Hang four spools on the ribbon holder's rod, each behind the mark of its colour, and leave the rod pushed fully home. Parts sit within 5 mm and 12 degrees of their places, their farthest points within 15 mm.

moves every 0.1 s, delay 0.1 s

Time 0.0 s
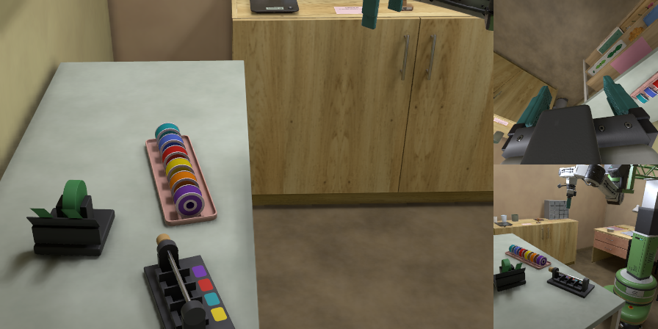C531 R569621599499599511437508423094e547569513

hold
Re497509502
Re492523505
Re489533507
Re490534511
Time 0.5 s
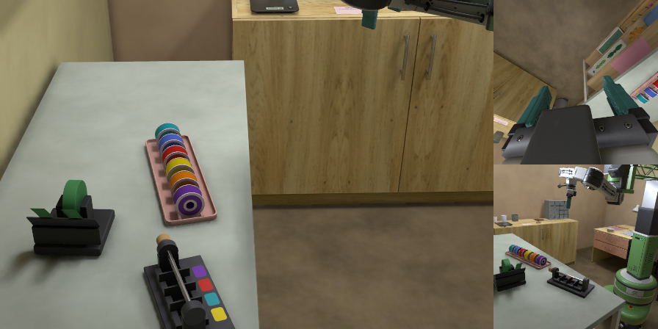C531 R569621599499599511437508423094e545573514

Re491535512
Re493533514
Re494533514
Re496524510
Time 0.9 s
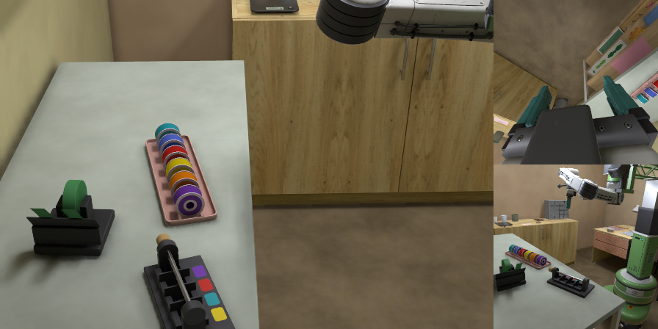C531 R569621599499599511437508423094e541588519

hold
hold
hold
B502501500
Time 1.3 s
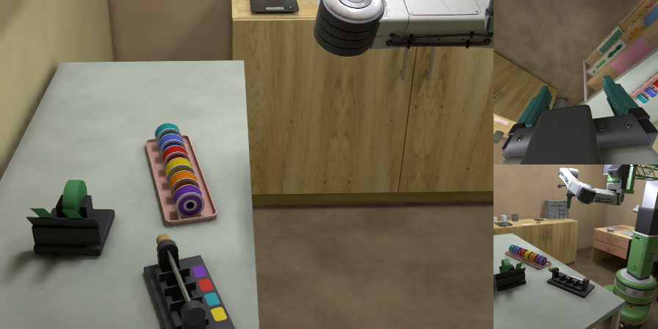C531 R569621599499599511437508423094e541594522

B507502500
B514505500
B521507500
B526509500
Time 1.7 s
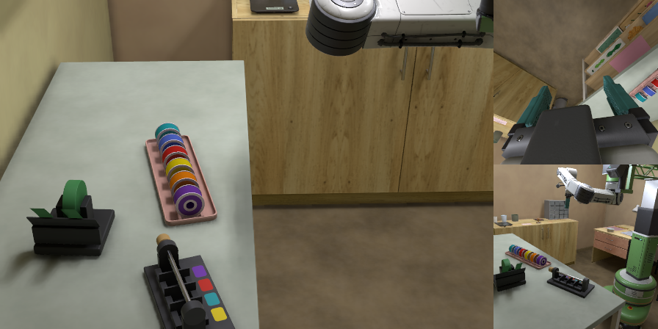C531 R565621599499599511437508423094e537594522

B530510500
B532511500
B534511500
B534511500
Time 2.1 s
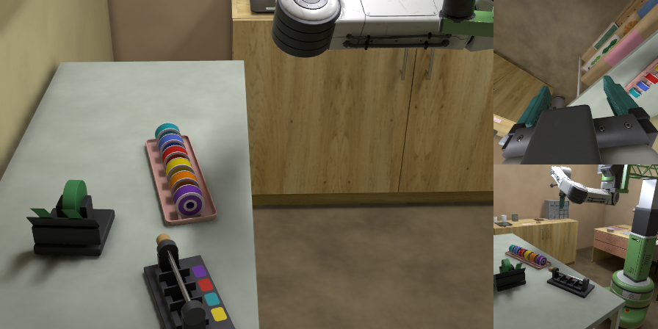C531 R550621597499599511437508423094e524594520

B533511500
B530511500
B526509500
R501499500 B520507500
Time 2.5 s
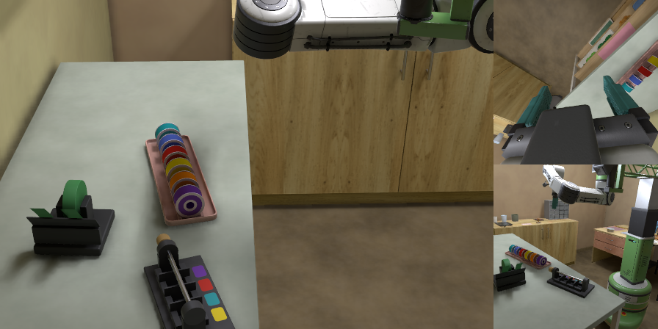C531 R535621596499599511437508423094e508594519

B514504500
B507502500
hold
hold
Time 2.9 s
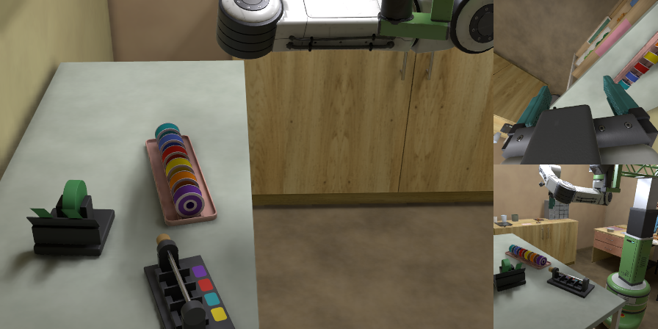C531 R530621596499599511437508423094e501594519

hold
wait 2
R500500500e500499499
R500501500e500498498
Re500497498
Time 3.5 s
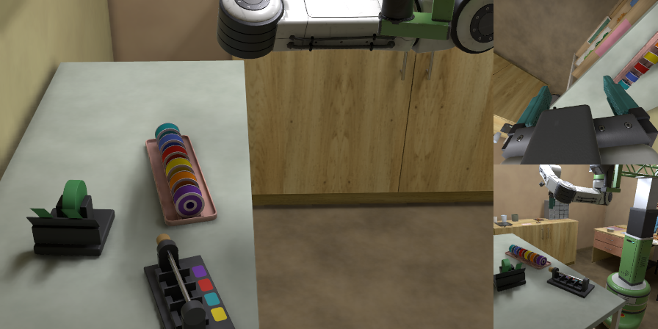C531 R530621596499599511437508423094e501594519

Re501495498
Re501494498
Re501494497
Re501495496
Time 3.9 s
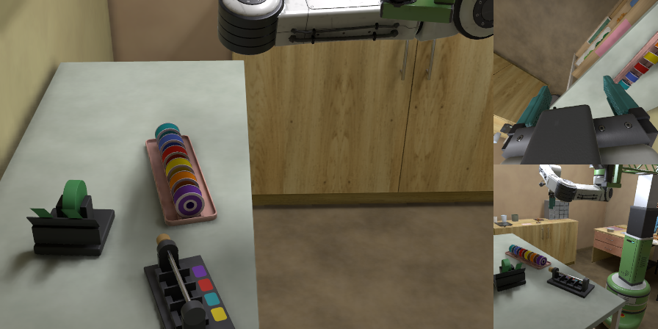C531 R530621596499599511437508423094e502592518

Re502494496
Re502493497
Re502494498
R500499500
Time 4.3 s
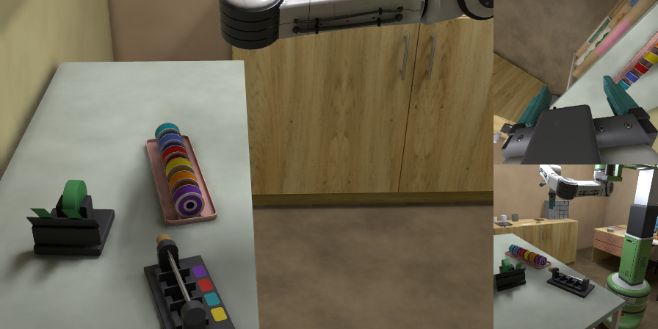C531 R530621596499599511437508423094e502589516

Re501497499
R500498500
hold
hold
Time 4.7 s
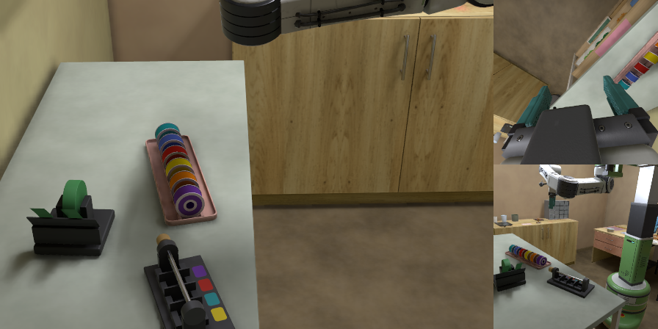C531 R530621596499599511437508423094e503587516

hold
hold
R498501495500497500460e502495494
R496502489500493500500e503489483
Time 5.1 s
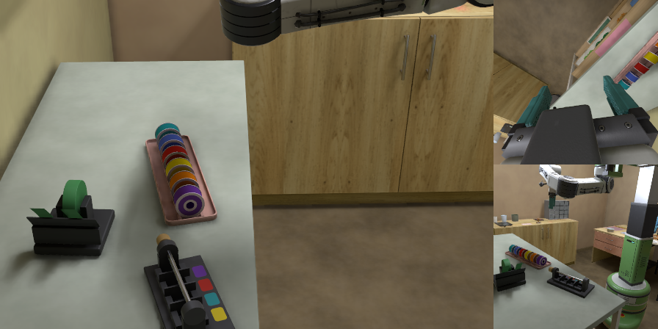C531 R530621596499599511437508422094e503588516

R492504480499487500500e506486474
R488507471499481500500e511491466
R484509463499476501500e516492457
R482510459499473501500e520500454
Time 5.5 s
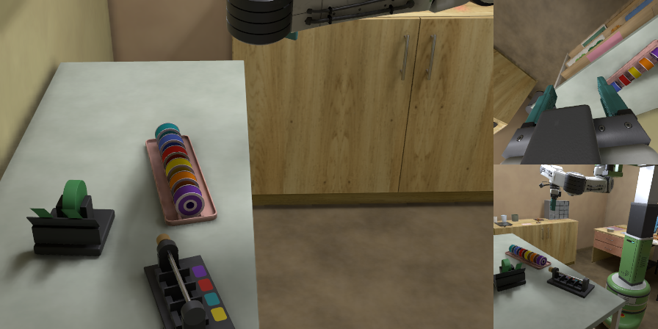C531 R526624586496599509457507410070e505583505

R482510457499472501500e523513457
R482511457500471501500
R481511457500471502500
R481510457500471503500
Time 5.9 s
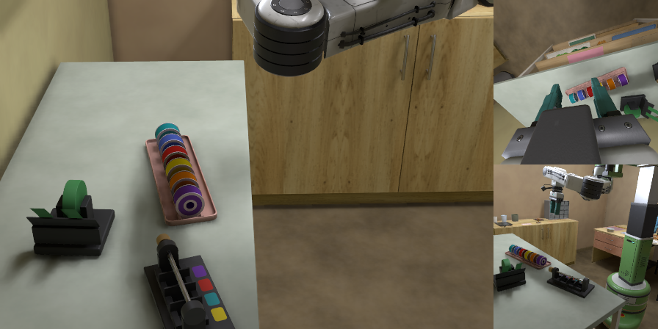C531 R518629567491599506498506400054e515587485

R482511457500472503500e533500461
R482511456500472502500e534496464
R481510457501472503500e535501467
R481510457502472503500e536505471
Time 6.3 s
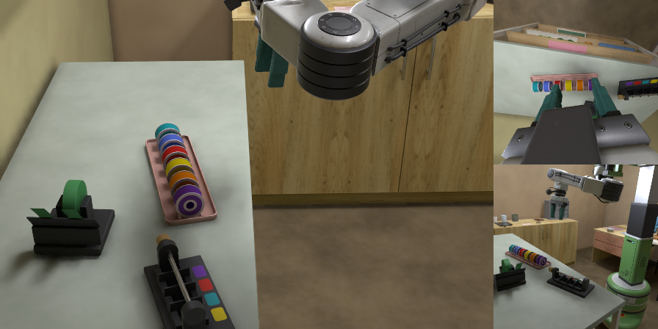C531 R510634548486599502540507408054e530588469

R482510457502472504500e536501473
R482510457502472504500e534502478
R481510457503472504500e534508481
R482510457503472504500
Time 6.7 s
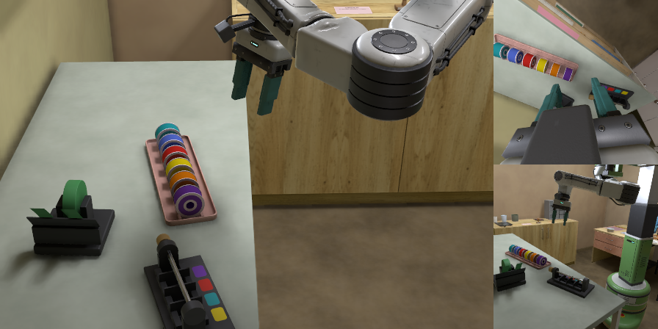C531 R501638530480598498573514433054e545590457

R482510457503472505500
R481511457504472505500
R481511457505472505500
R482510457504472505500
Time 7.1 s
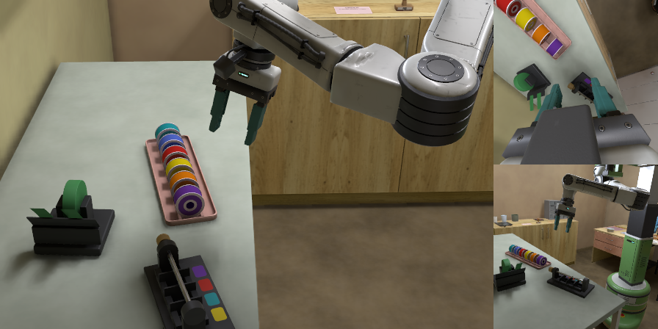C531 R493643511475597495593522470054e559596451

R482510457504473506500
R482510458505473506500e518512498
R484509462505475506500
R486507468504479505500
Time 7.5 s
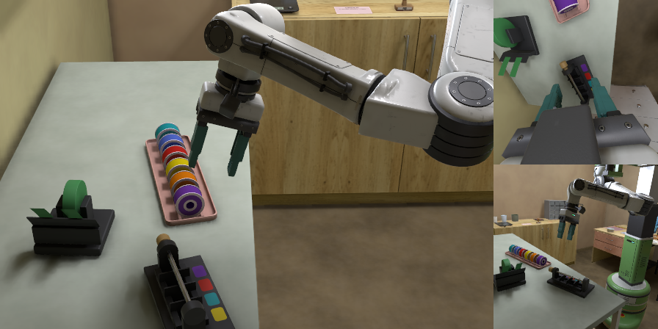C531 R485648493471595491595530511054e568602450

R490505477503486504500
R494503486502491503500
R497501493
hold
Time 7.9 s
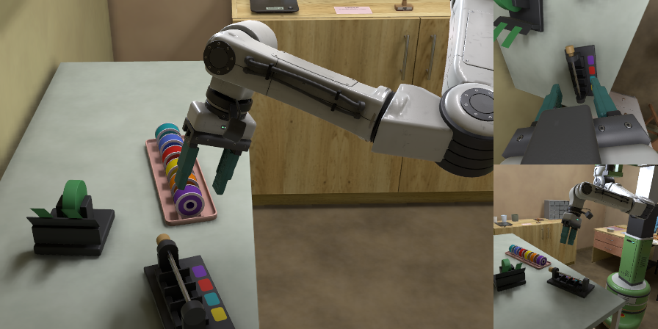C531 R481650484468594489589534531054e572606450

hold
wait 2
R497505504
R492512508
R485523513
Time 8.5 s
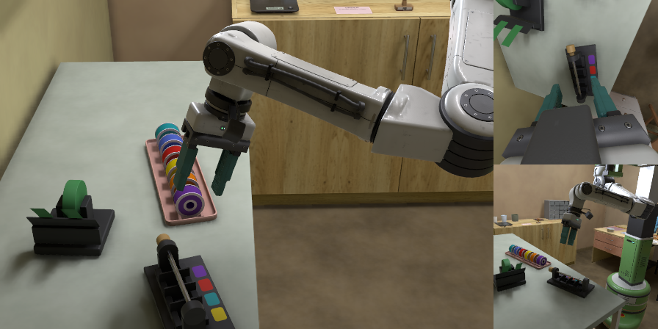C531 R481651484468594489589534531054e571606450

R481531516
R479534516
R481533513
R484531508e486511511
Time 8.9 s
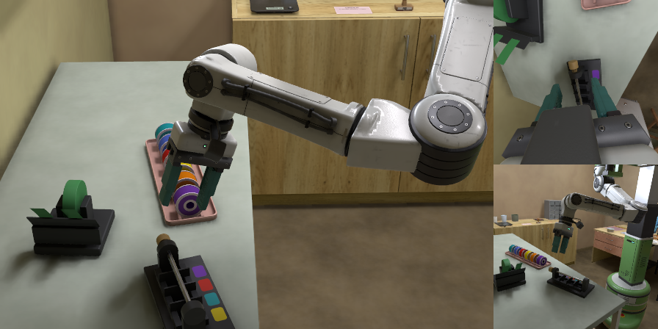C531 R473663490468594489589534531054e564613455

R487529504
R491522500
R495514500
R498506499
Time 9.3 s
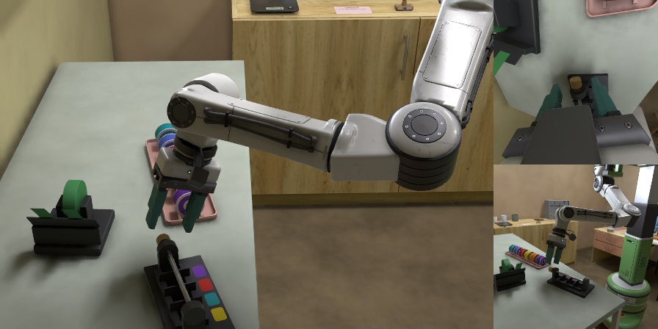C531 R467675492468594489589534531054e559618459

hold
hold
hold
hold
R499505499500500500486
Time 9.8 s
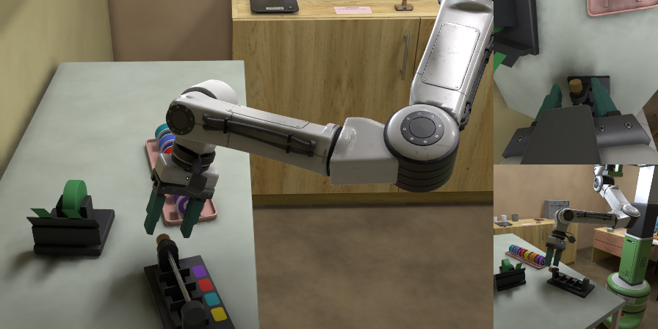C531 R467677492468594489589534531054e559618460

R497510497
R496513497
R496511497
R498507498
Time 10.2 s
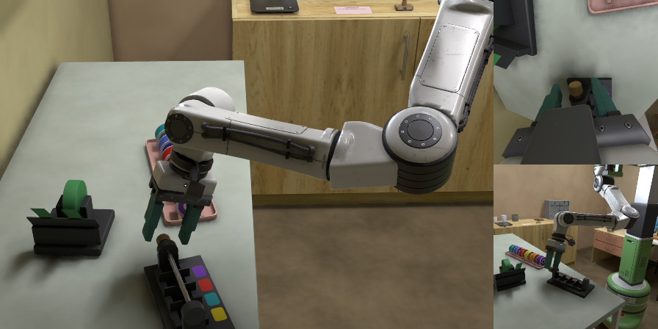C531 R466680491468594489589534531054e559620461

R499502499500499500500
hold
R500499500500500500468
hold
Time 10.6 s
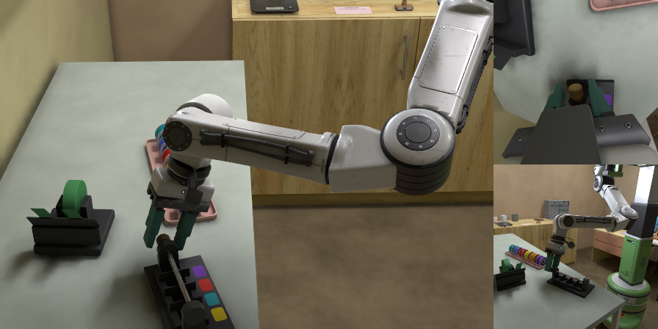C531 R465682491468594489589534532040e558621461

R500500500
hold
hold
R500500500500500500491
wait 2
R499501503
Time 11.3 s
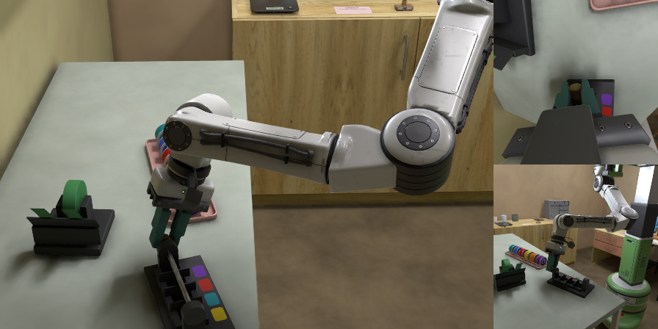C531 R465682491468594489589534531022e558621461

R498502505
R498503508
R497503509
R497503510
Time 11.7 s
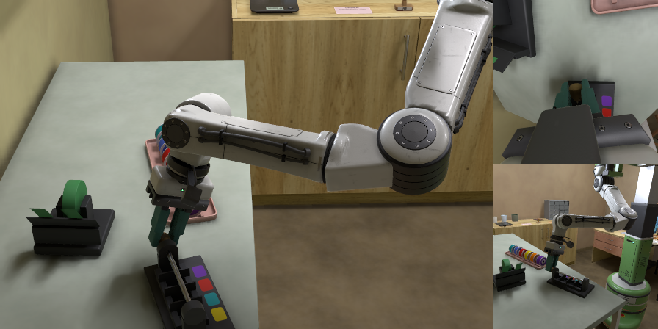C531 R464682492468594487588534531022e557621462

R497503510
R497503510
R497503510
R497503510
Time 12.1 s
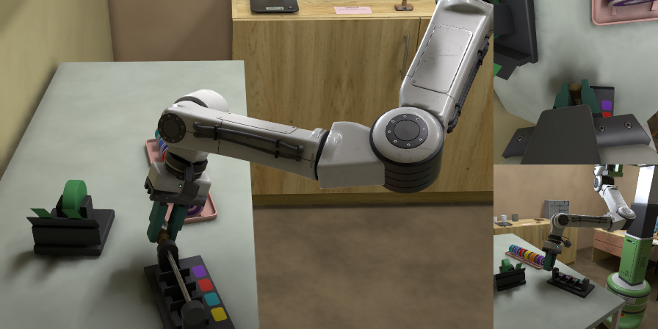C531 R463682495468594487589534531022e555621463

R497503509
R497503509
R497503510
R497503510
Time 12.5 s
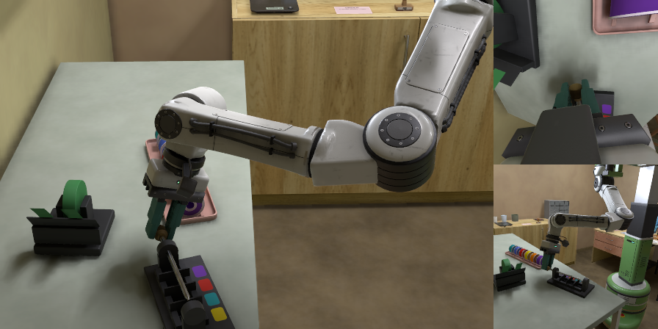C531 R462683498468594487589534531022e553621464

R497503510
R497503510
R497503510
R497503510
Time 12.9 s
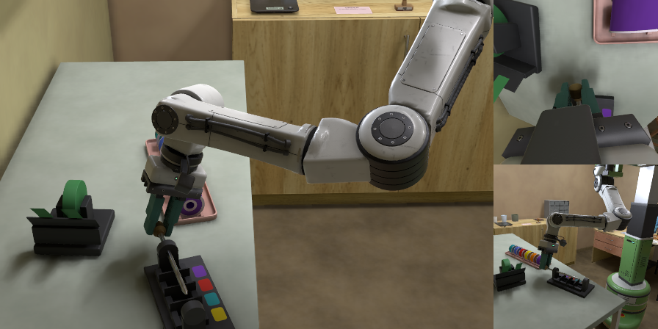C531 R461683501468594487589534531022e551621466

R497503510
R498502510
R498502509
hold
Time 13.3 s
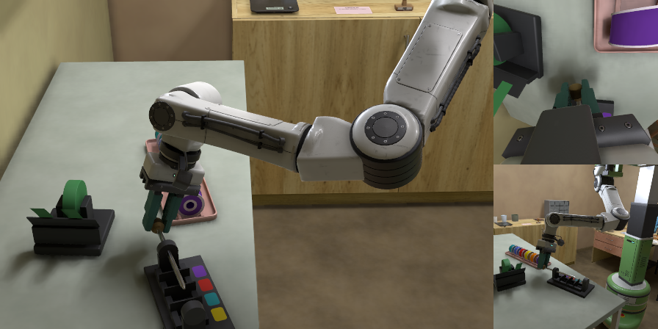C531 R460683504468594487589534531022e549622467

R499502504
hold
hold
R499502505
R499502507
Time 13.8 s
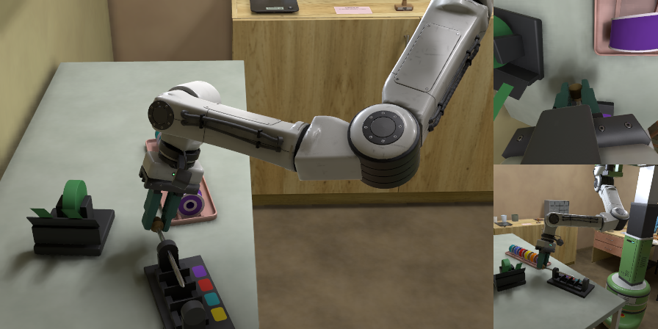C531 R460683504468594487589534531022e549622468

R498502507
R498502507
R498502507
R498502508
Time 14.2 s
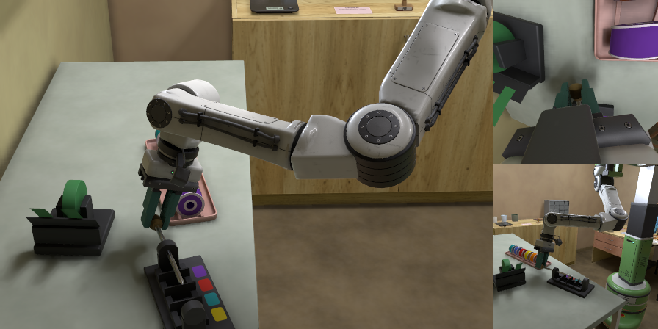C531 R459683506468594487589534531022e547622468

R498502508
R498502507
R499501507
R499501507
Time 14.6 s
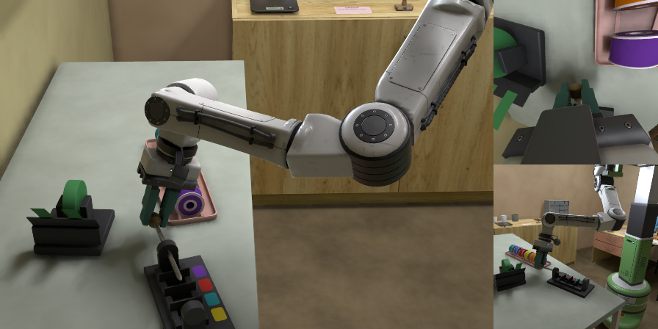C531 R458683508468594487589534531022e546622470

R498501508
R498501508
R498501507
R499501507
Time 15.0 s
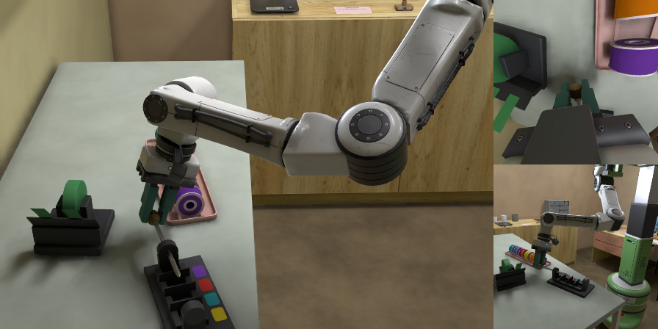C531 R458683510468594487589534531022e545622471

R499501507
R498501508
R498501507
R499501507
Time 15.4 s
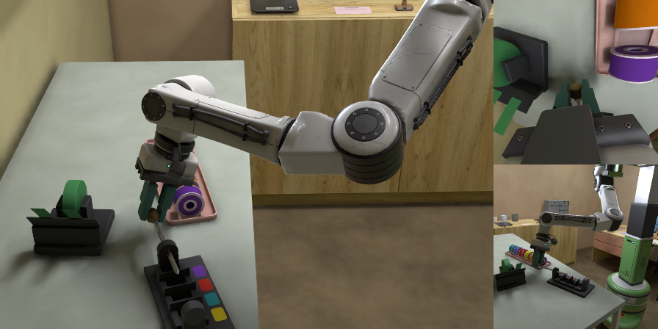C531 R457684512468594487589534531022e544623472

R499501507
R498501508e497499502
R498501508
R499501507
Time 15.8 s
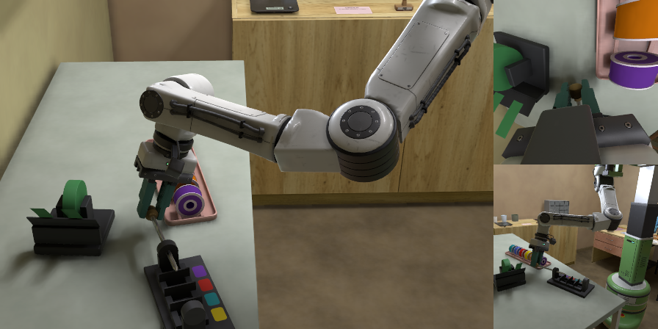C531 R456684514468594487589534531022e542622473

R499501507
R498501508
R498501508
R499501507
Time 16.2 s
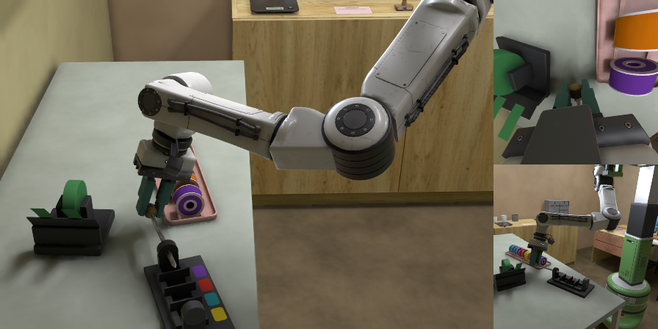C531 R456684517468594487589534531022e541622474

hold
hold
hold
R499500504
R499500506
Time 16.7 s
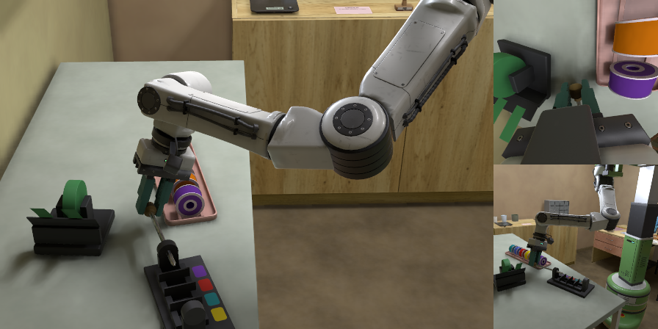C531 R455684518468594487589534530022e540622475

R499501507
R499501507
R499501507
R499500507
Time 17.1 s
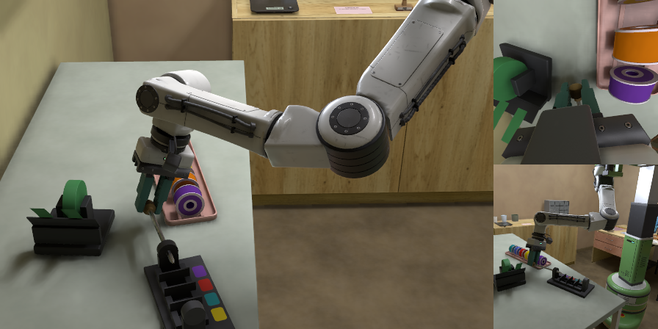C531 R455684519468594487589534530022e539622476

R499500507
R498501507
R498501507
R499500507
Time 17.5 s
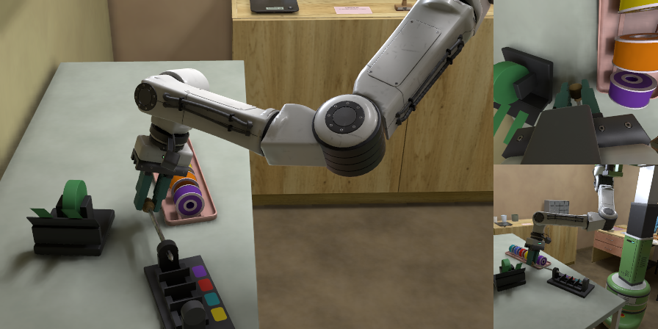C531 R454684521468594487589534531022e538623477

R499500507
R499500507
R498501507
R498501507
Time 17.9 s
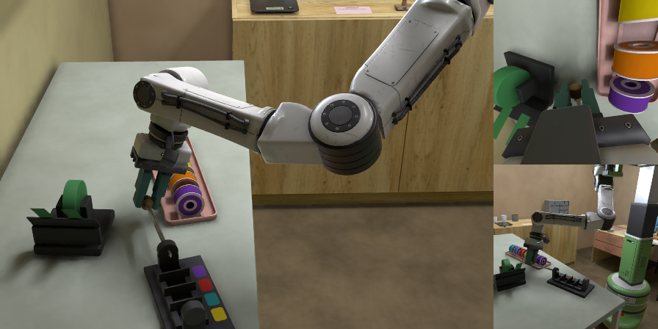C531 R453684523468594488589534530022e536623478

R499500507
R499500507
R499500507
R498500508
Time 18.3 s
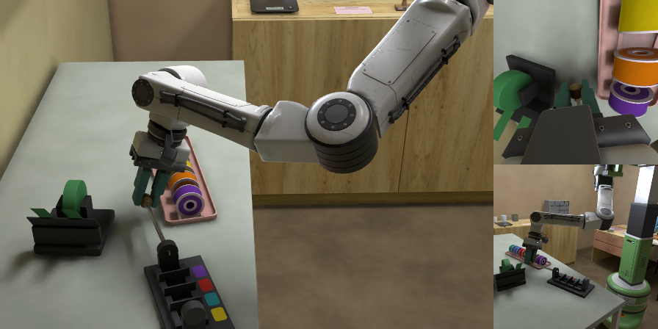C531 R453684525468594488589534530022e535623479

R498500507
R499500507
R499500507
R499500507
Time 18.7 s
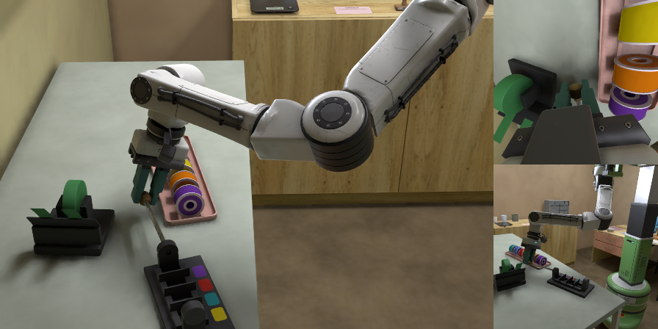C531 R452685527468594488589534530022e534623481

R499501507
R499501507
R498500507
R498500506
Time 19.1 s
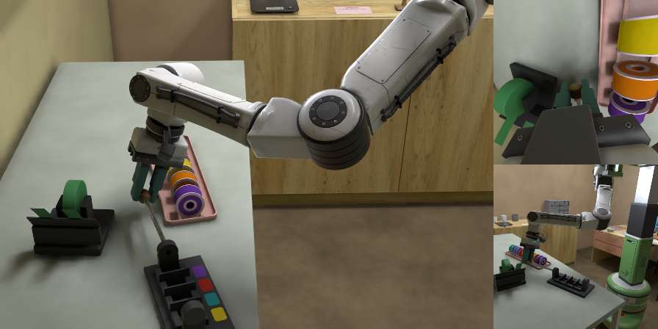C531 R451685530468594488589534531022e533623482

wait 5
R501499500
hold
R500499500
R500499500
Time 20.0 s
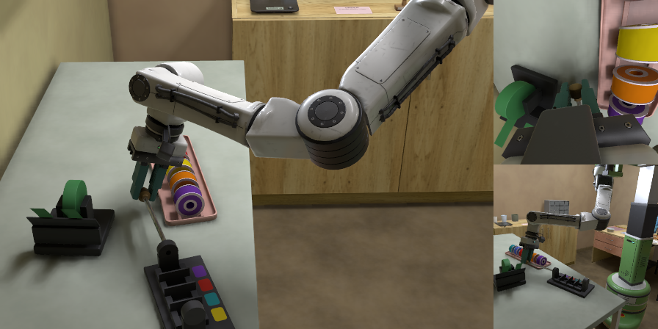C531 R451685531468594489589534531022e532623483

hold
R500499501
R498499506
R495500511501500498500
R492501516503500495500
R490501518505500491500
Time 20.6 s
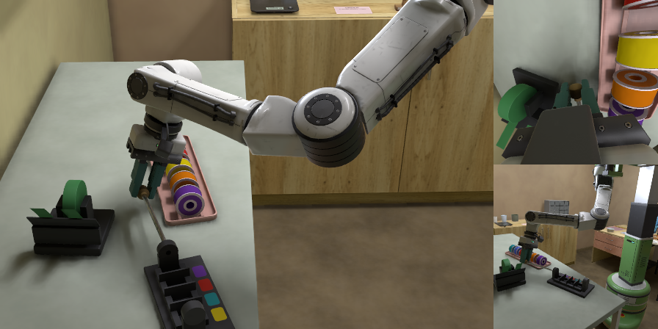C531 R450685533469594489589533531022e530623485

R490502518507501488500
R490503516508501487500
R491504514508500489500
R493505512506500491500
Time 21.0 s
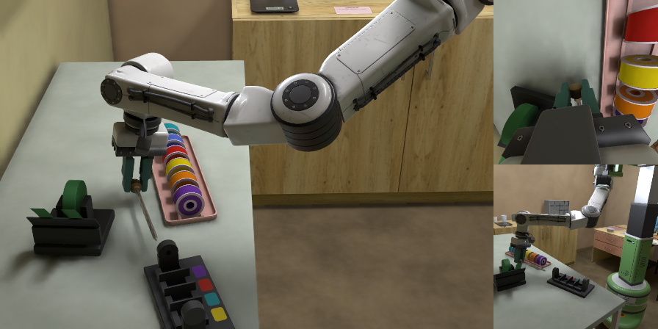C531 R446686541485599499593514533022e522621495

R495508508504501493500
R496510506503501494500
R497511503502500497500
R499509501
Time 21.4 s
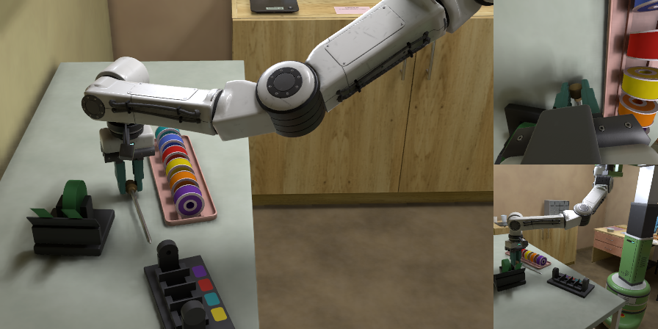C531 R443690545497600506594501533022e517620503

R501505499
hold
hold
R501502500500500500518
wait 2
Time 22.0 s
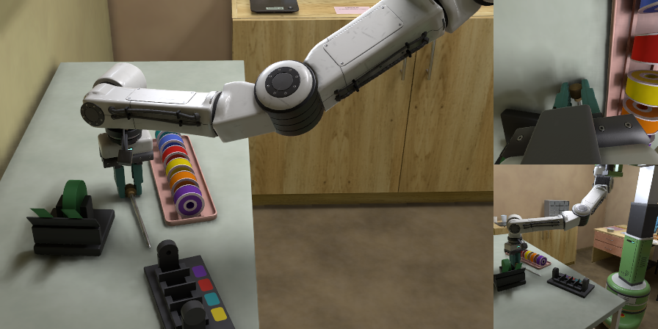C531 R443692545497600507594500533022e517621504

hold
hold
hold
R500499500
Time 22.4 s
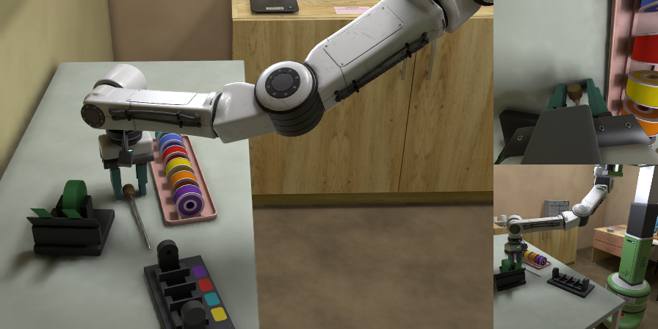C531 R443692545497600507594500533040e518621504

hold
R500496500500500500524
R500490500
R500481500
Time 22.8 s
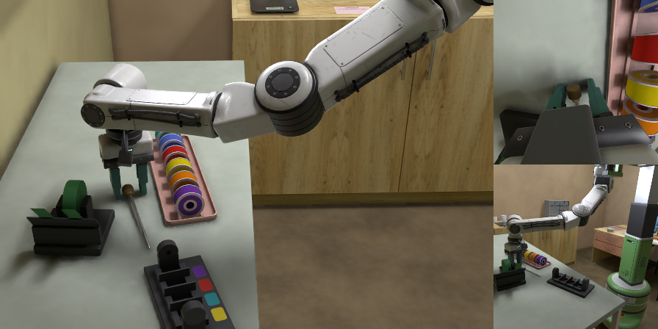C531 R443692545497600507594500533040e517621504

R500471499e496487490
R504462498499500501500e500485483
R512458495498501503500e506488475
R522463491497501507500
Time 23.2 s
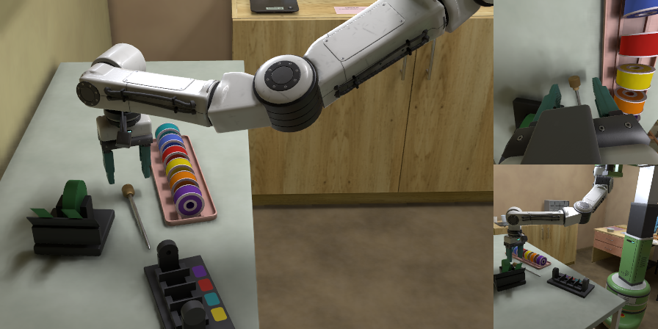C531 R443680545497600506594501533062e517616500

R533474487495502510500
R540484484494502512500
R543492483493502514500
R544497483493503514500
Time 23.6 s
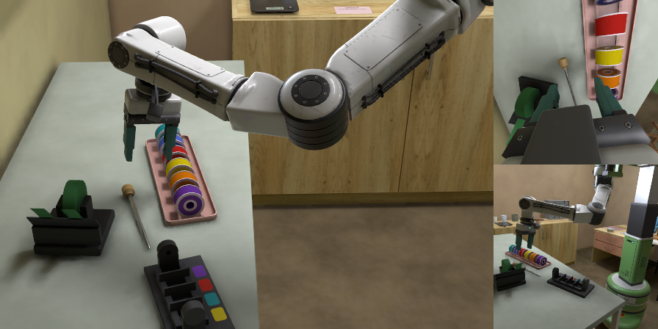C531 R456668539482598500594517530064e527617484

R544500483493503513500e540507468
R539503485494502512500
R532507488495502510500
R522510492497501507500
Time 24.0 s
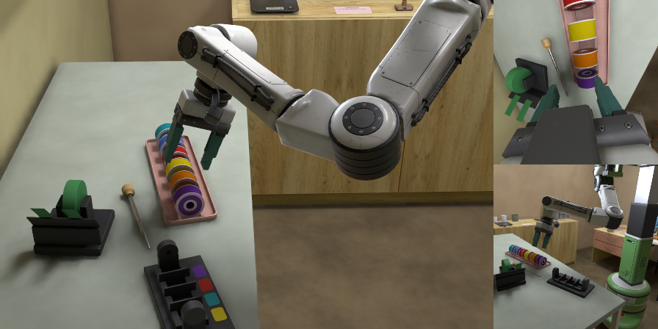C531 R474668532462592492589539524064e544621470

R512510496498501503500
R505507498
R501503499
hold
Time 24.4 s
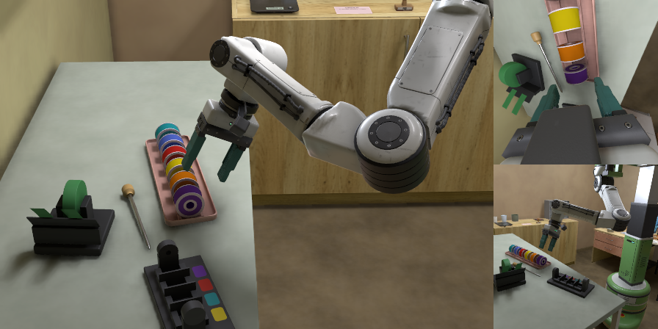C531 R480671530456589489587545521064e552623467

hold
hold
R498505499
R494511499
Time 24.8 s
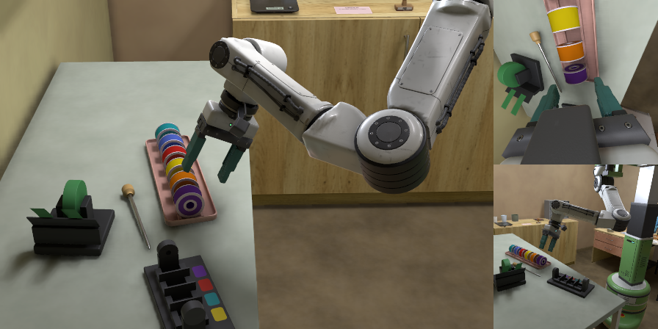C531 R480672530456589489587545521064e552623467

R491518498
R488523498
R488523497
R490521498
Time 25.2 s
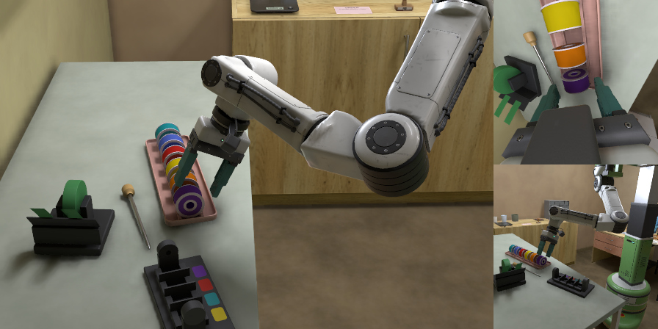C531 R476680529456589489587545521064e552626468

R493516498
R495511499
R497505499500500501500
hold
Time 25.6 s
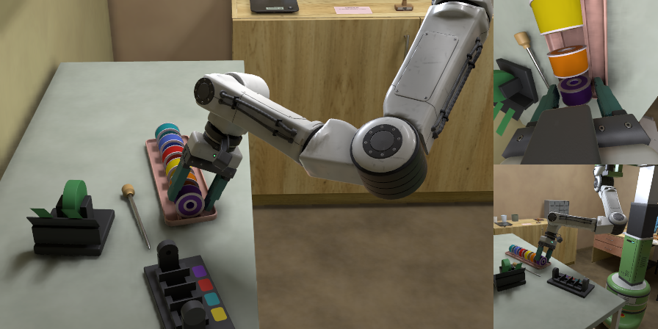C531 R473687528456589489587545521064e551628470

hold
R500500500500500500487
hold
hold
hold
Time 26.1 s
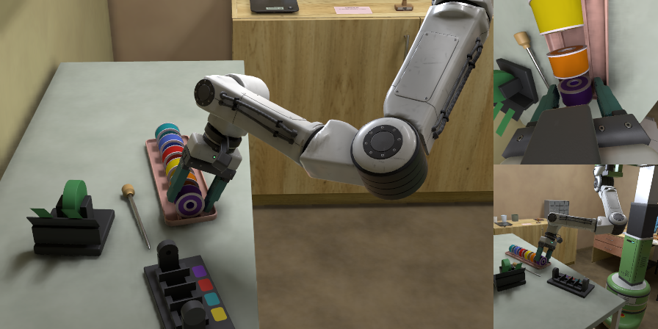C531 R473687528456589489586546521060e552629470

hold
hold
R501493500
R501485500
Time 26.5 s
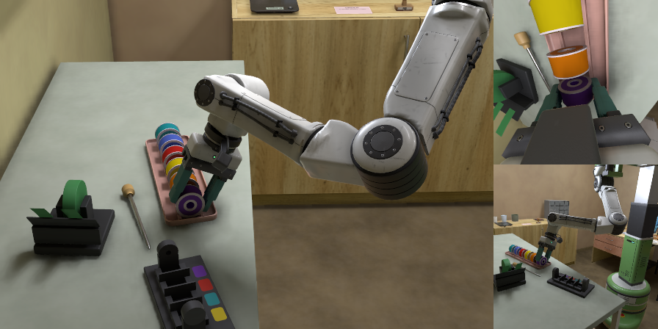C531 R473687528456589489586546521054e552629470

R502472500
R502462499
R501459487500499500500
R500462474500498500500
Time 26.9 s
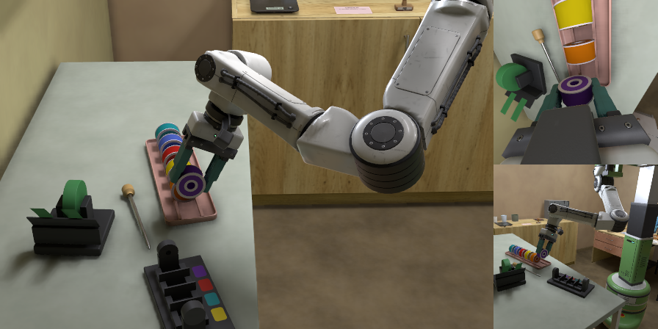C531 R473674527456589489586546521054e550624468

R498474461500497499500
R496487452500497499500
R495495448500497499500e525489482
R495498447500497500500e525488483
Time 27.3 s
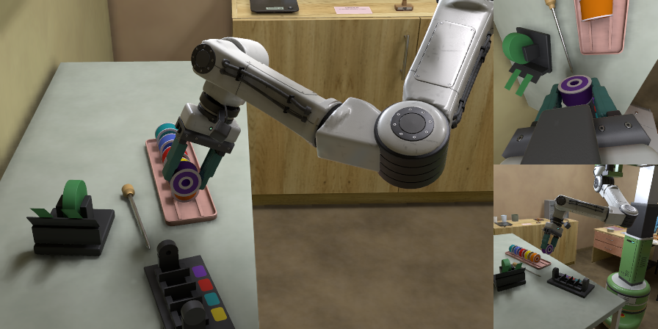C531 R472664510457589487586545525054e556617461

R495499447500497500500
R495500448500497500500
R496503455500498500500
R497507464500498500500
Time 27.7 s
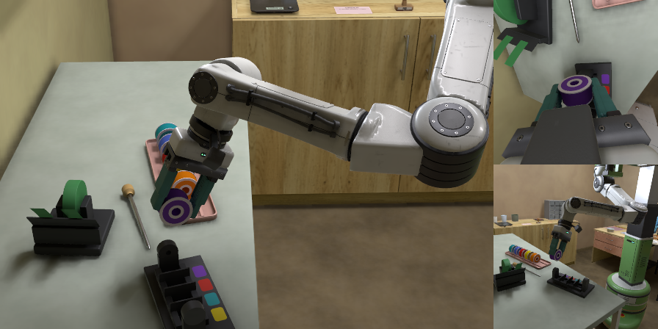C531 R470664487458590486585544529054e566613455

R498508478
R499508489
R500505497
hold
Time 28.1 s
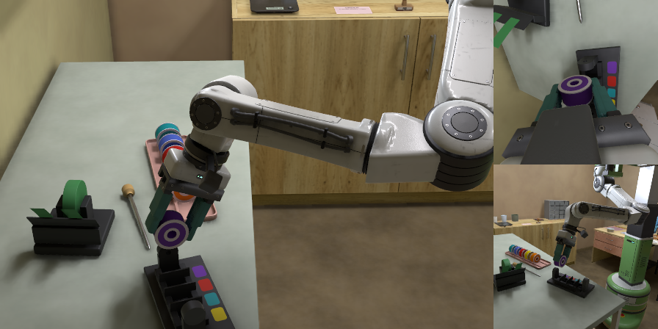C531 R469668479458590485585544530054e570614454

hold
R500500500
hold
R500503500
R500508501500500499500
R500514501
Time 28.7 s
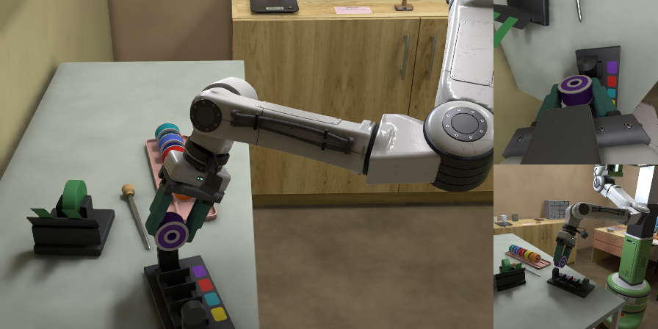C531 R469668479458590485585544530054e570614454

R500520500
R500523500
R500521500
R500517500
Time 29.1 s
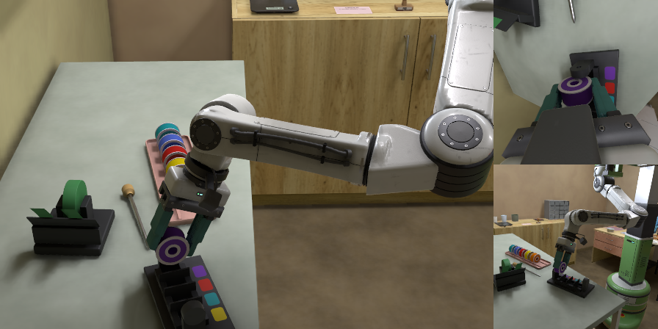C531 R469677479459590485585544530054e570618456

R501514500
R501510500
hold
R500501500
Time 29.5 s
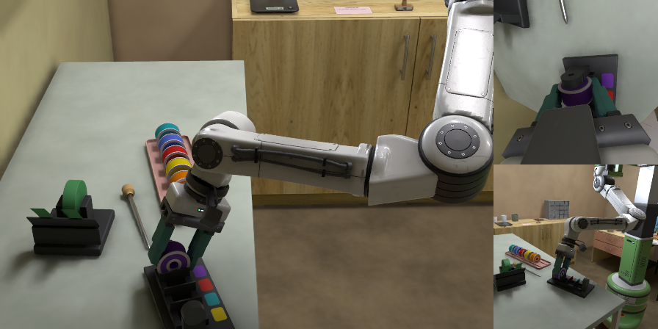C531 R469683479459590485585544530054e570621457

hold
hold
R500500500
hold
hold
hold
R500499500500500500510
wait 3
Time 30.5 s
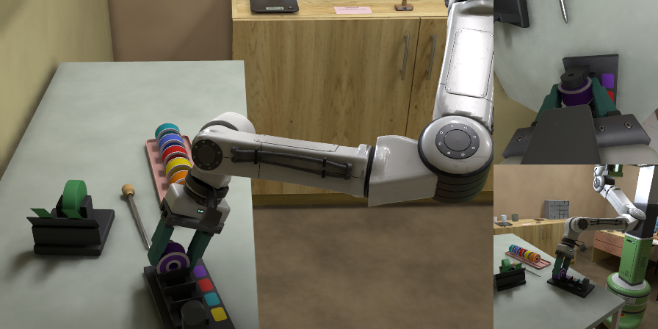C531 R469683479459590485585544530054e570621457

hold
hold
R502498501
R505492502
R508483504
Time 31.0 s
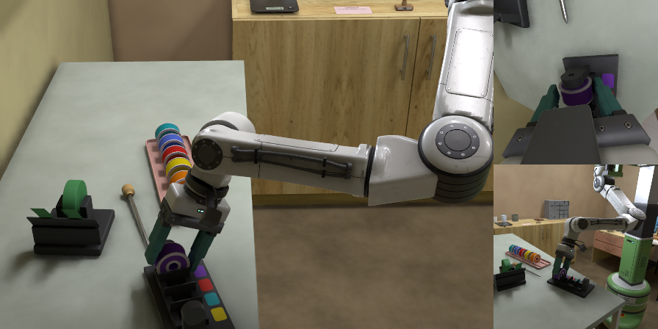C531 R469683479459590485585544530064e570621457

R512472506
R515465514500500502500
R512463527499501505500
R506468538497501508500
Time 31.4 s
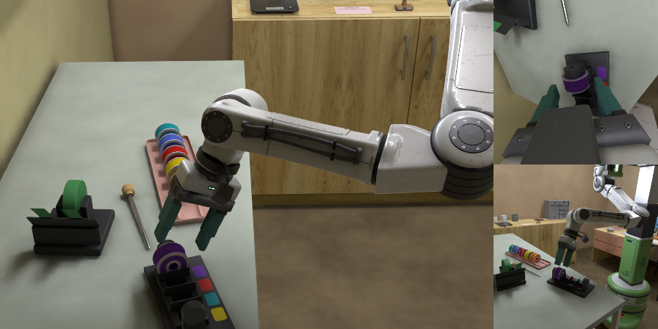C531 R474672482458589485584545530064e574618455

R500478547496501509500
R496487552497502509500
R494491554498502508500
R494494554498502506500
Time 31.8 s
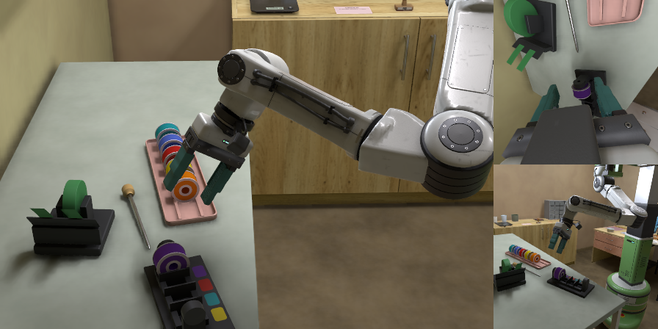C531 R475661501446582482578557526064e569619457

R495496554498502504500
R496499555
R496500555500502499500
R496502555501502498500
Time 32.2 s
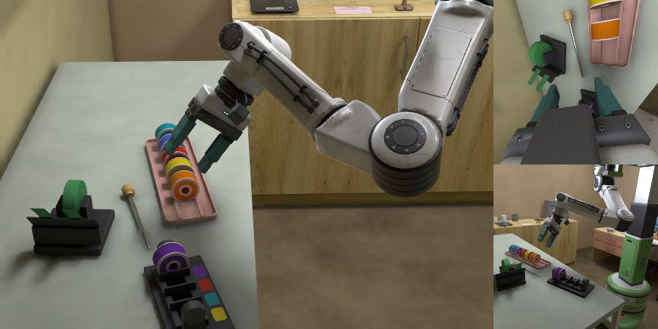C531 R473660525441578482575562523064e553624466

R496505554501502496500e461505535
R497508554502502494500e463504538
R498510554503502492500
R499514550503501491500
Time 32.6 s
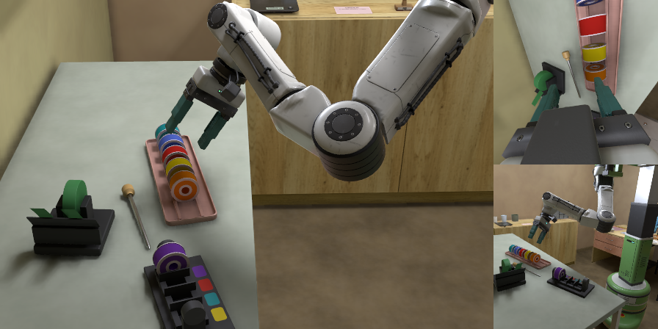C531 R471662548445582485579557521064e536627482

R499518542502501492500
R500519530502501494500
R500515516501501497500
R500510506
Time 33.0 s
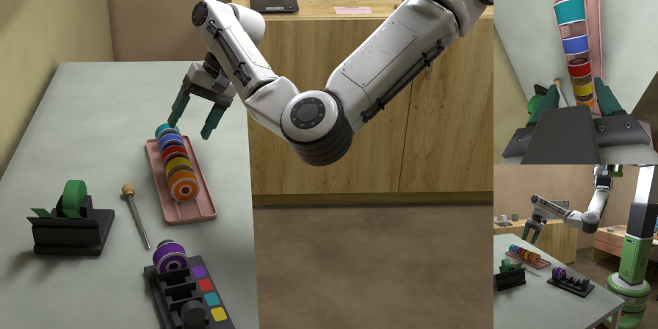C531 R471669566455589488586546522064e528630497

R500505502
hold
hold
R498504499
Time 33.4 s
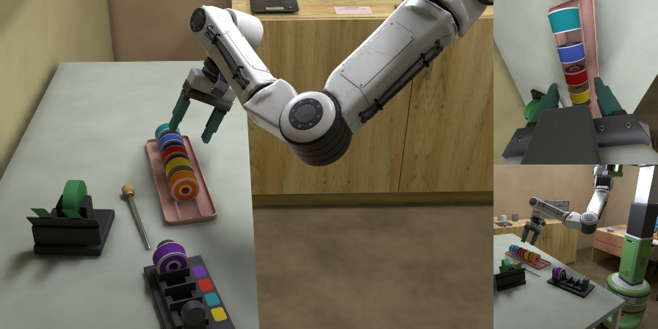C531 R471672568456589489586546521064e528631498

R495510497
R491518496500500499500
R489523496
R489523497
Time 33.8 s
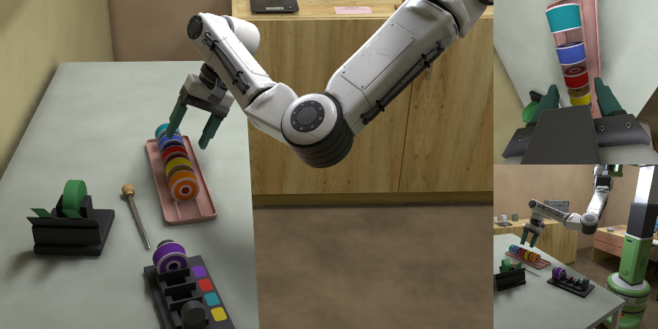C531 R468676567456589489587545521064e529632498

R490520497
R492515498
R495511499
R498506500
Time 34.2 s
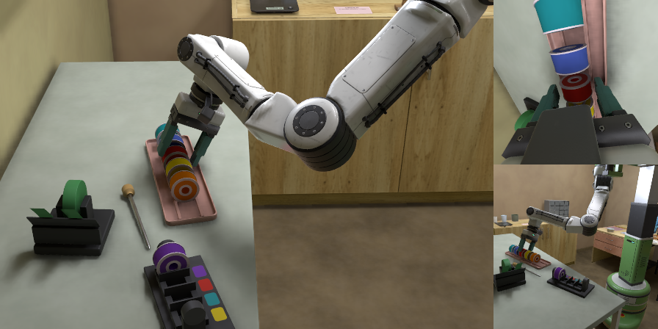C531 R464685566457589489587545521064e530635499

hold
R500499500
R500499500501500500487
hold
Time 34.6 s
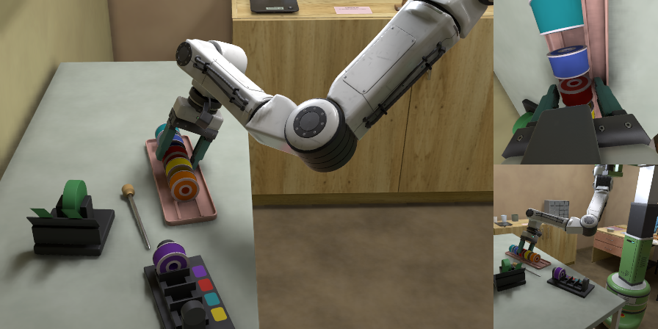C531 R463687566456589489587545521064e530635500

hold
hold
hold
hold
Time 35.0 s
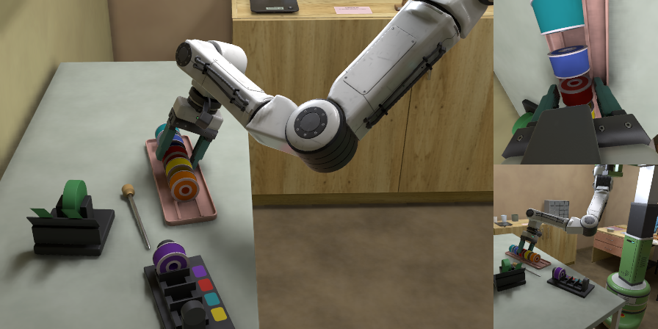C531 R463687566456589490587545522058e530635500

hold
hold
R500493500
R501484500
R502471500e491487495
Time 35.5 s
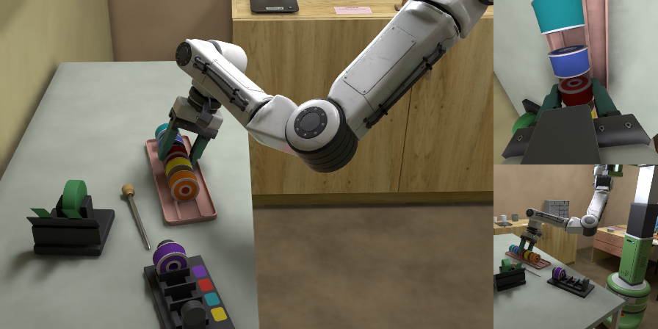C531 R463686566456589490587545522054e530635499

R503461498499500501500
R503457488499500503500
R503459475499499505500
R502469461498499507500
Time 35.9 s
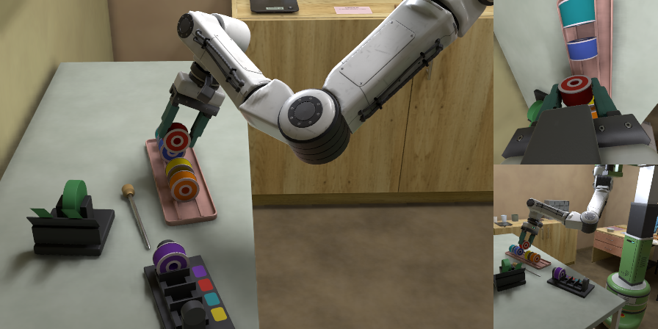C531 R464671564454588489586547521054e527629496

R502481452497499509500
R502490447497498508500
R503493446498498507500e535495461
R503495446499498505500e536493463
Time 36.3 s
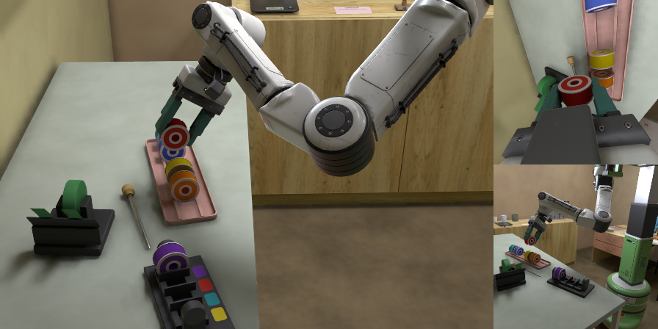C531 R465661544445582485579557521054e537626481

R504496446499499504500
R504498446499499502500
R504499446499498501500
R504500446500498499500
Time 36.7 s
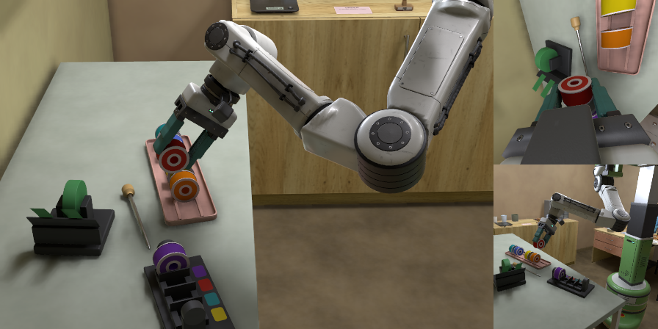C531 R467659521440578483575562522054e553623466

R505502446501498497500
R506503446502498495500
R506504447502499494500
R506504447502499492500
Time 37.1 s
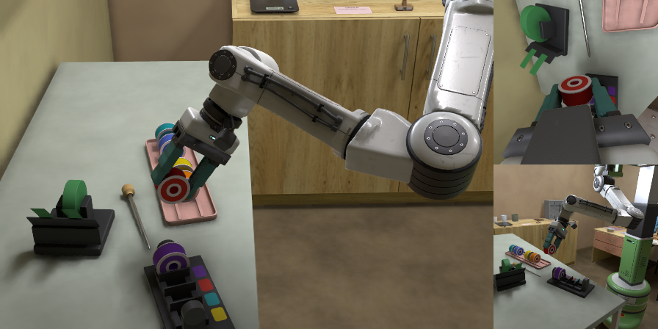C531 R469660498444581482577559525054e567620457

R506506449503498491500
R506510456503498491500
R505513465503499492500
R503512479
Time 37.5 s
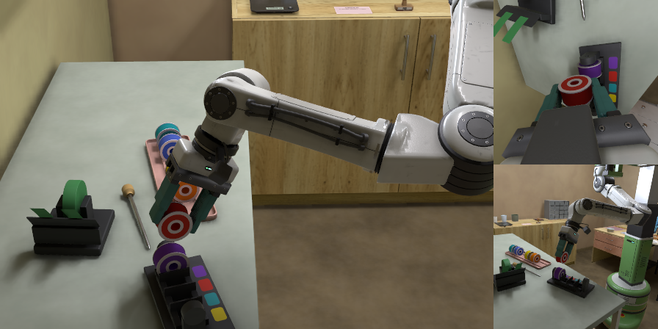C531 R471663476455588484583548529054e574615453

R501510490501500498500e501499499
hold
R500501499
hold
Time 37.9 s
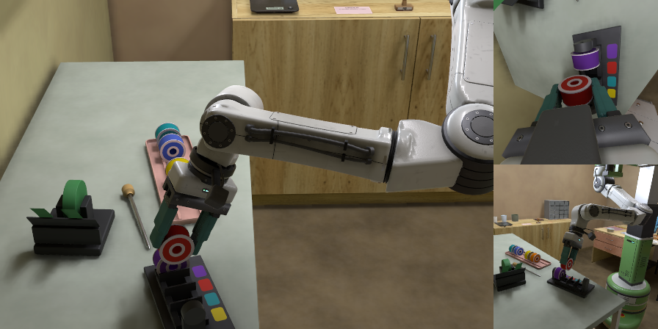C531 R472668470459590486585543530054e575614453

hold
hold
hold
R500500501
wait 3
R500505501
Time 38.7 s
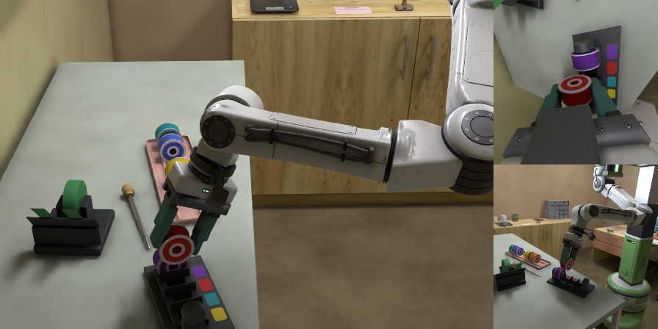C531 R472668470459590486585543530054e575615453

R500511501
R500518500499500500500
R501522500
R501522500
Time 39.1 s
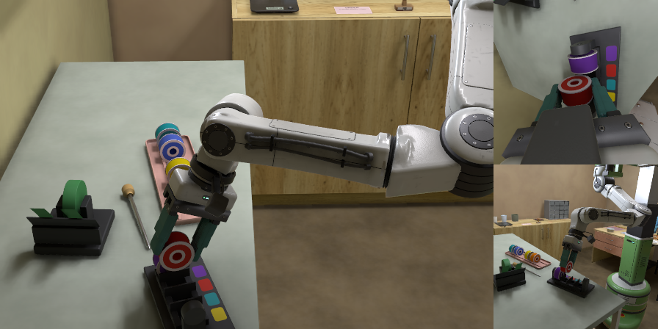C531 R472672470459590486585544530054e575617454

R500519500
R500516500
R500512500
R501506500
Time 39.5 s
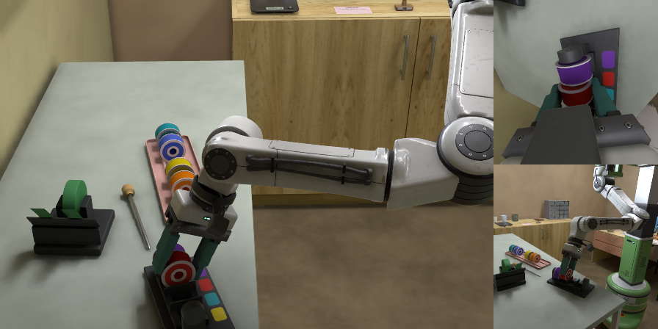C531 R472681470459590485585544529054e576621456

hold
hold
R500501501500500500510
hold
R501500500
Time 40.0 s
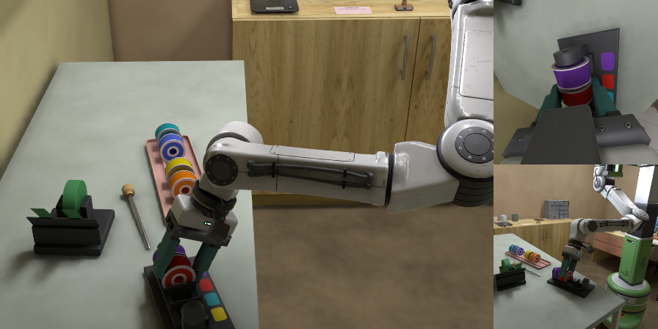C531 R472683470458590485585544529054e576622456

hold
hold
hold
R501496501
R504490502
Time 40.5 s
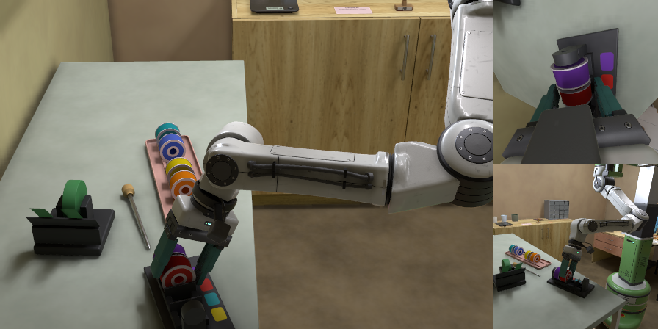C531 R472683470459590485585544529064e576622456

R509481504
R513470507
R513465516500500502500
R509465530499500504500
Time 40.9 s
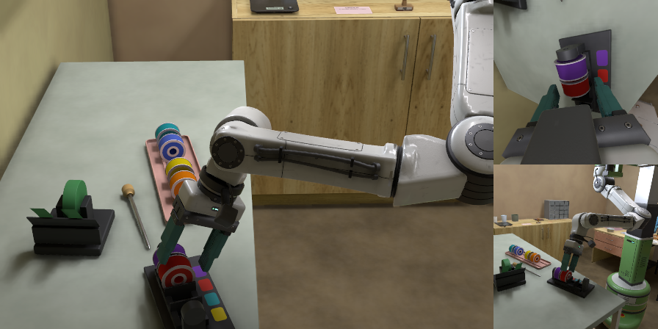C531 R476675472458590485585544529064e579619454

R503472541498501506500e493495499
R497482548497501507500
R494489551497501507500
R492492554498501507500
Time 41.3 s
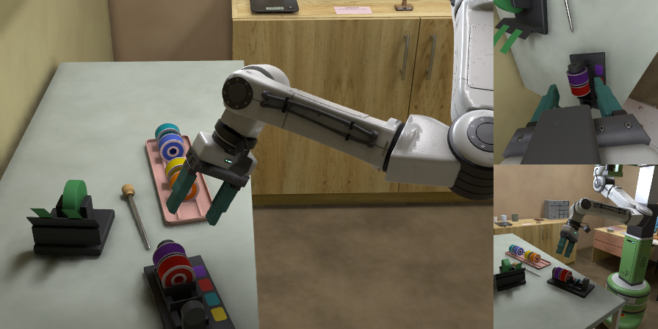C531 R477663488451585483581552527064e576618454

R492494553498501506500
R492495553498502505500
R492496553499502504500
R492497553
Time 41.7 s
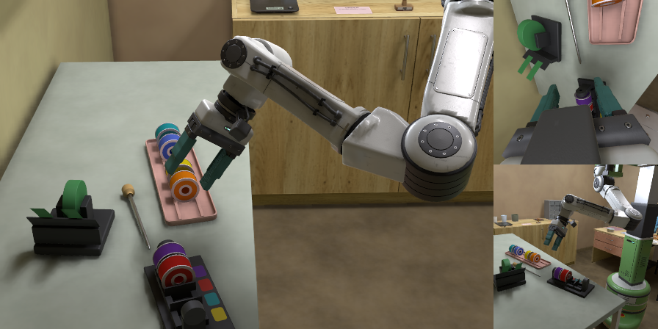C531 R474660511443580482576560524064e563622460

R492498553500501501500
R493499553500501501500
R493501553500501500500
R493502554500501499500
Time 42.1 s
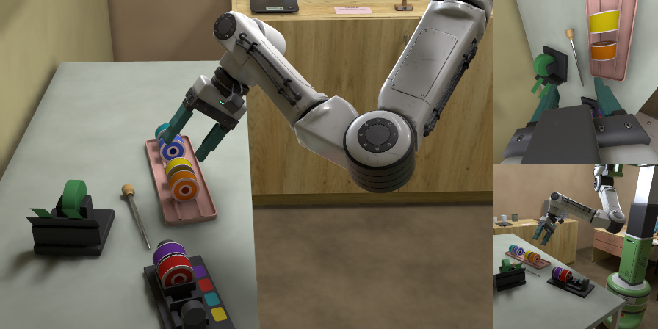C531 R471659534441579482575562523064e546626473

R494503553500502498500
R494503553501502497500
R494504553501501496500
R494506554502501495500e472499544
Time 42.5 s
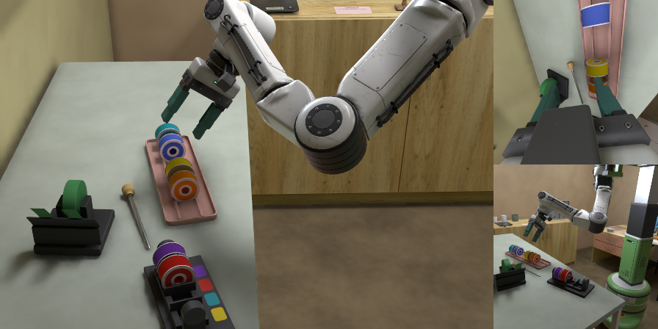C531 R468661557443581484578559521064e531628490

R495508553502501494500
R495510552502502493500
R496513548502502493500
R497515539502501494500
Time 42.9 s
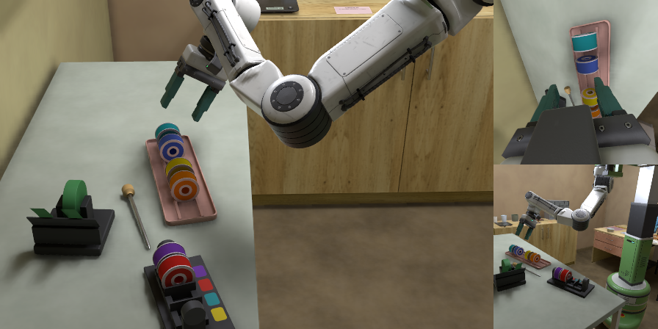C531 R465664580451586486583551521064e520628510

R498515527502501496500
R499513514
R499509504
hold
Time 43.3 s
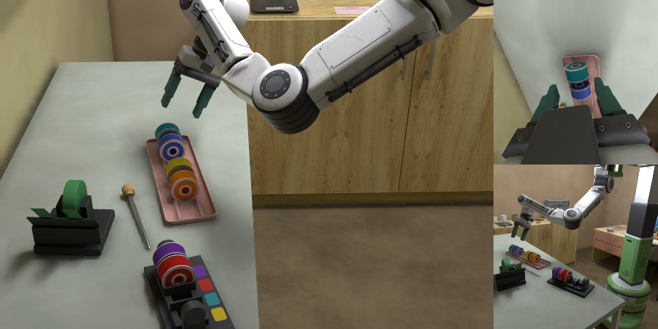C531 R464671593456589489587545521064e517629521

hold
hold
hold
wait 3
R498505499
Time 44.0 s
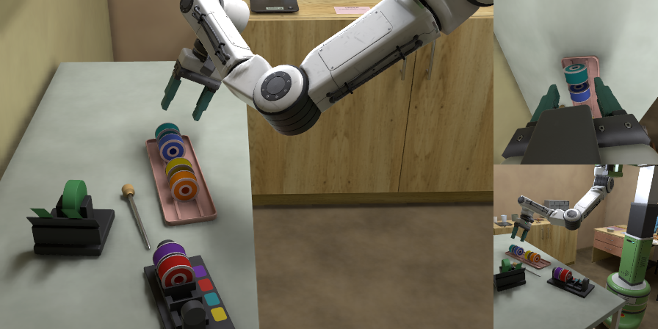C531 R464672593456589489587545521064e518630521

R495511498
R491518498
R489522498
R489523498
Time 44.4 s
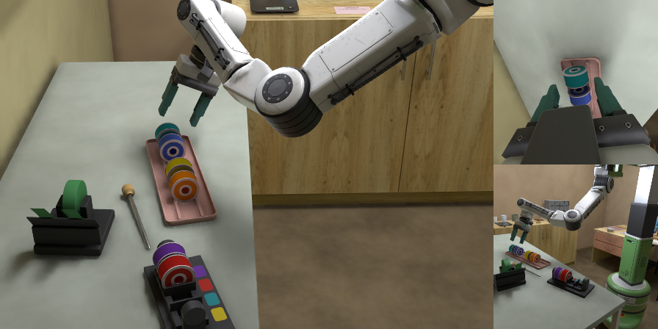C531 R462676592456589489587545521064e519631521

R491520497
R493516498e500501501
R494511498
R497505499
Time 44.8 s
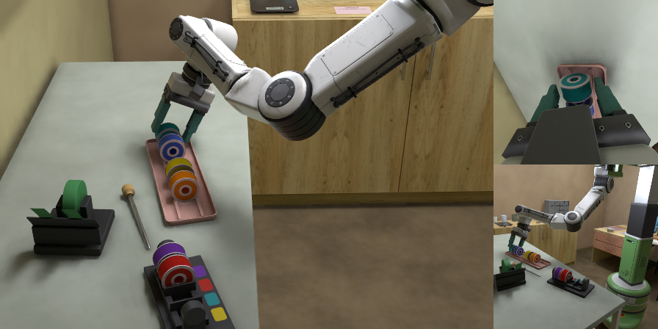C531 R458685591456589489587545521064e520633522

hold
hold
R500500500500500500487
hold
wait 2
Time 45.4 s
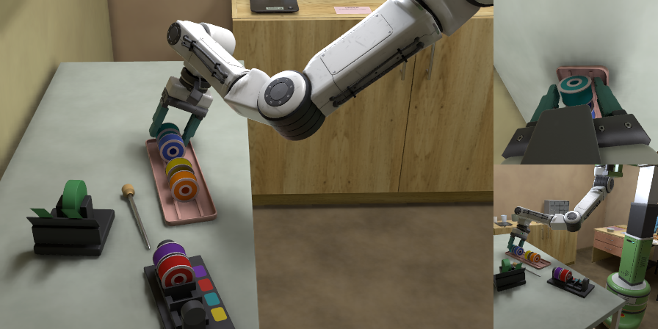C531 R457687591456589489587545521064e520633522

hold
hold
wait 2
R500493500
R501484500
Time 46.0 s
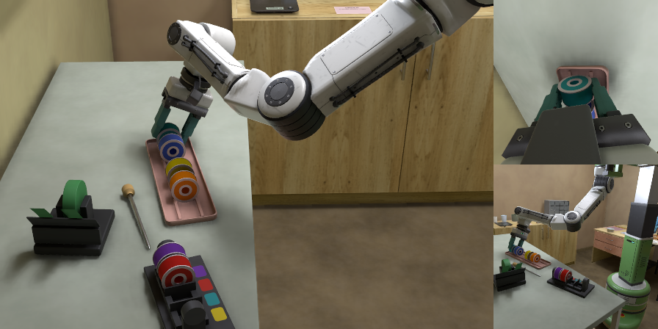C531 R457687591456589489587545521054e520633522

R502471500
R503462498
R503457488499499502500
R504459475499499504500
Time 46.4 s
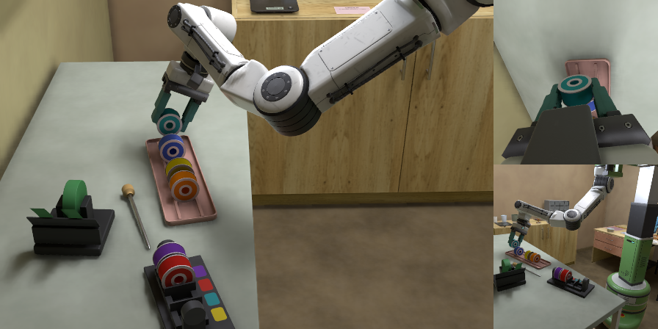C531 R458676591456589489586546521054e518629521

R505471461499499505500
R505483452498499506500e514498457
R506491447497499507500e520500454
R506494446498499507500e524501455
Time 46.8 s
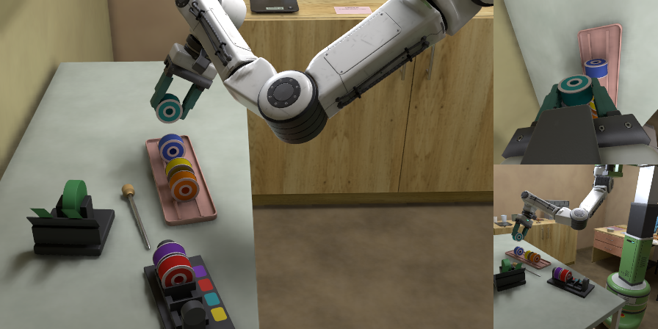C531 R460663575449585487582552521054e520627507

R506495447498498505500
R506495447498498504500
R506496447499499504500
R507497446499499503500
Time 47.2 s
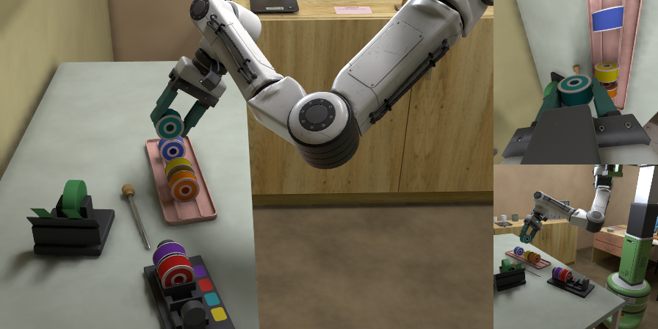C531 R462660552442580484577560521054e532627488

R507498447
R507499447500499501500
R506499447e537493469
R507500447500499499500e536491472
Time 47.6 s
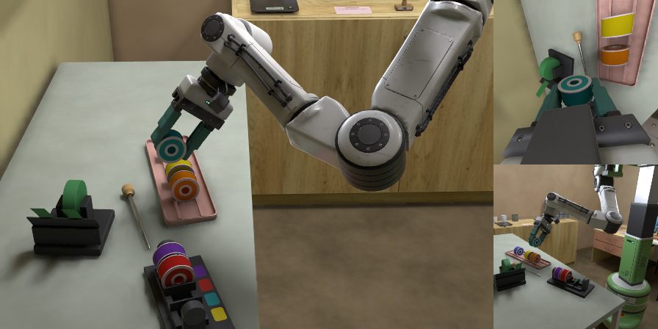C531 R465659529440578482575563522054e548627472

R507501447500498498500e535491476
R508501447501498497500
R508501447501499497500
R508502447501499496500
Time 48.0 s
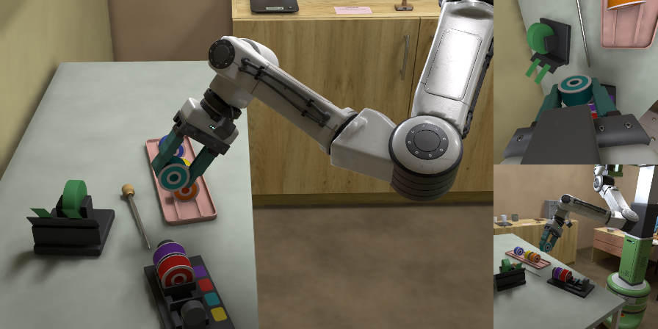C531 R468660506442579482576561524054e563623461

R508503447502499495500
R508504447502499494500
R509505448502499493500
R509506450503498492500
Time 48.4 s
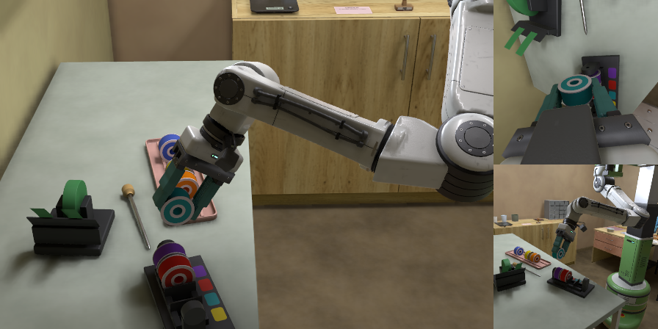C531 R471661483448584483580555526054e575619455

R508508456502498493500
R506511464501499494500
R504511478501500497500
R502509490501500499500
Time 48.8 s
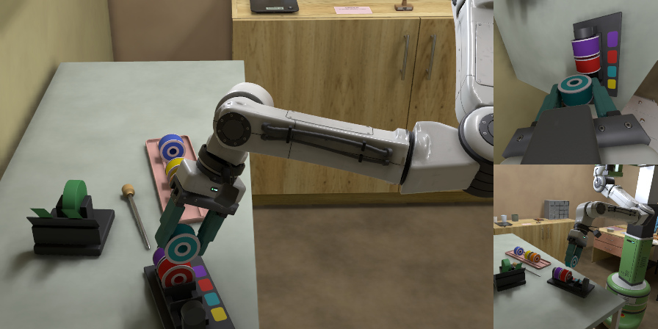C531 R475665464458589485584545530054e580615452

R501506498
R500502500
hold
hold
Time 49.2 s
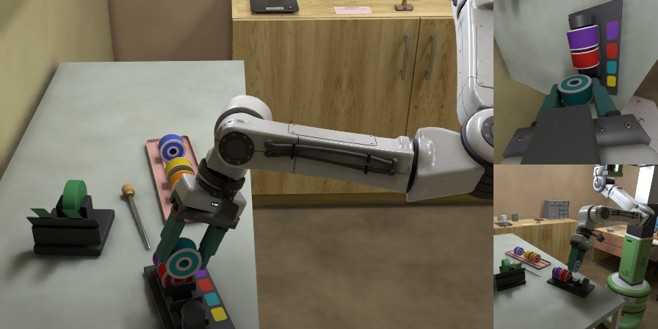C531 R475668461459590486585544530054e581616453

R500505500
R499511500
R499519500
R500523500e499507504
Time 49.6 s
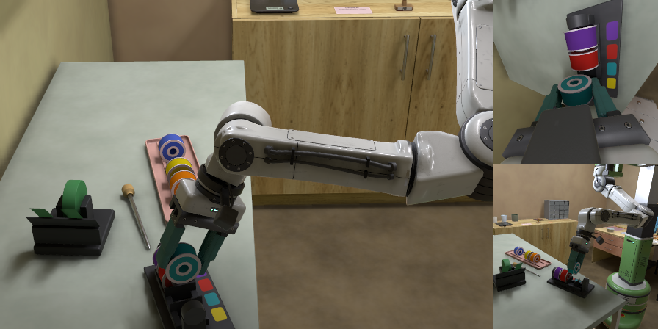C531 R475671461459590486585544530054e581617453

R501522501e500507504
R501519500
R500516500
R500513500
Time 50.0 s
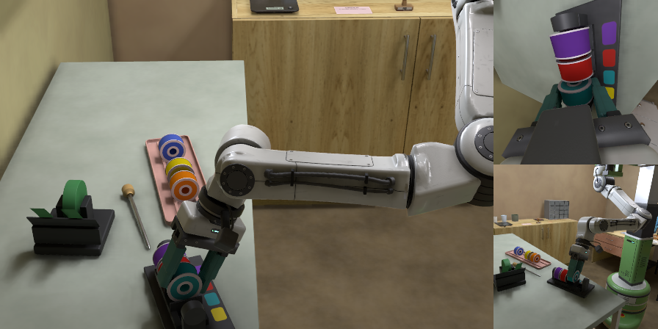C531 R475680461459590486585544530054e581621455

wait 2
R501500500
hold
R501500500500500499511
hold
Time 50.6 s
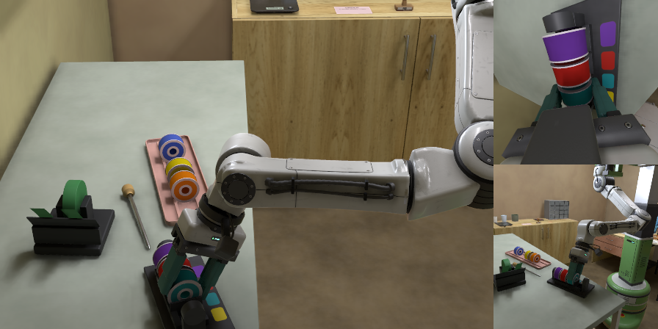C531 R475683461458590486585544530054e581623456

hold
hold
hold
hold
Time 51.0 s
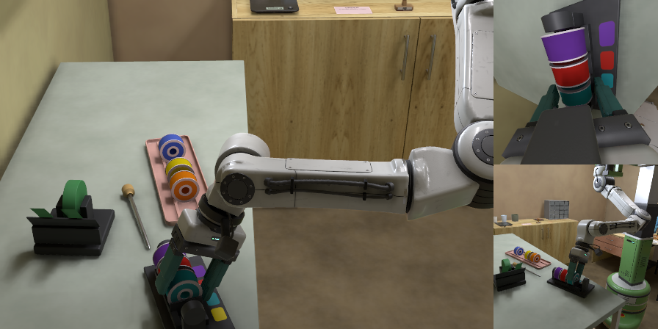C531 R475683461459590486585543530065e581622456

R500498500
R503493501
R506485503
R512473507500500501500
R515464513499500502500
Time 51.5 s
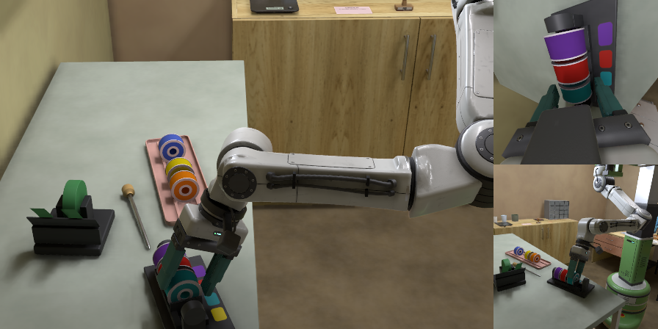C531 R476680462459590486585543530065e582621455

R512462526498501504500
R506467539498501507500
R499477548497501509500
R494485553497502509500
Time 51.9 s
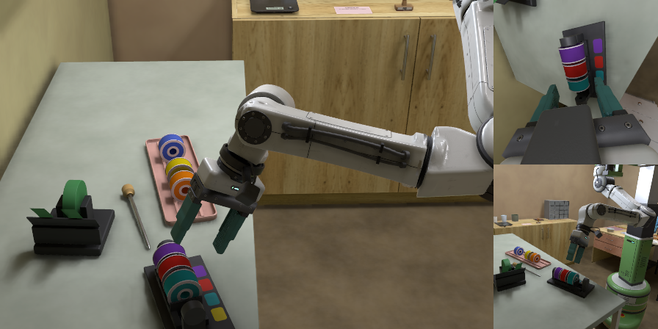C531 R481665473453587484582550528065e586619453

R492491556497502508500
R493494556498502506500
R494496556499502504500
R494498556
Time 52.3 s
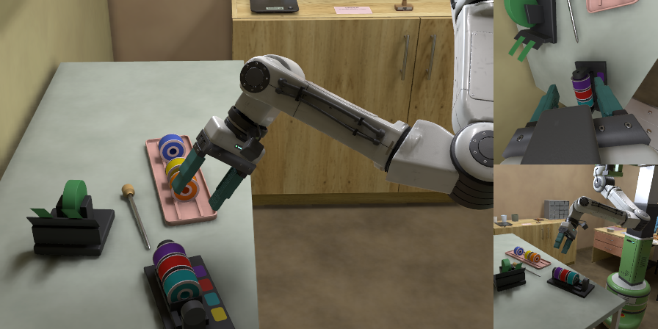C531 R478660496443580482576560524065e578624457

R494500557500501500500
R494502557501502498500
R495504556501502496500
R496506556501502495500
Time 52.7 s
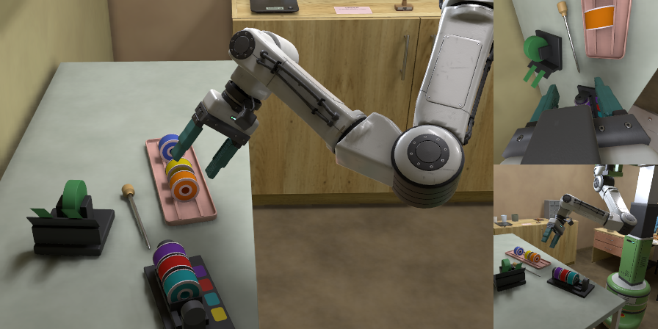C531 R476660520442580483577560522065e561629466

R496509556502502493500
R497512555503502491500
R497516547502501492500
R498519537502501493500
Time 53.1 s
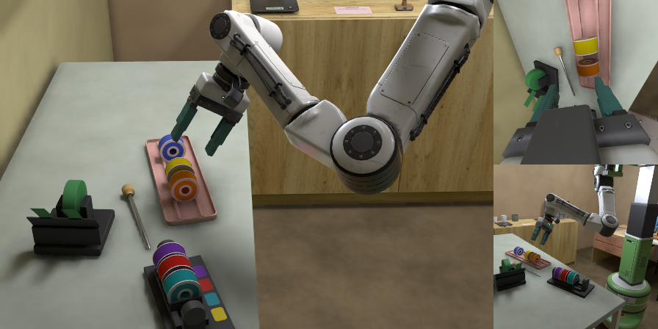C531 R474664545450586487583551521065e543633481

R499517522
R500512510501501499500
R500507503
hold
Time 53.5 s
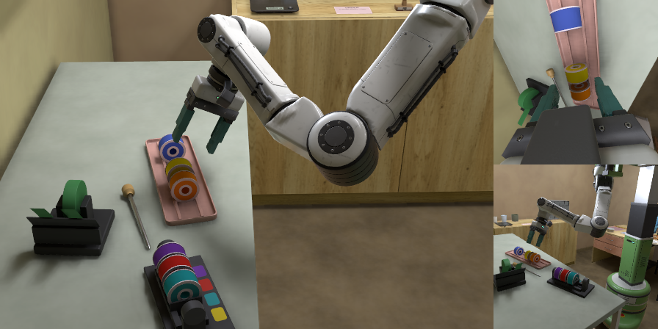C531 R474671555456589489586546521065e538635490

R500500500500500500500
hold
R500500500
R498504499
R495510498e500500499
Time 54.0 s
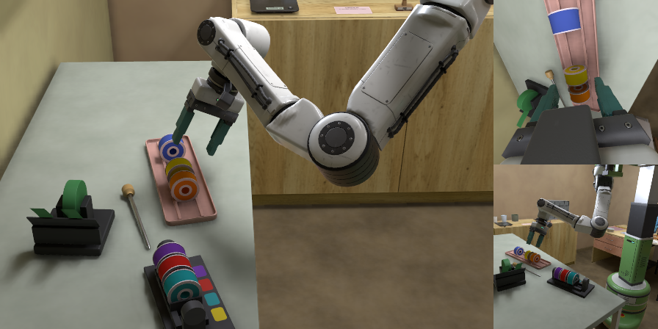C531 R474672556456589489587545521065e538636490

R491518497
R489523496
R489523496
R491520497
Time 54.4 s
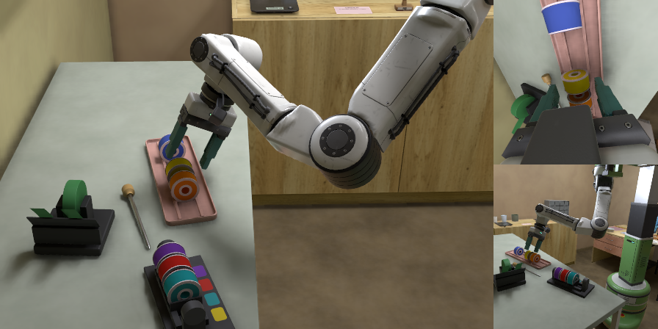C531 R470680554456589489587545521065e539637490

R493515498
R494511499
R497506499500500500500
hold
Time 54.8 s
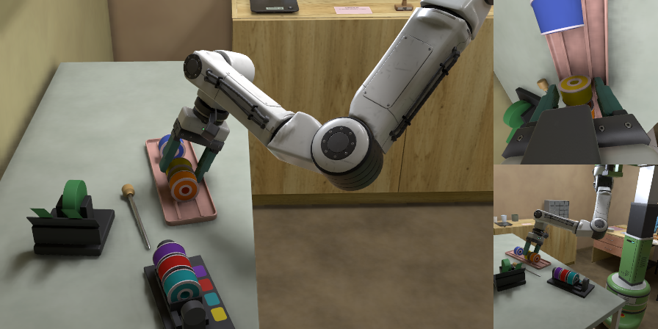C531 R466687553456589489587545521065e540639491

hold
R500499500500500500487
hold
R500500500
hold
R500500500
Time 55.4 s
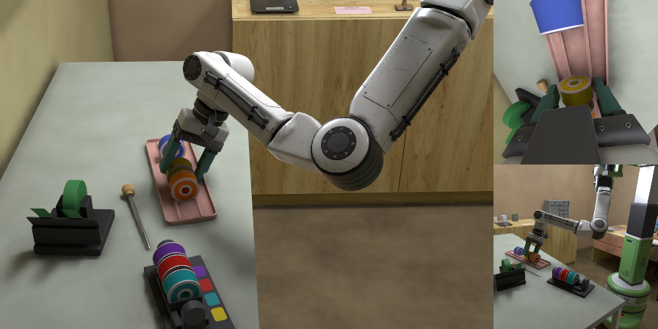C531 R466687553456589489587545521058e540639491

hold
R500500500500500500496
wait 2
R500492500
R501483500
R502469500
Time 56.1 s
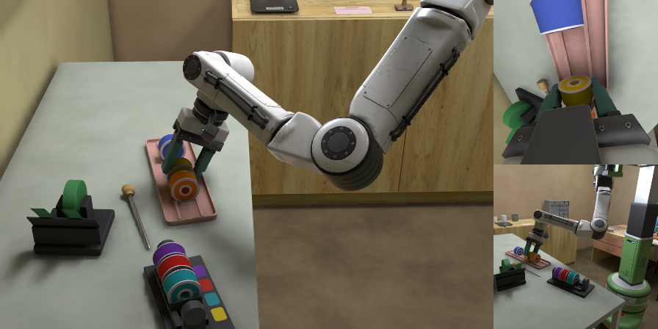C531 R466686553456589489587545521054e540638491

R503460498
R503456486499499503500
R504459471498499505500
R504471457498499507500e521488466
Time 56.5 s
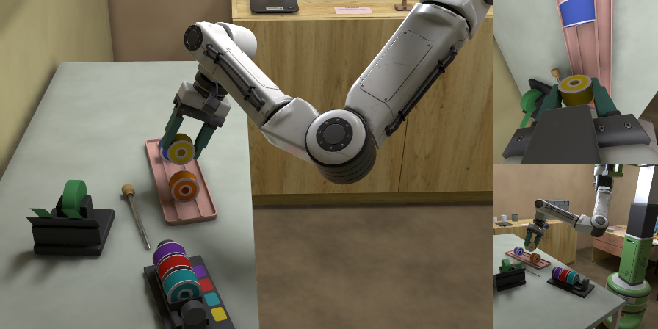C531 R467670551455588489586547521053e537633488

R504484449498499508500e533492463
R504491445498498508500e540495464
R505493445498498507500
R505495444498498505500
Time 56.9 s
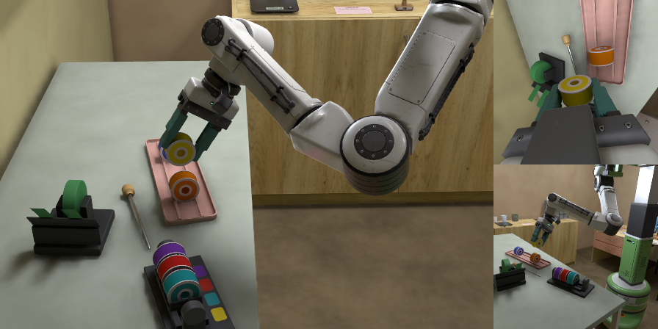C531 R469661530445582485579557521053e550629473

R505496444499499504500
R505498444499499502500
R506499445500498501500
R506500445500498499500
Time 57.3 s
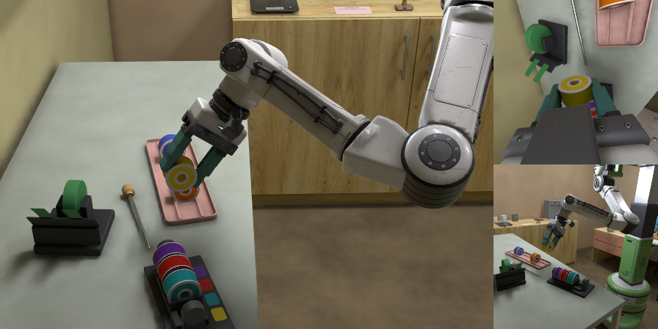C531 R471660506441578482575562522053e568627462

R507501445501498498500
R507502445501499496500
R507503445502499494500
R507504445503498492500
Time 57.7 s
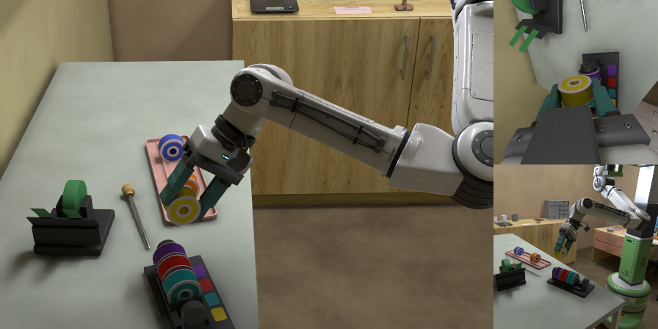C531 R474660482443580482577559524053e581622456

R508506447503498491500
R508509453503499491500
R506512462503499492500
R503512477
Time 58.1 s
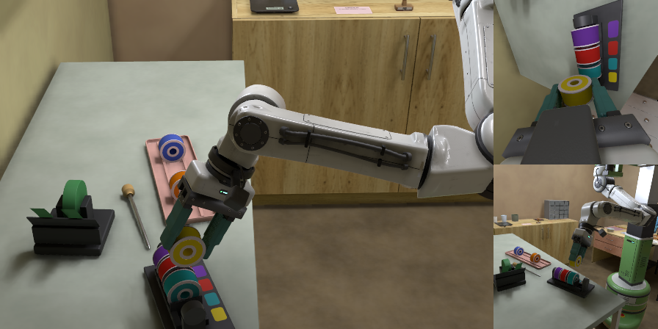C531 R477663460455588485583548528053e585616452

R502511490500499498500
R501507497
hold
hold
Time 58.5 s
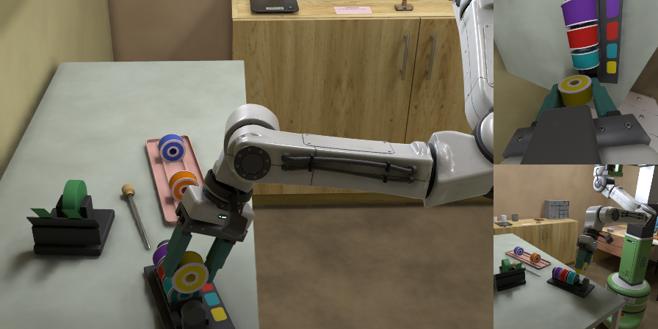C531 R478668453459590485585544530053e585616452

hold
hold
R501504500500501500500
R500511501
R500519501e500506503
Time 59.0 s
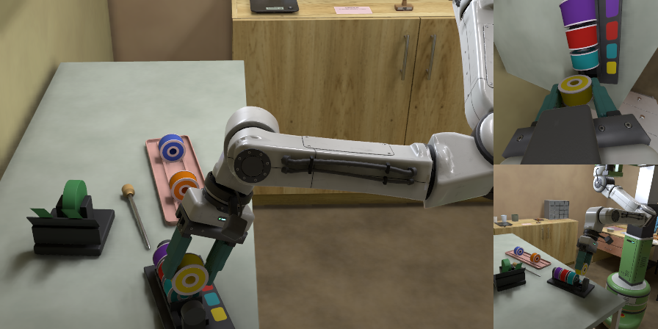C531 R478669453459590486585544529053e585617452

R500523500
R501522500
R500519500
R500516500
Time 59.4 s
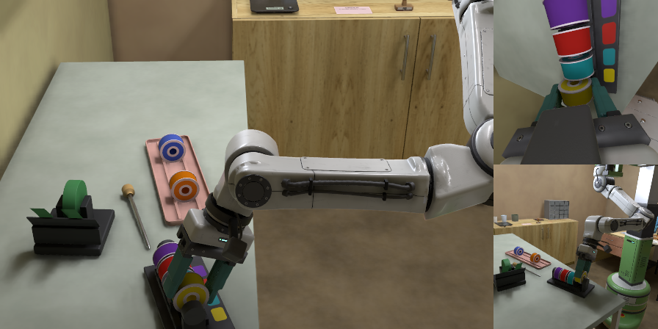C531 R478678453459590486585544529053e585620454

R500513500
hold
R501501500
hold
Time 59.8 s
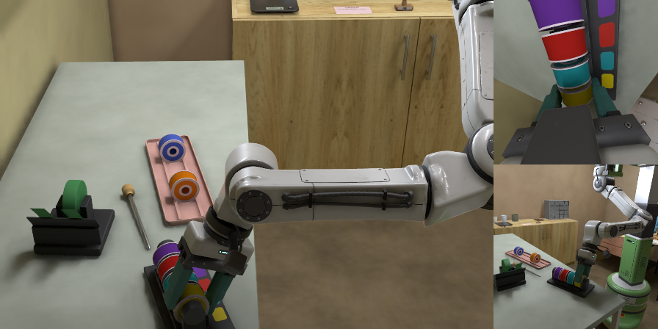C531 R478683453459590486585544529054e585623455

hold
R500500500500500500511
hold
hold
hold
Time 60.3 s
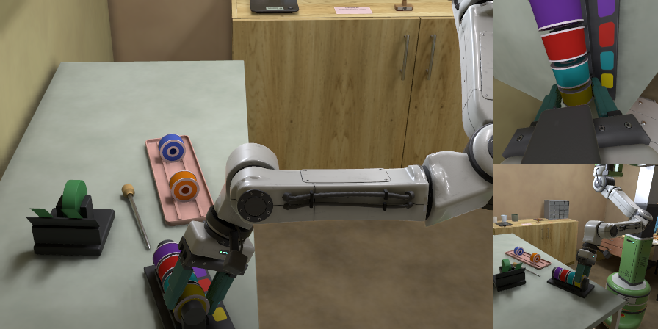C531 R478683453459590486585544529060e585623456

R500499501
R503493501
R506485503
R511473507
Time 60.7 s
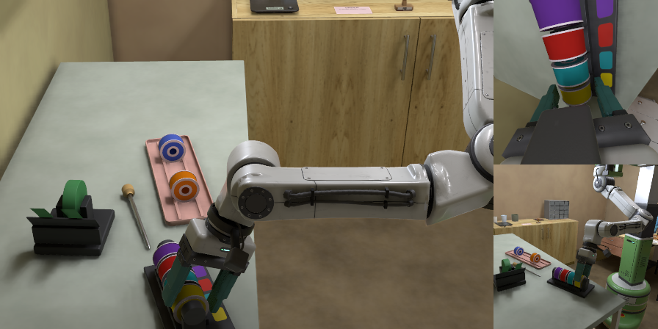C531 R479681453459590485585544529065e585623455

R512465513501500499481
R505467526501500497500
R493475540502500496500
R483485548502500495500e463491500
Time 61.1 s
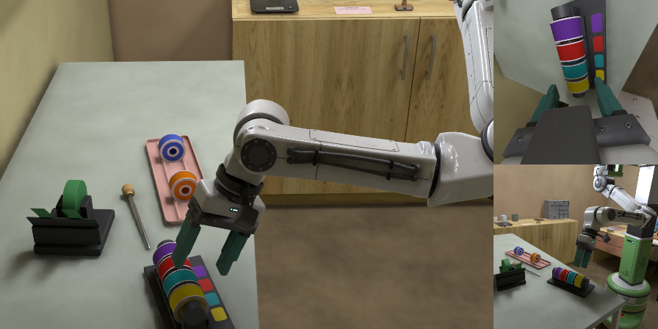C531 R482668462461591486586541530065e587618453

R478493550502500495500e455493504
R476498550503500495500
R476500550503500494500
R475499550503500494500
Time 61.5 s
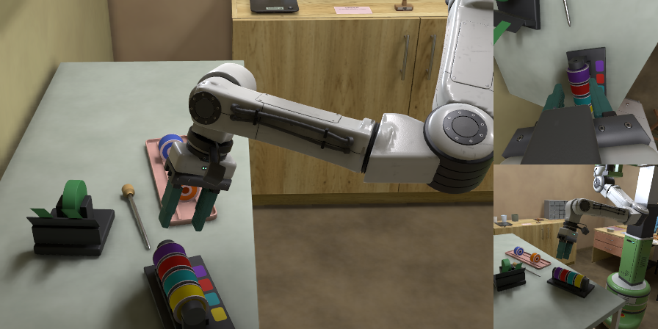C531 R473665483468594490589533532046e569615454

R475499550502500495500
R476499549502501495500
R476499549503501495500
R475499549503500495500e457494528
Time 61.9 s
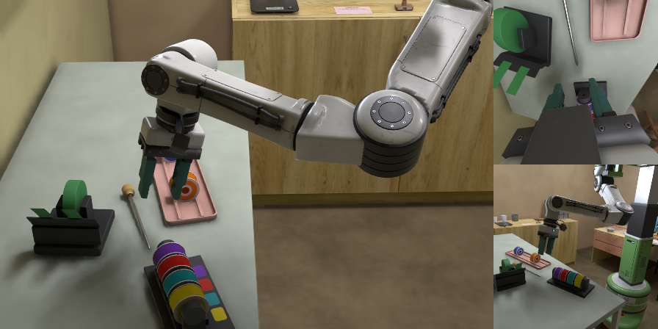C531 R462665505476597493592525532046e548614463

R475499550502500495500e457491531
R476498550502500495500
R476500549503500495500
R476504549504500495500
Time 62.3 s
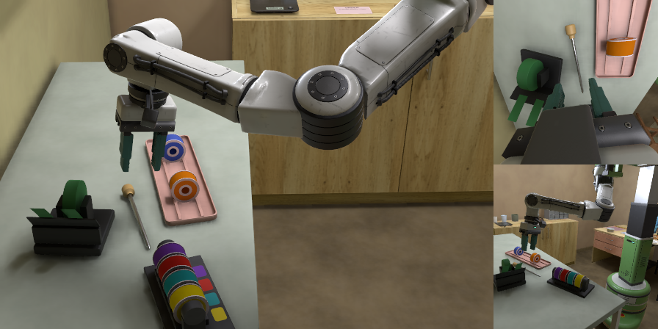C531 R451664526484599497593516533046e529611477

R478510546503500494500
R484520535503501493500
R491526522504501493500
R496524510503500495500
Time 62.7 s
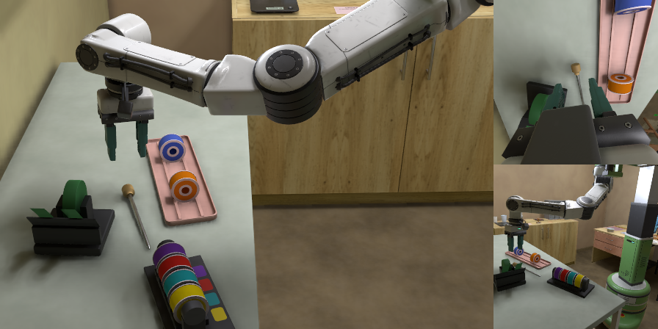C531 R443671544495600502594504533046e516611496

R499516503502500497500
R500507500
hold
hold
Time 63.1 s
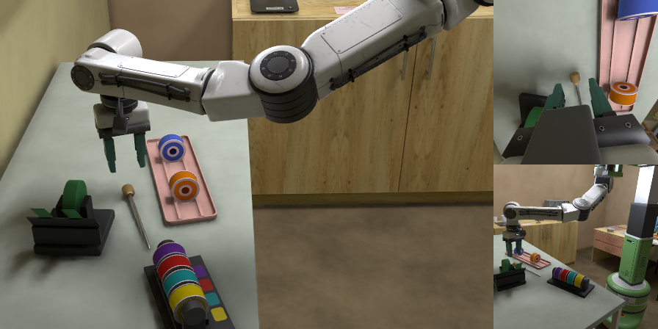C531 R443677545499600505594499533046e515613501

hold
R500505499500500500494
R500512499
R499518500
R499521500
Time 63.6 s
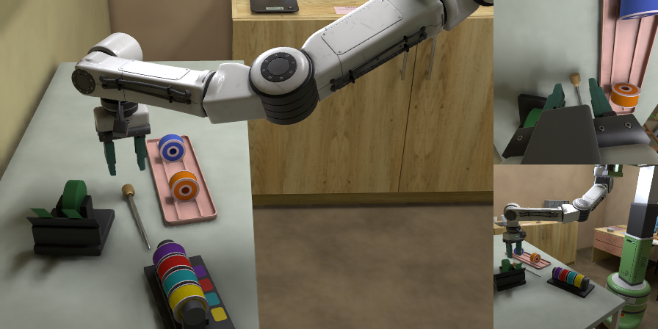C531 R442679545499600505595499533046e515615502

R499521500e501505505
R500520499
R500516499
R500513500
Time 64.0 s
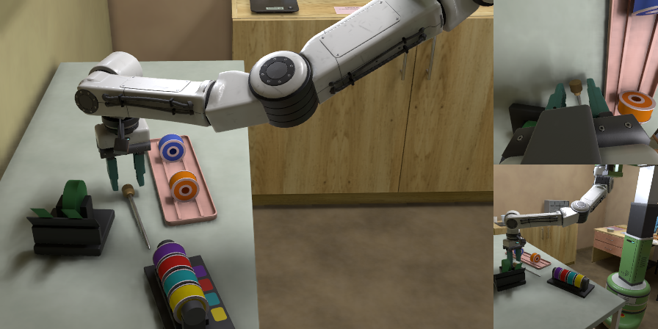C531 R442688545499600505594499533040e515617504

R500507500
hold
hold
R500499500500499501476
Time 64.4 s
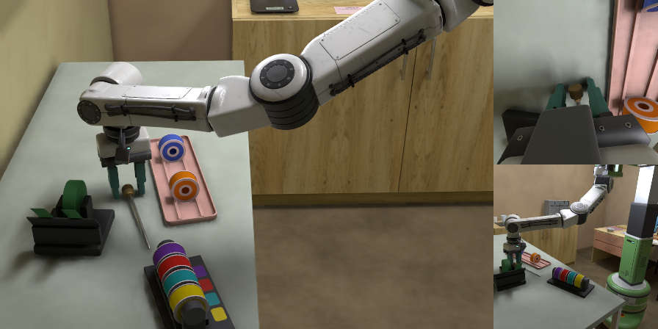C531 R442692545499600505595499533040e515619506

R500500500
R500500500500500500500
hold
hold
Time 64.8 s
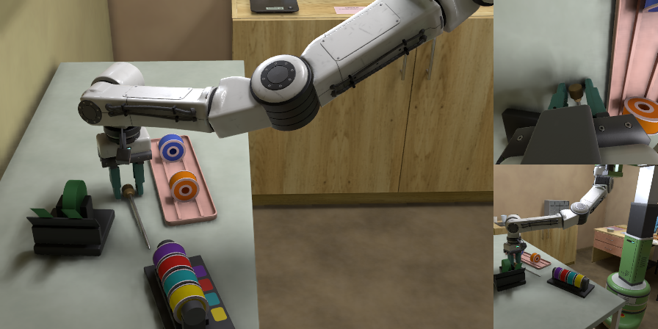C531 R442692545498600504594500533029e516619505

hold
hold
hold
R500492500500500500492
R501486499499500502500
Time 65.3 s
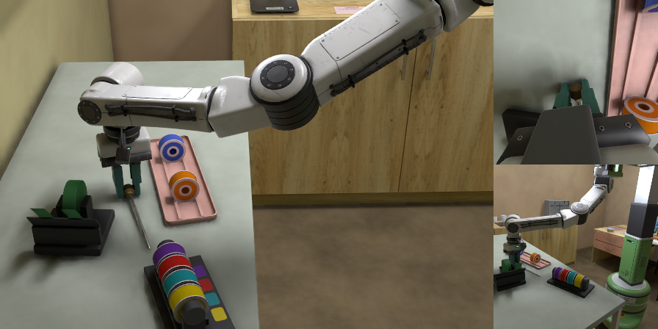C531 R442692545498600504594500533022e516619506

R505483493496500506500
R509484488494500510500
R512487484493499514500
R513491484493499515500e521502467
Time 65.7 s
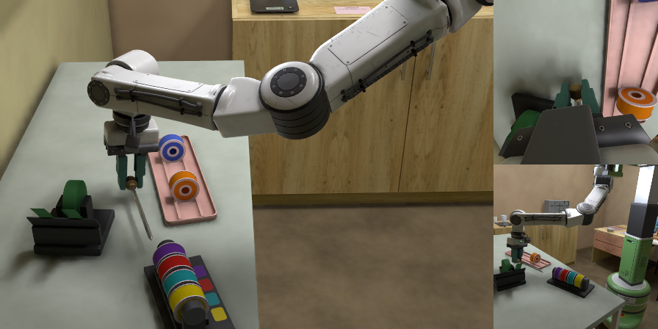C531 R444685541487599498594513533022e519618498

R512493484494500513500
R511494485495500510500
R508496486496499506500
R505498489498499503500
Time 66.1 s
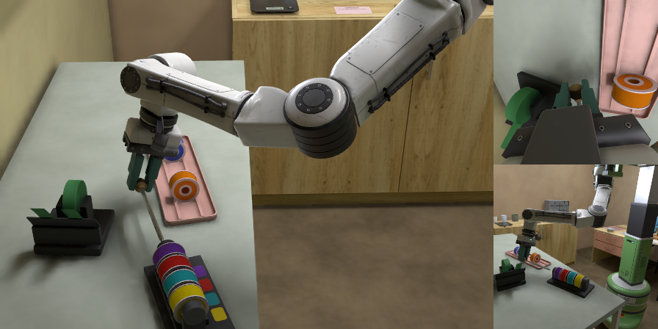C531 R449682535469595490589533532022e528620485

R503499493499500501500
hold
hold
hold
R500499499
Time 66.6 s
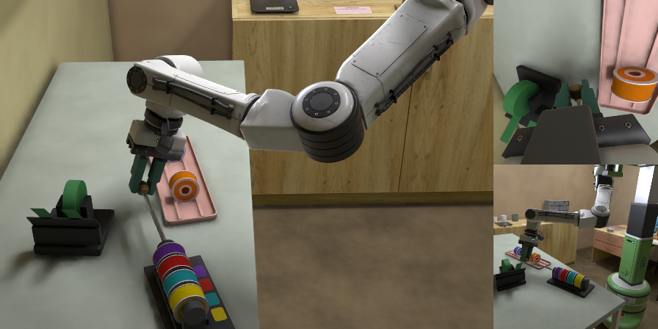C531 R450682532468594489588534532022e530620482

R501500497
R501500495
R502500495
R502499496
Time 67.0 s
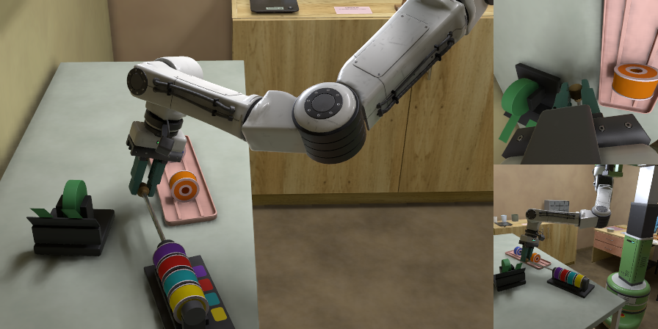C531 R451682531468594489588534532022e531620482

R502499496
R502499495
R502499495
R502500495
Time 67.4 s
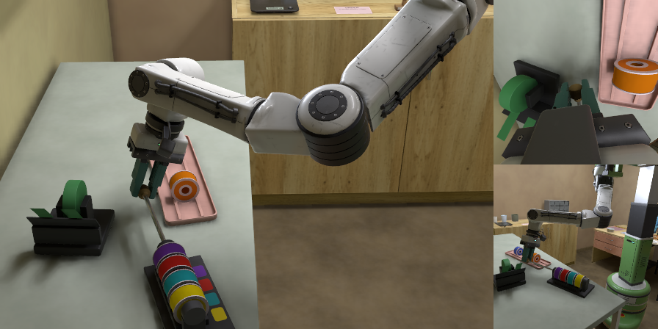C531 R451682529468594489588534532022e532620480

R502500494
R502500495
hold
hold
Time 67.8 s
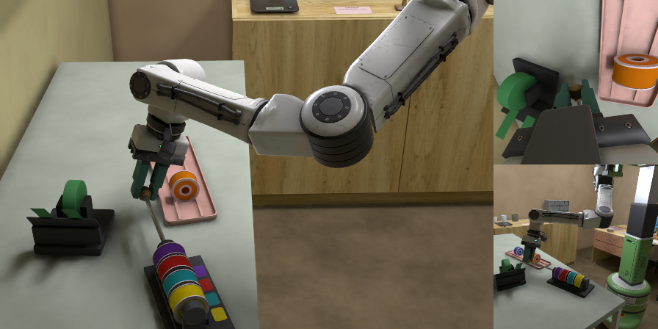C531 R452682527467594489589534531022e533620479

hold
R501500496
R502500492
R503500491
R504500490
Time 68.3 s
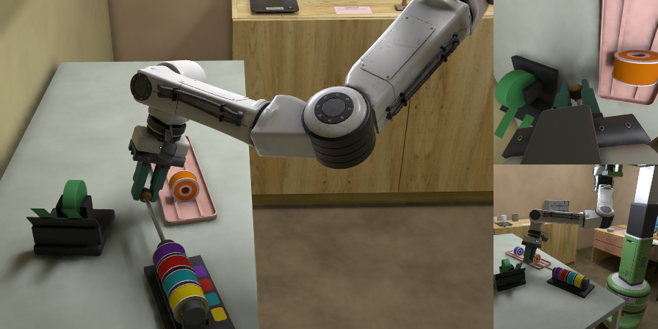C531 R452682526468594489588534532022e534620478

R504500491
R504500491
R503500490
R503500490
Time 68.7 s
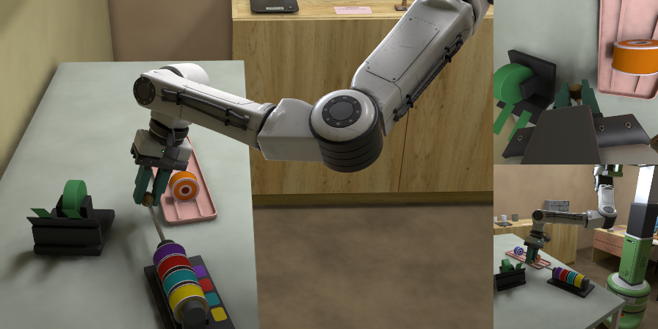C531 R454682522467594489589534531022e536620476

R503500491
R504500491
R504500490
R503500490
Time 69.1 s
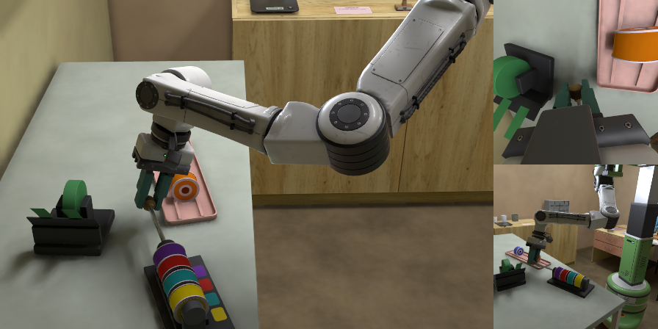C531 R455682519467594489589534531022e539620474

R503500490
R503500491
R503499491
R503500491
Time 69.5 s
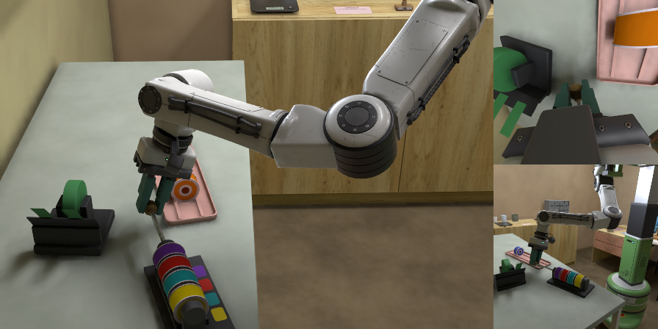C531 R456682516467594489589534531022e541620472

R504500490
R504500490
R503500490
R503500491
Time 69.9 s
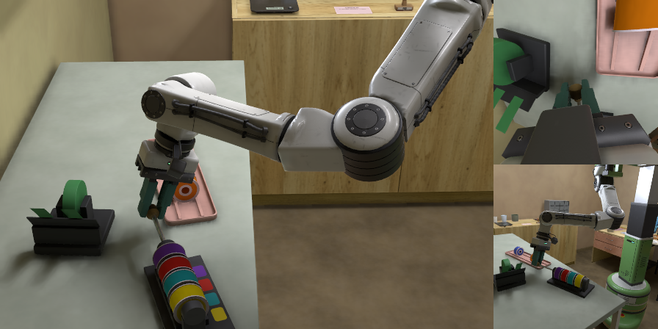C531 R457682512467594489588534531022e543621470

R503500491
R503500491
hold
R502500496
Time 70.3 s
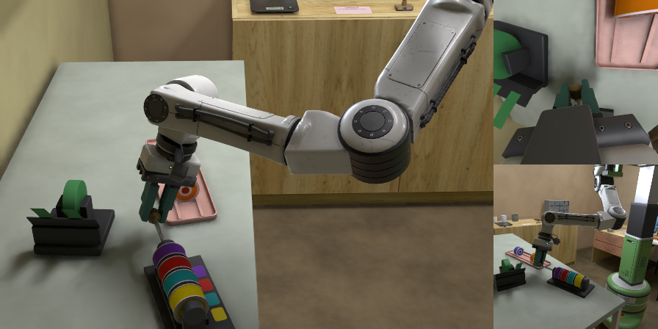C531 R458682509467594489588534532022e546621469

R501500498
hold
R501500498
R502500496
R503500493e503497496
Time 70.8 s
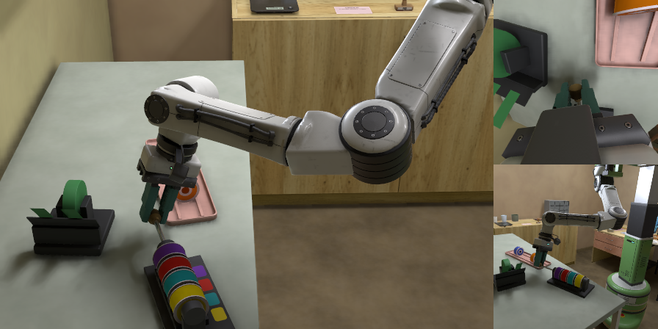C531 R458682509467594489589534531022e546621469

R503500491e504496495
R503500490
R503500490
R504500490
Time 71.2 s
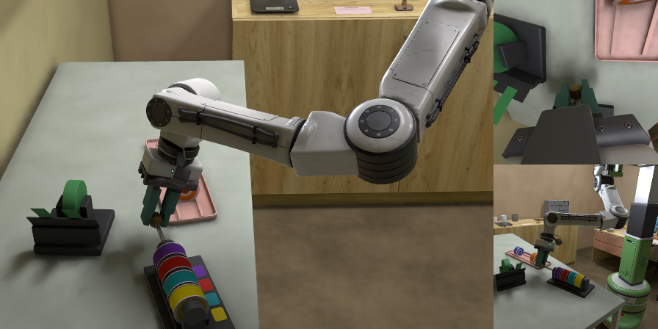C531 R459682506467594489589534531022e548620467

R504499490
R504499490
R504500490
R504500490
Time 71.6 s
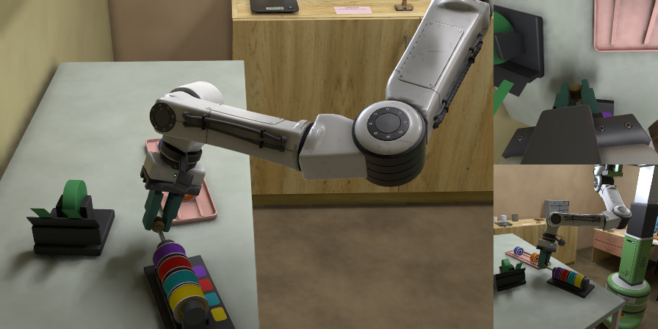C531 R461682503467594489588534531022e550620465

R504500491
R504500490
R504500490
R504500490
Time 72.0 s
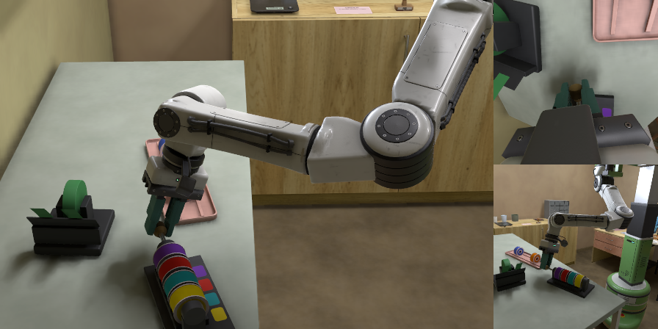C531 R462682499467594489589534531022e553619464

R504500491
R504500490
R504500490
R504500490
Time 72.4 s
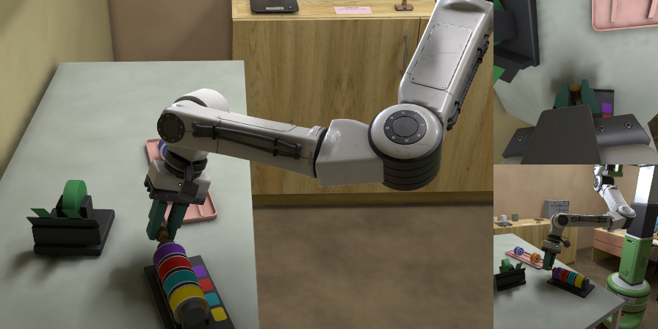C531 R463682496467594489589535531022e555619462

R504500490
R504500490
R504501490
R504501491
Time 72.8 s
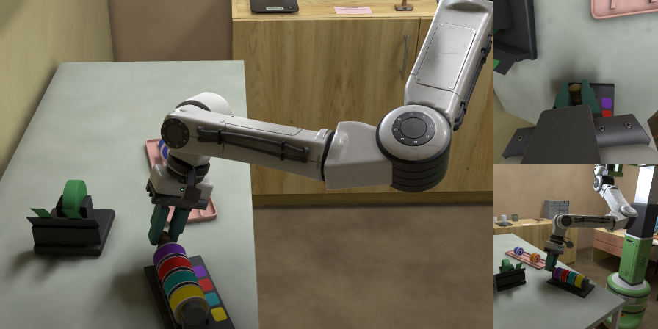C531 R464682492467594489588535531022e557619461

hold
hold
R501501497
hold
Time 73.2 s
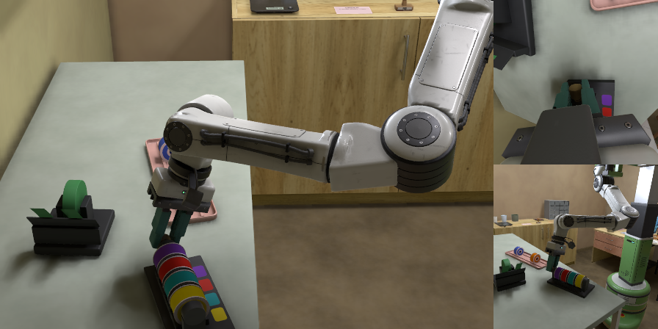C531 R465682490467594489589535531022e559619461

R500499500500500500500
hold
hold
hold
R500499500
hold
hold
hold
R500500500500500500524
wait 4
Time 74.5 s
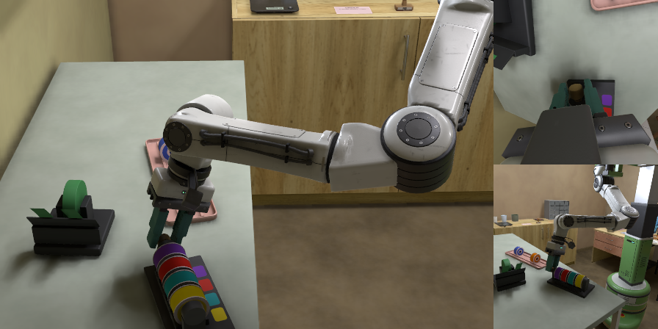C531 R465682490467594489588534531034e558619461

hold
hold
R502497500
R504492500
R507483501500499500500
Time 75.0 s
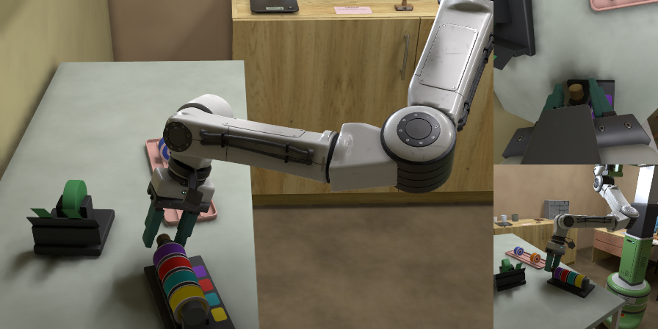C531 R465682491467594489589534531046e559619461

R509474504
R510468507
R510466507
R508472506
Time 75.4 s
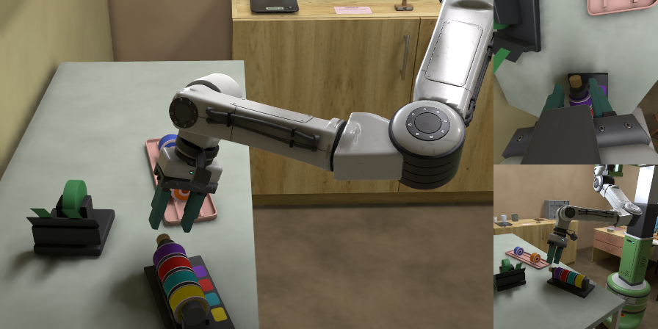C531 R469672492467594489588535532046e560615458

R506481504
R504489503
hold
hold
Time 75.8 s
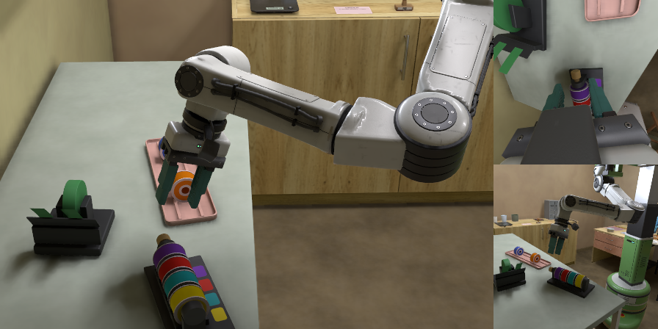C531 R471663494467594489588535532046e561612456

hold
hold
hold
hold
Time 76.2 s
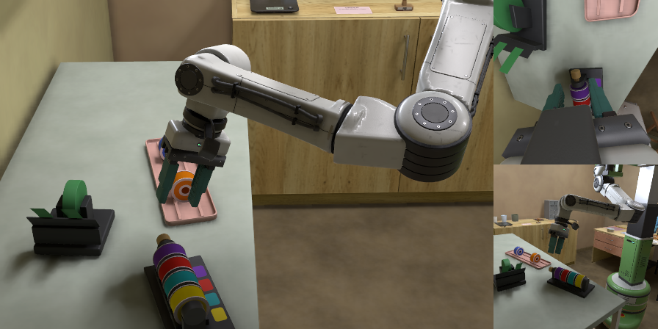C531 R471663494467594489588534532046e560612456

hold
hold
hold
hold
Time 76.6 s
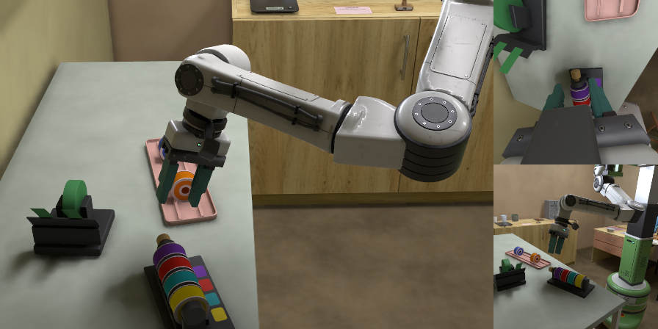C531 R471663494467594489588534532046e560612456

done
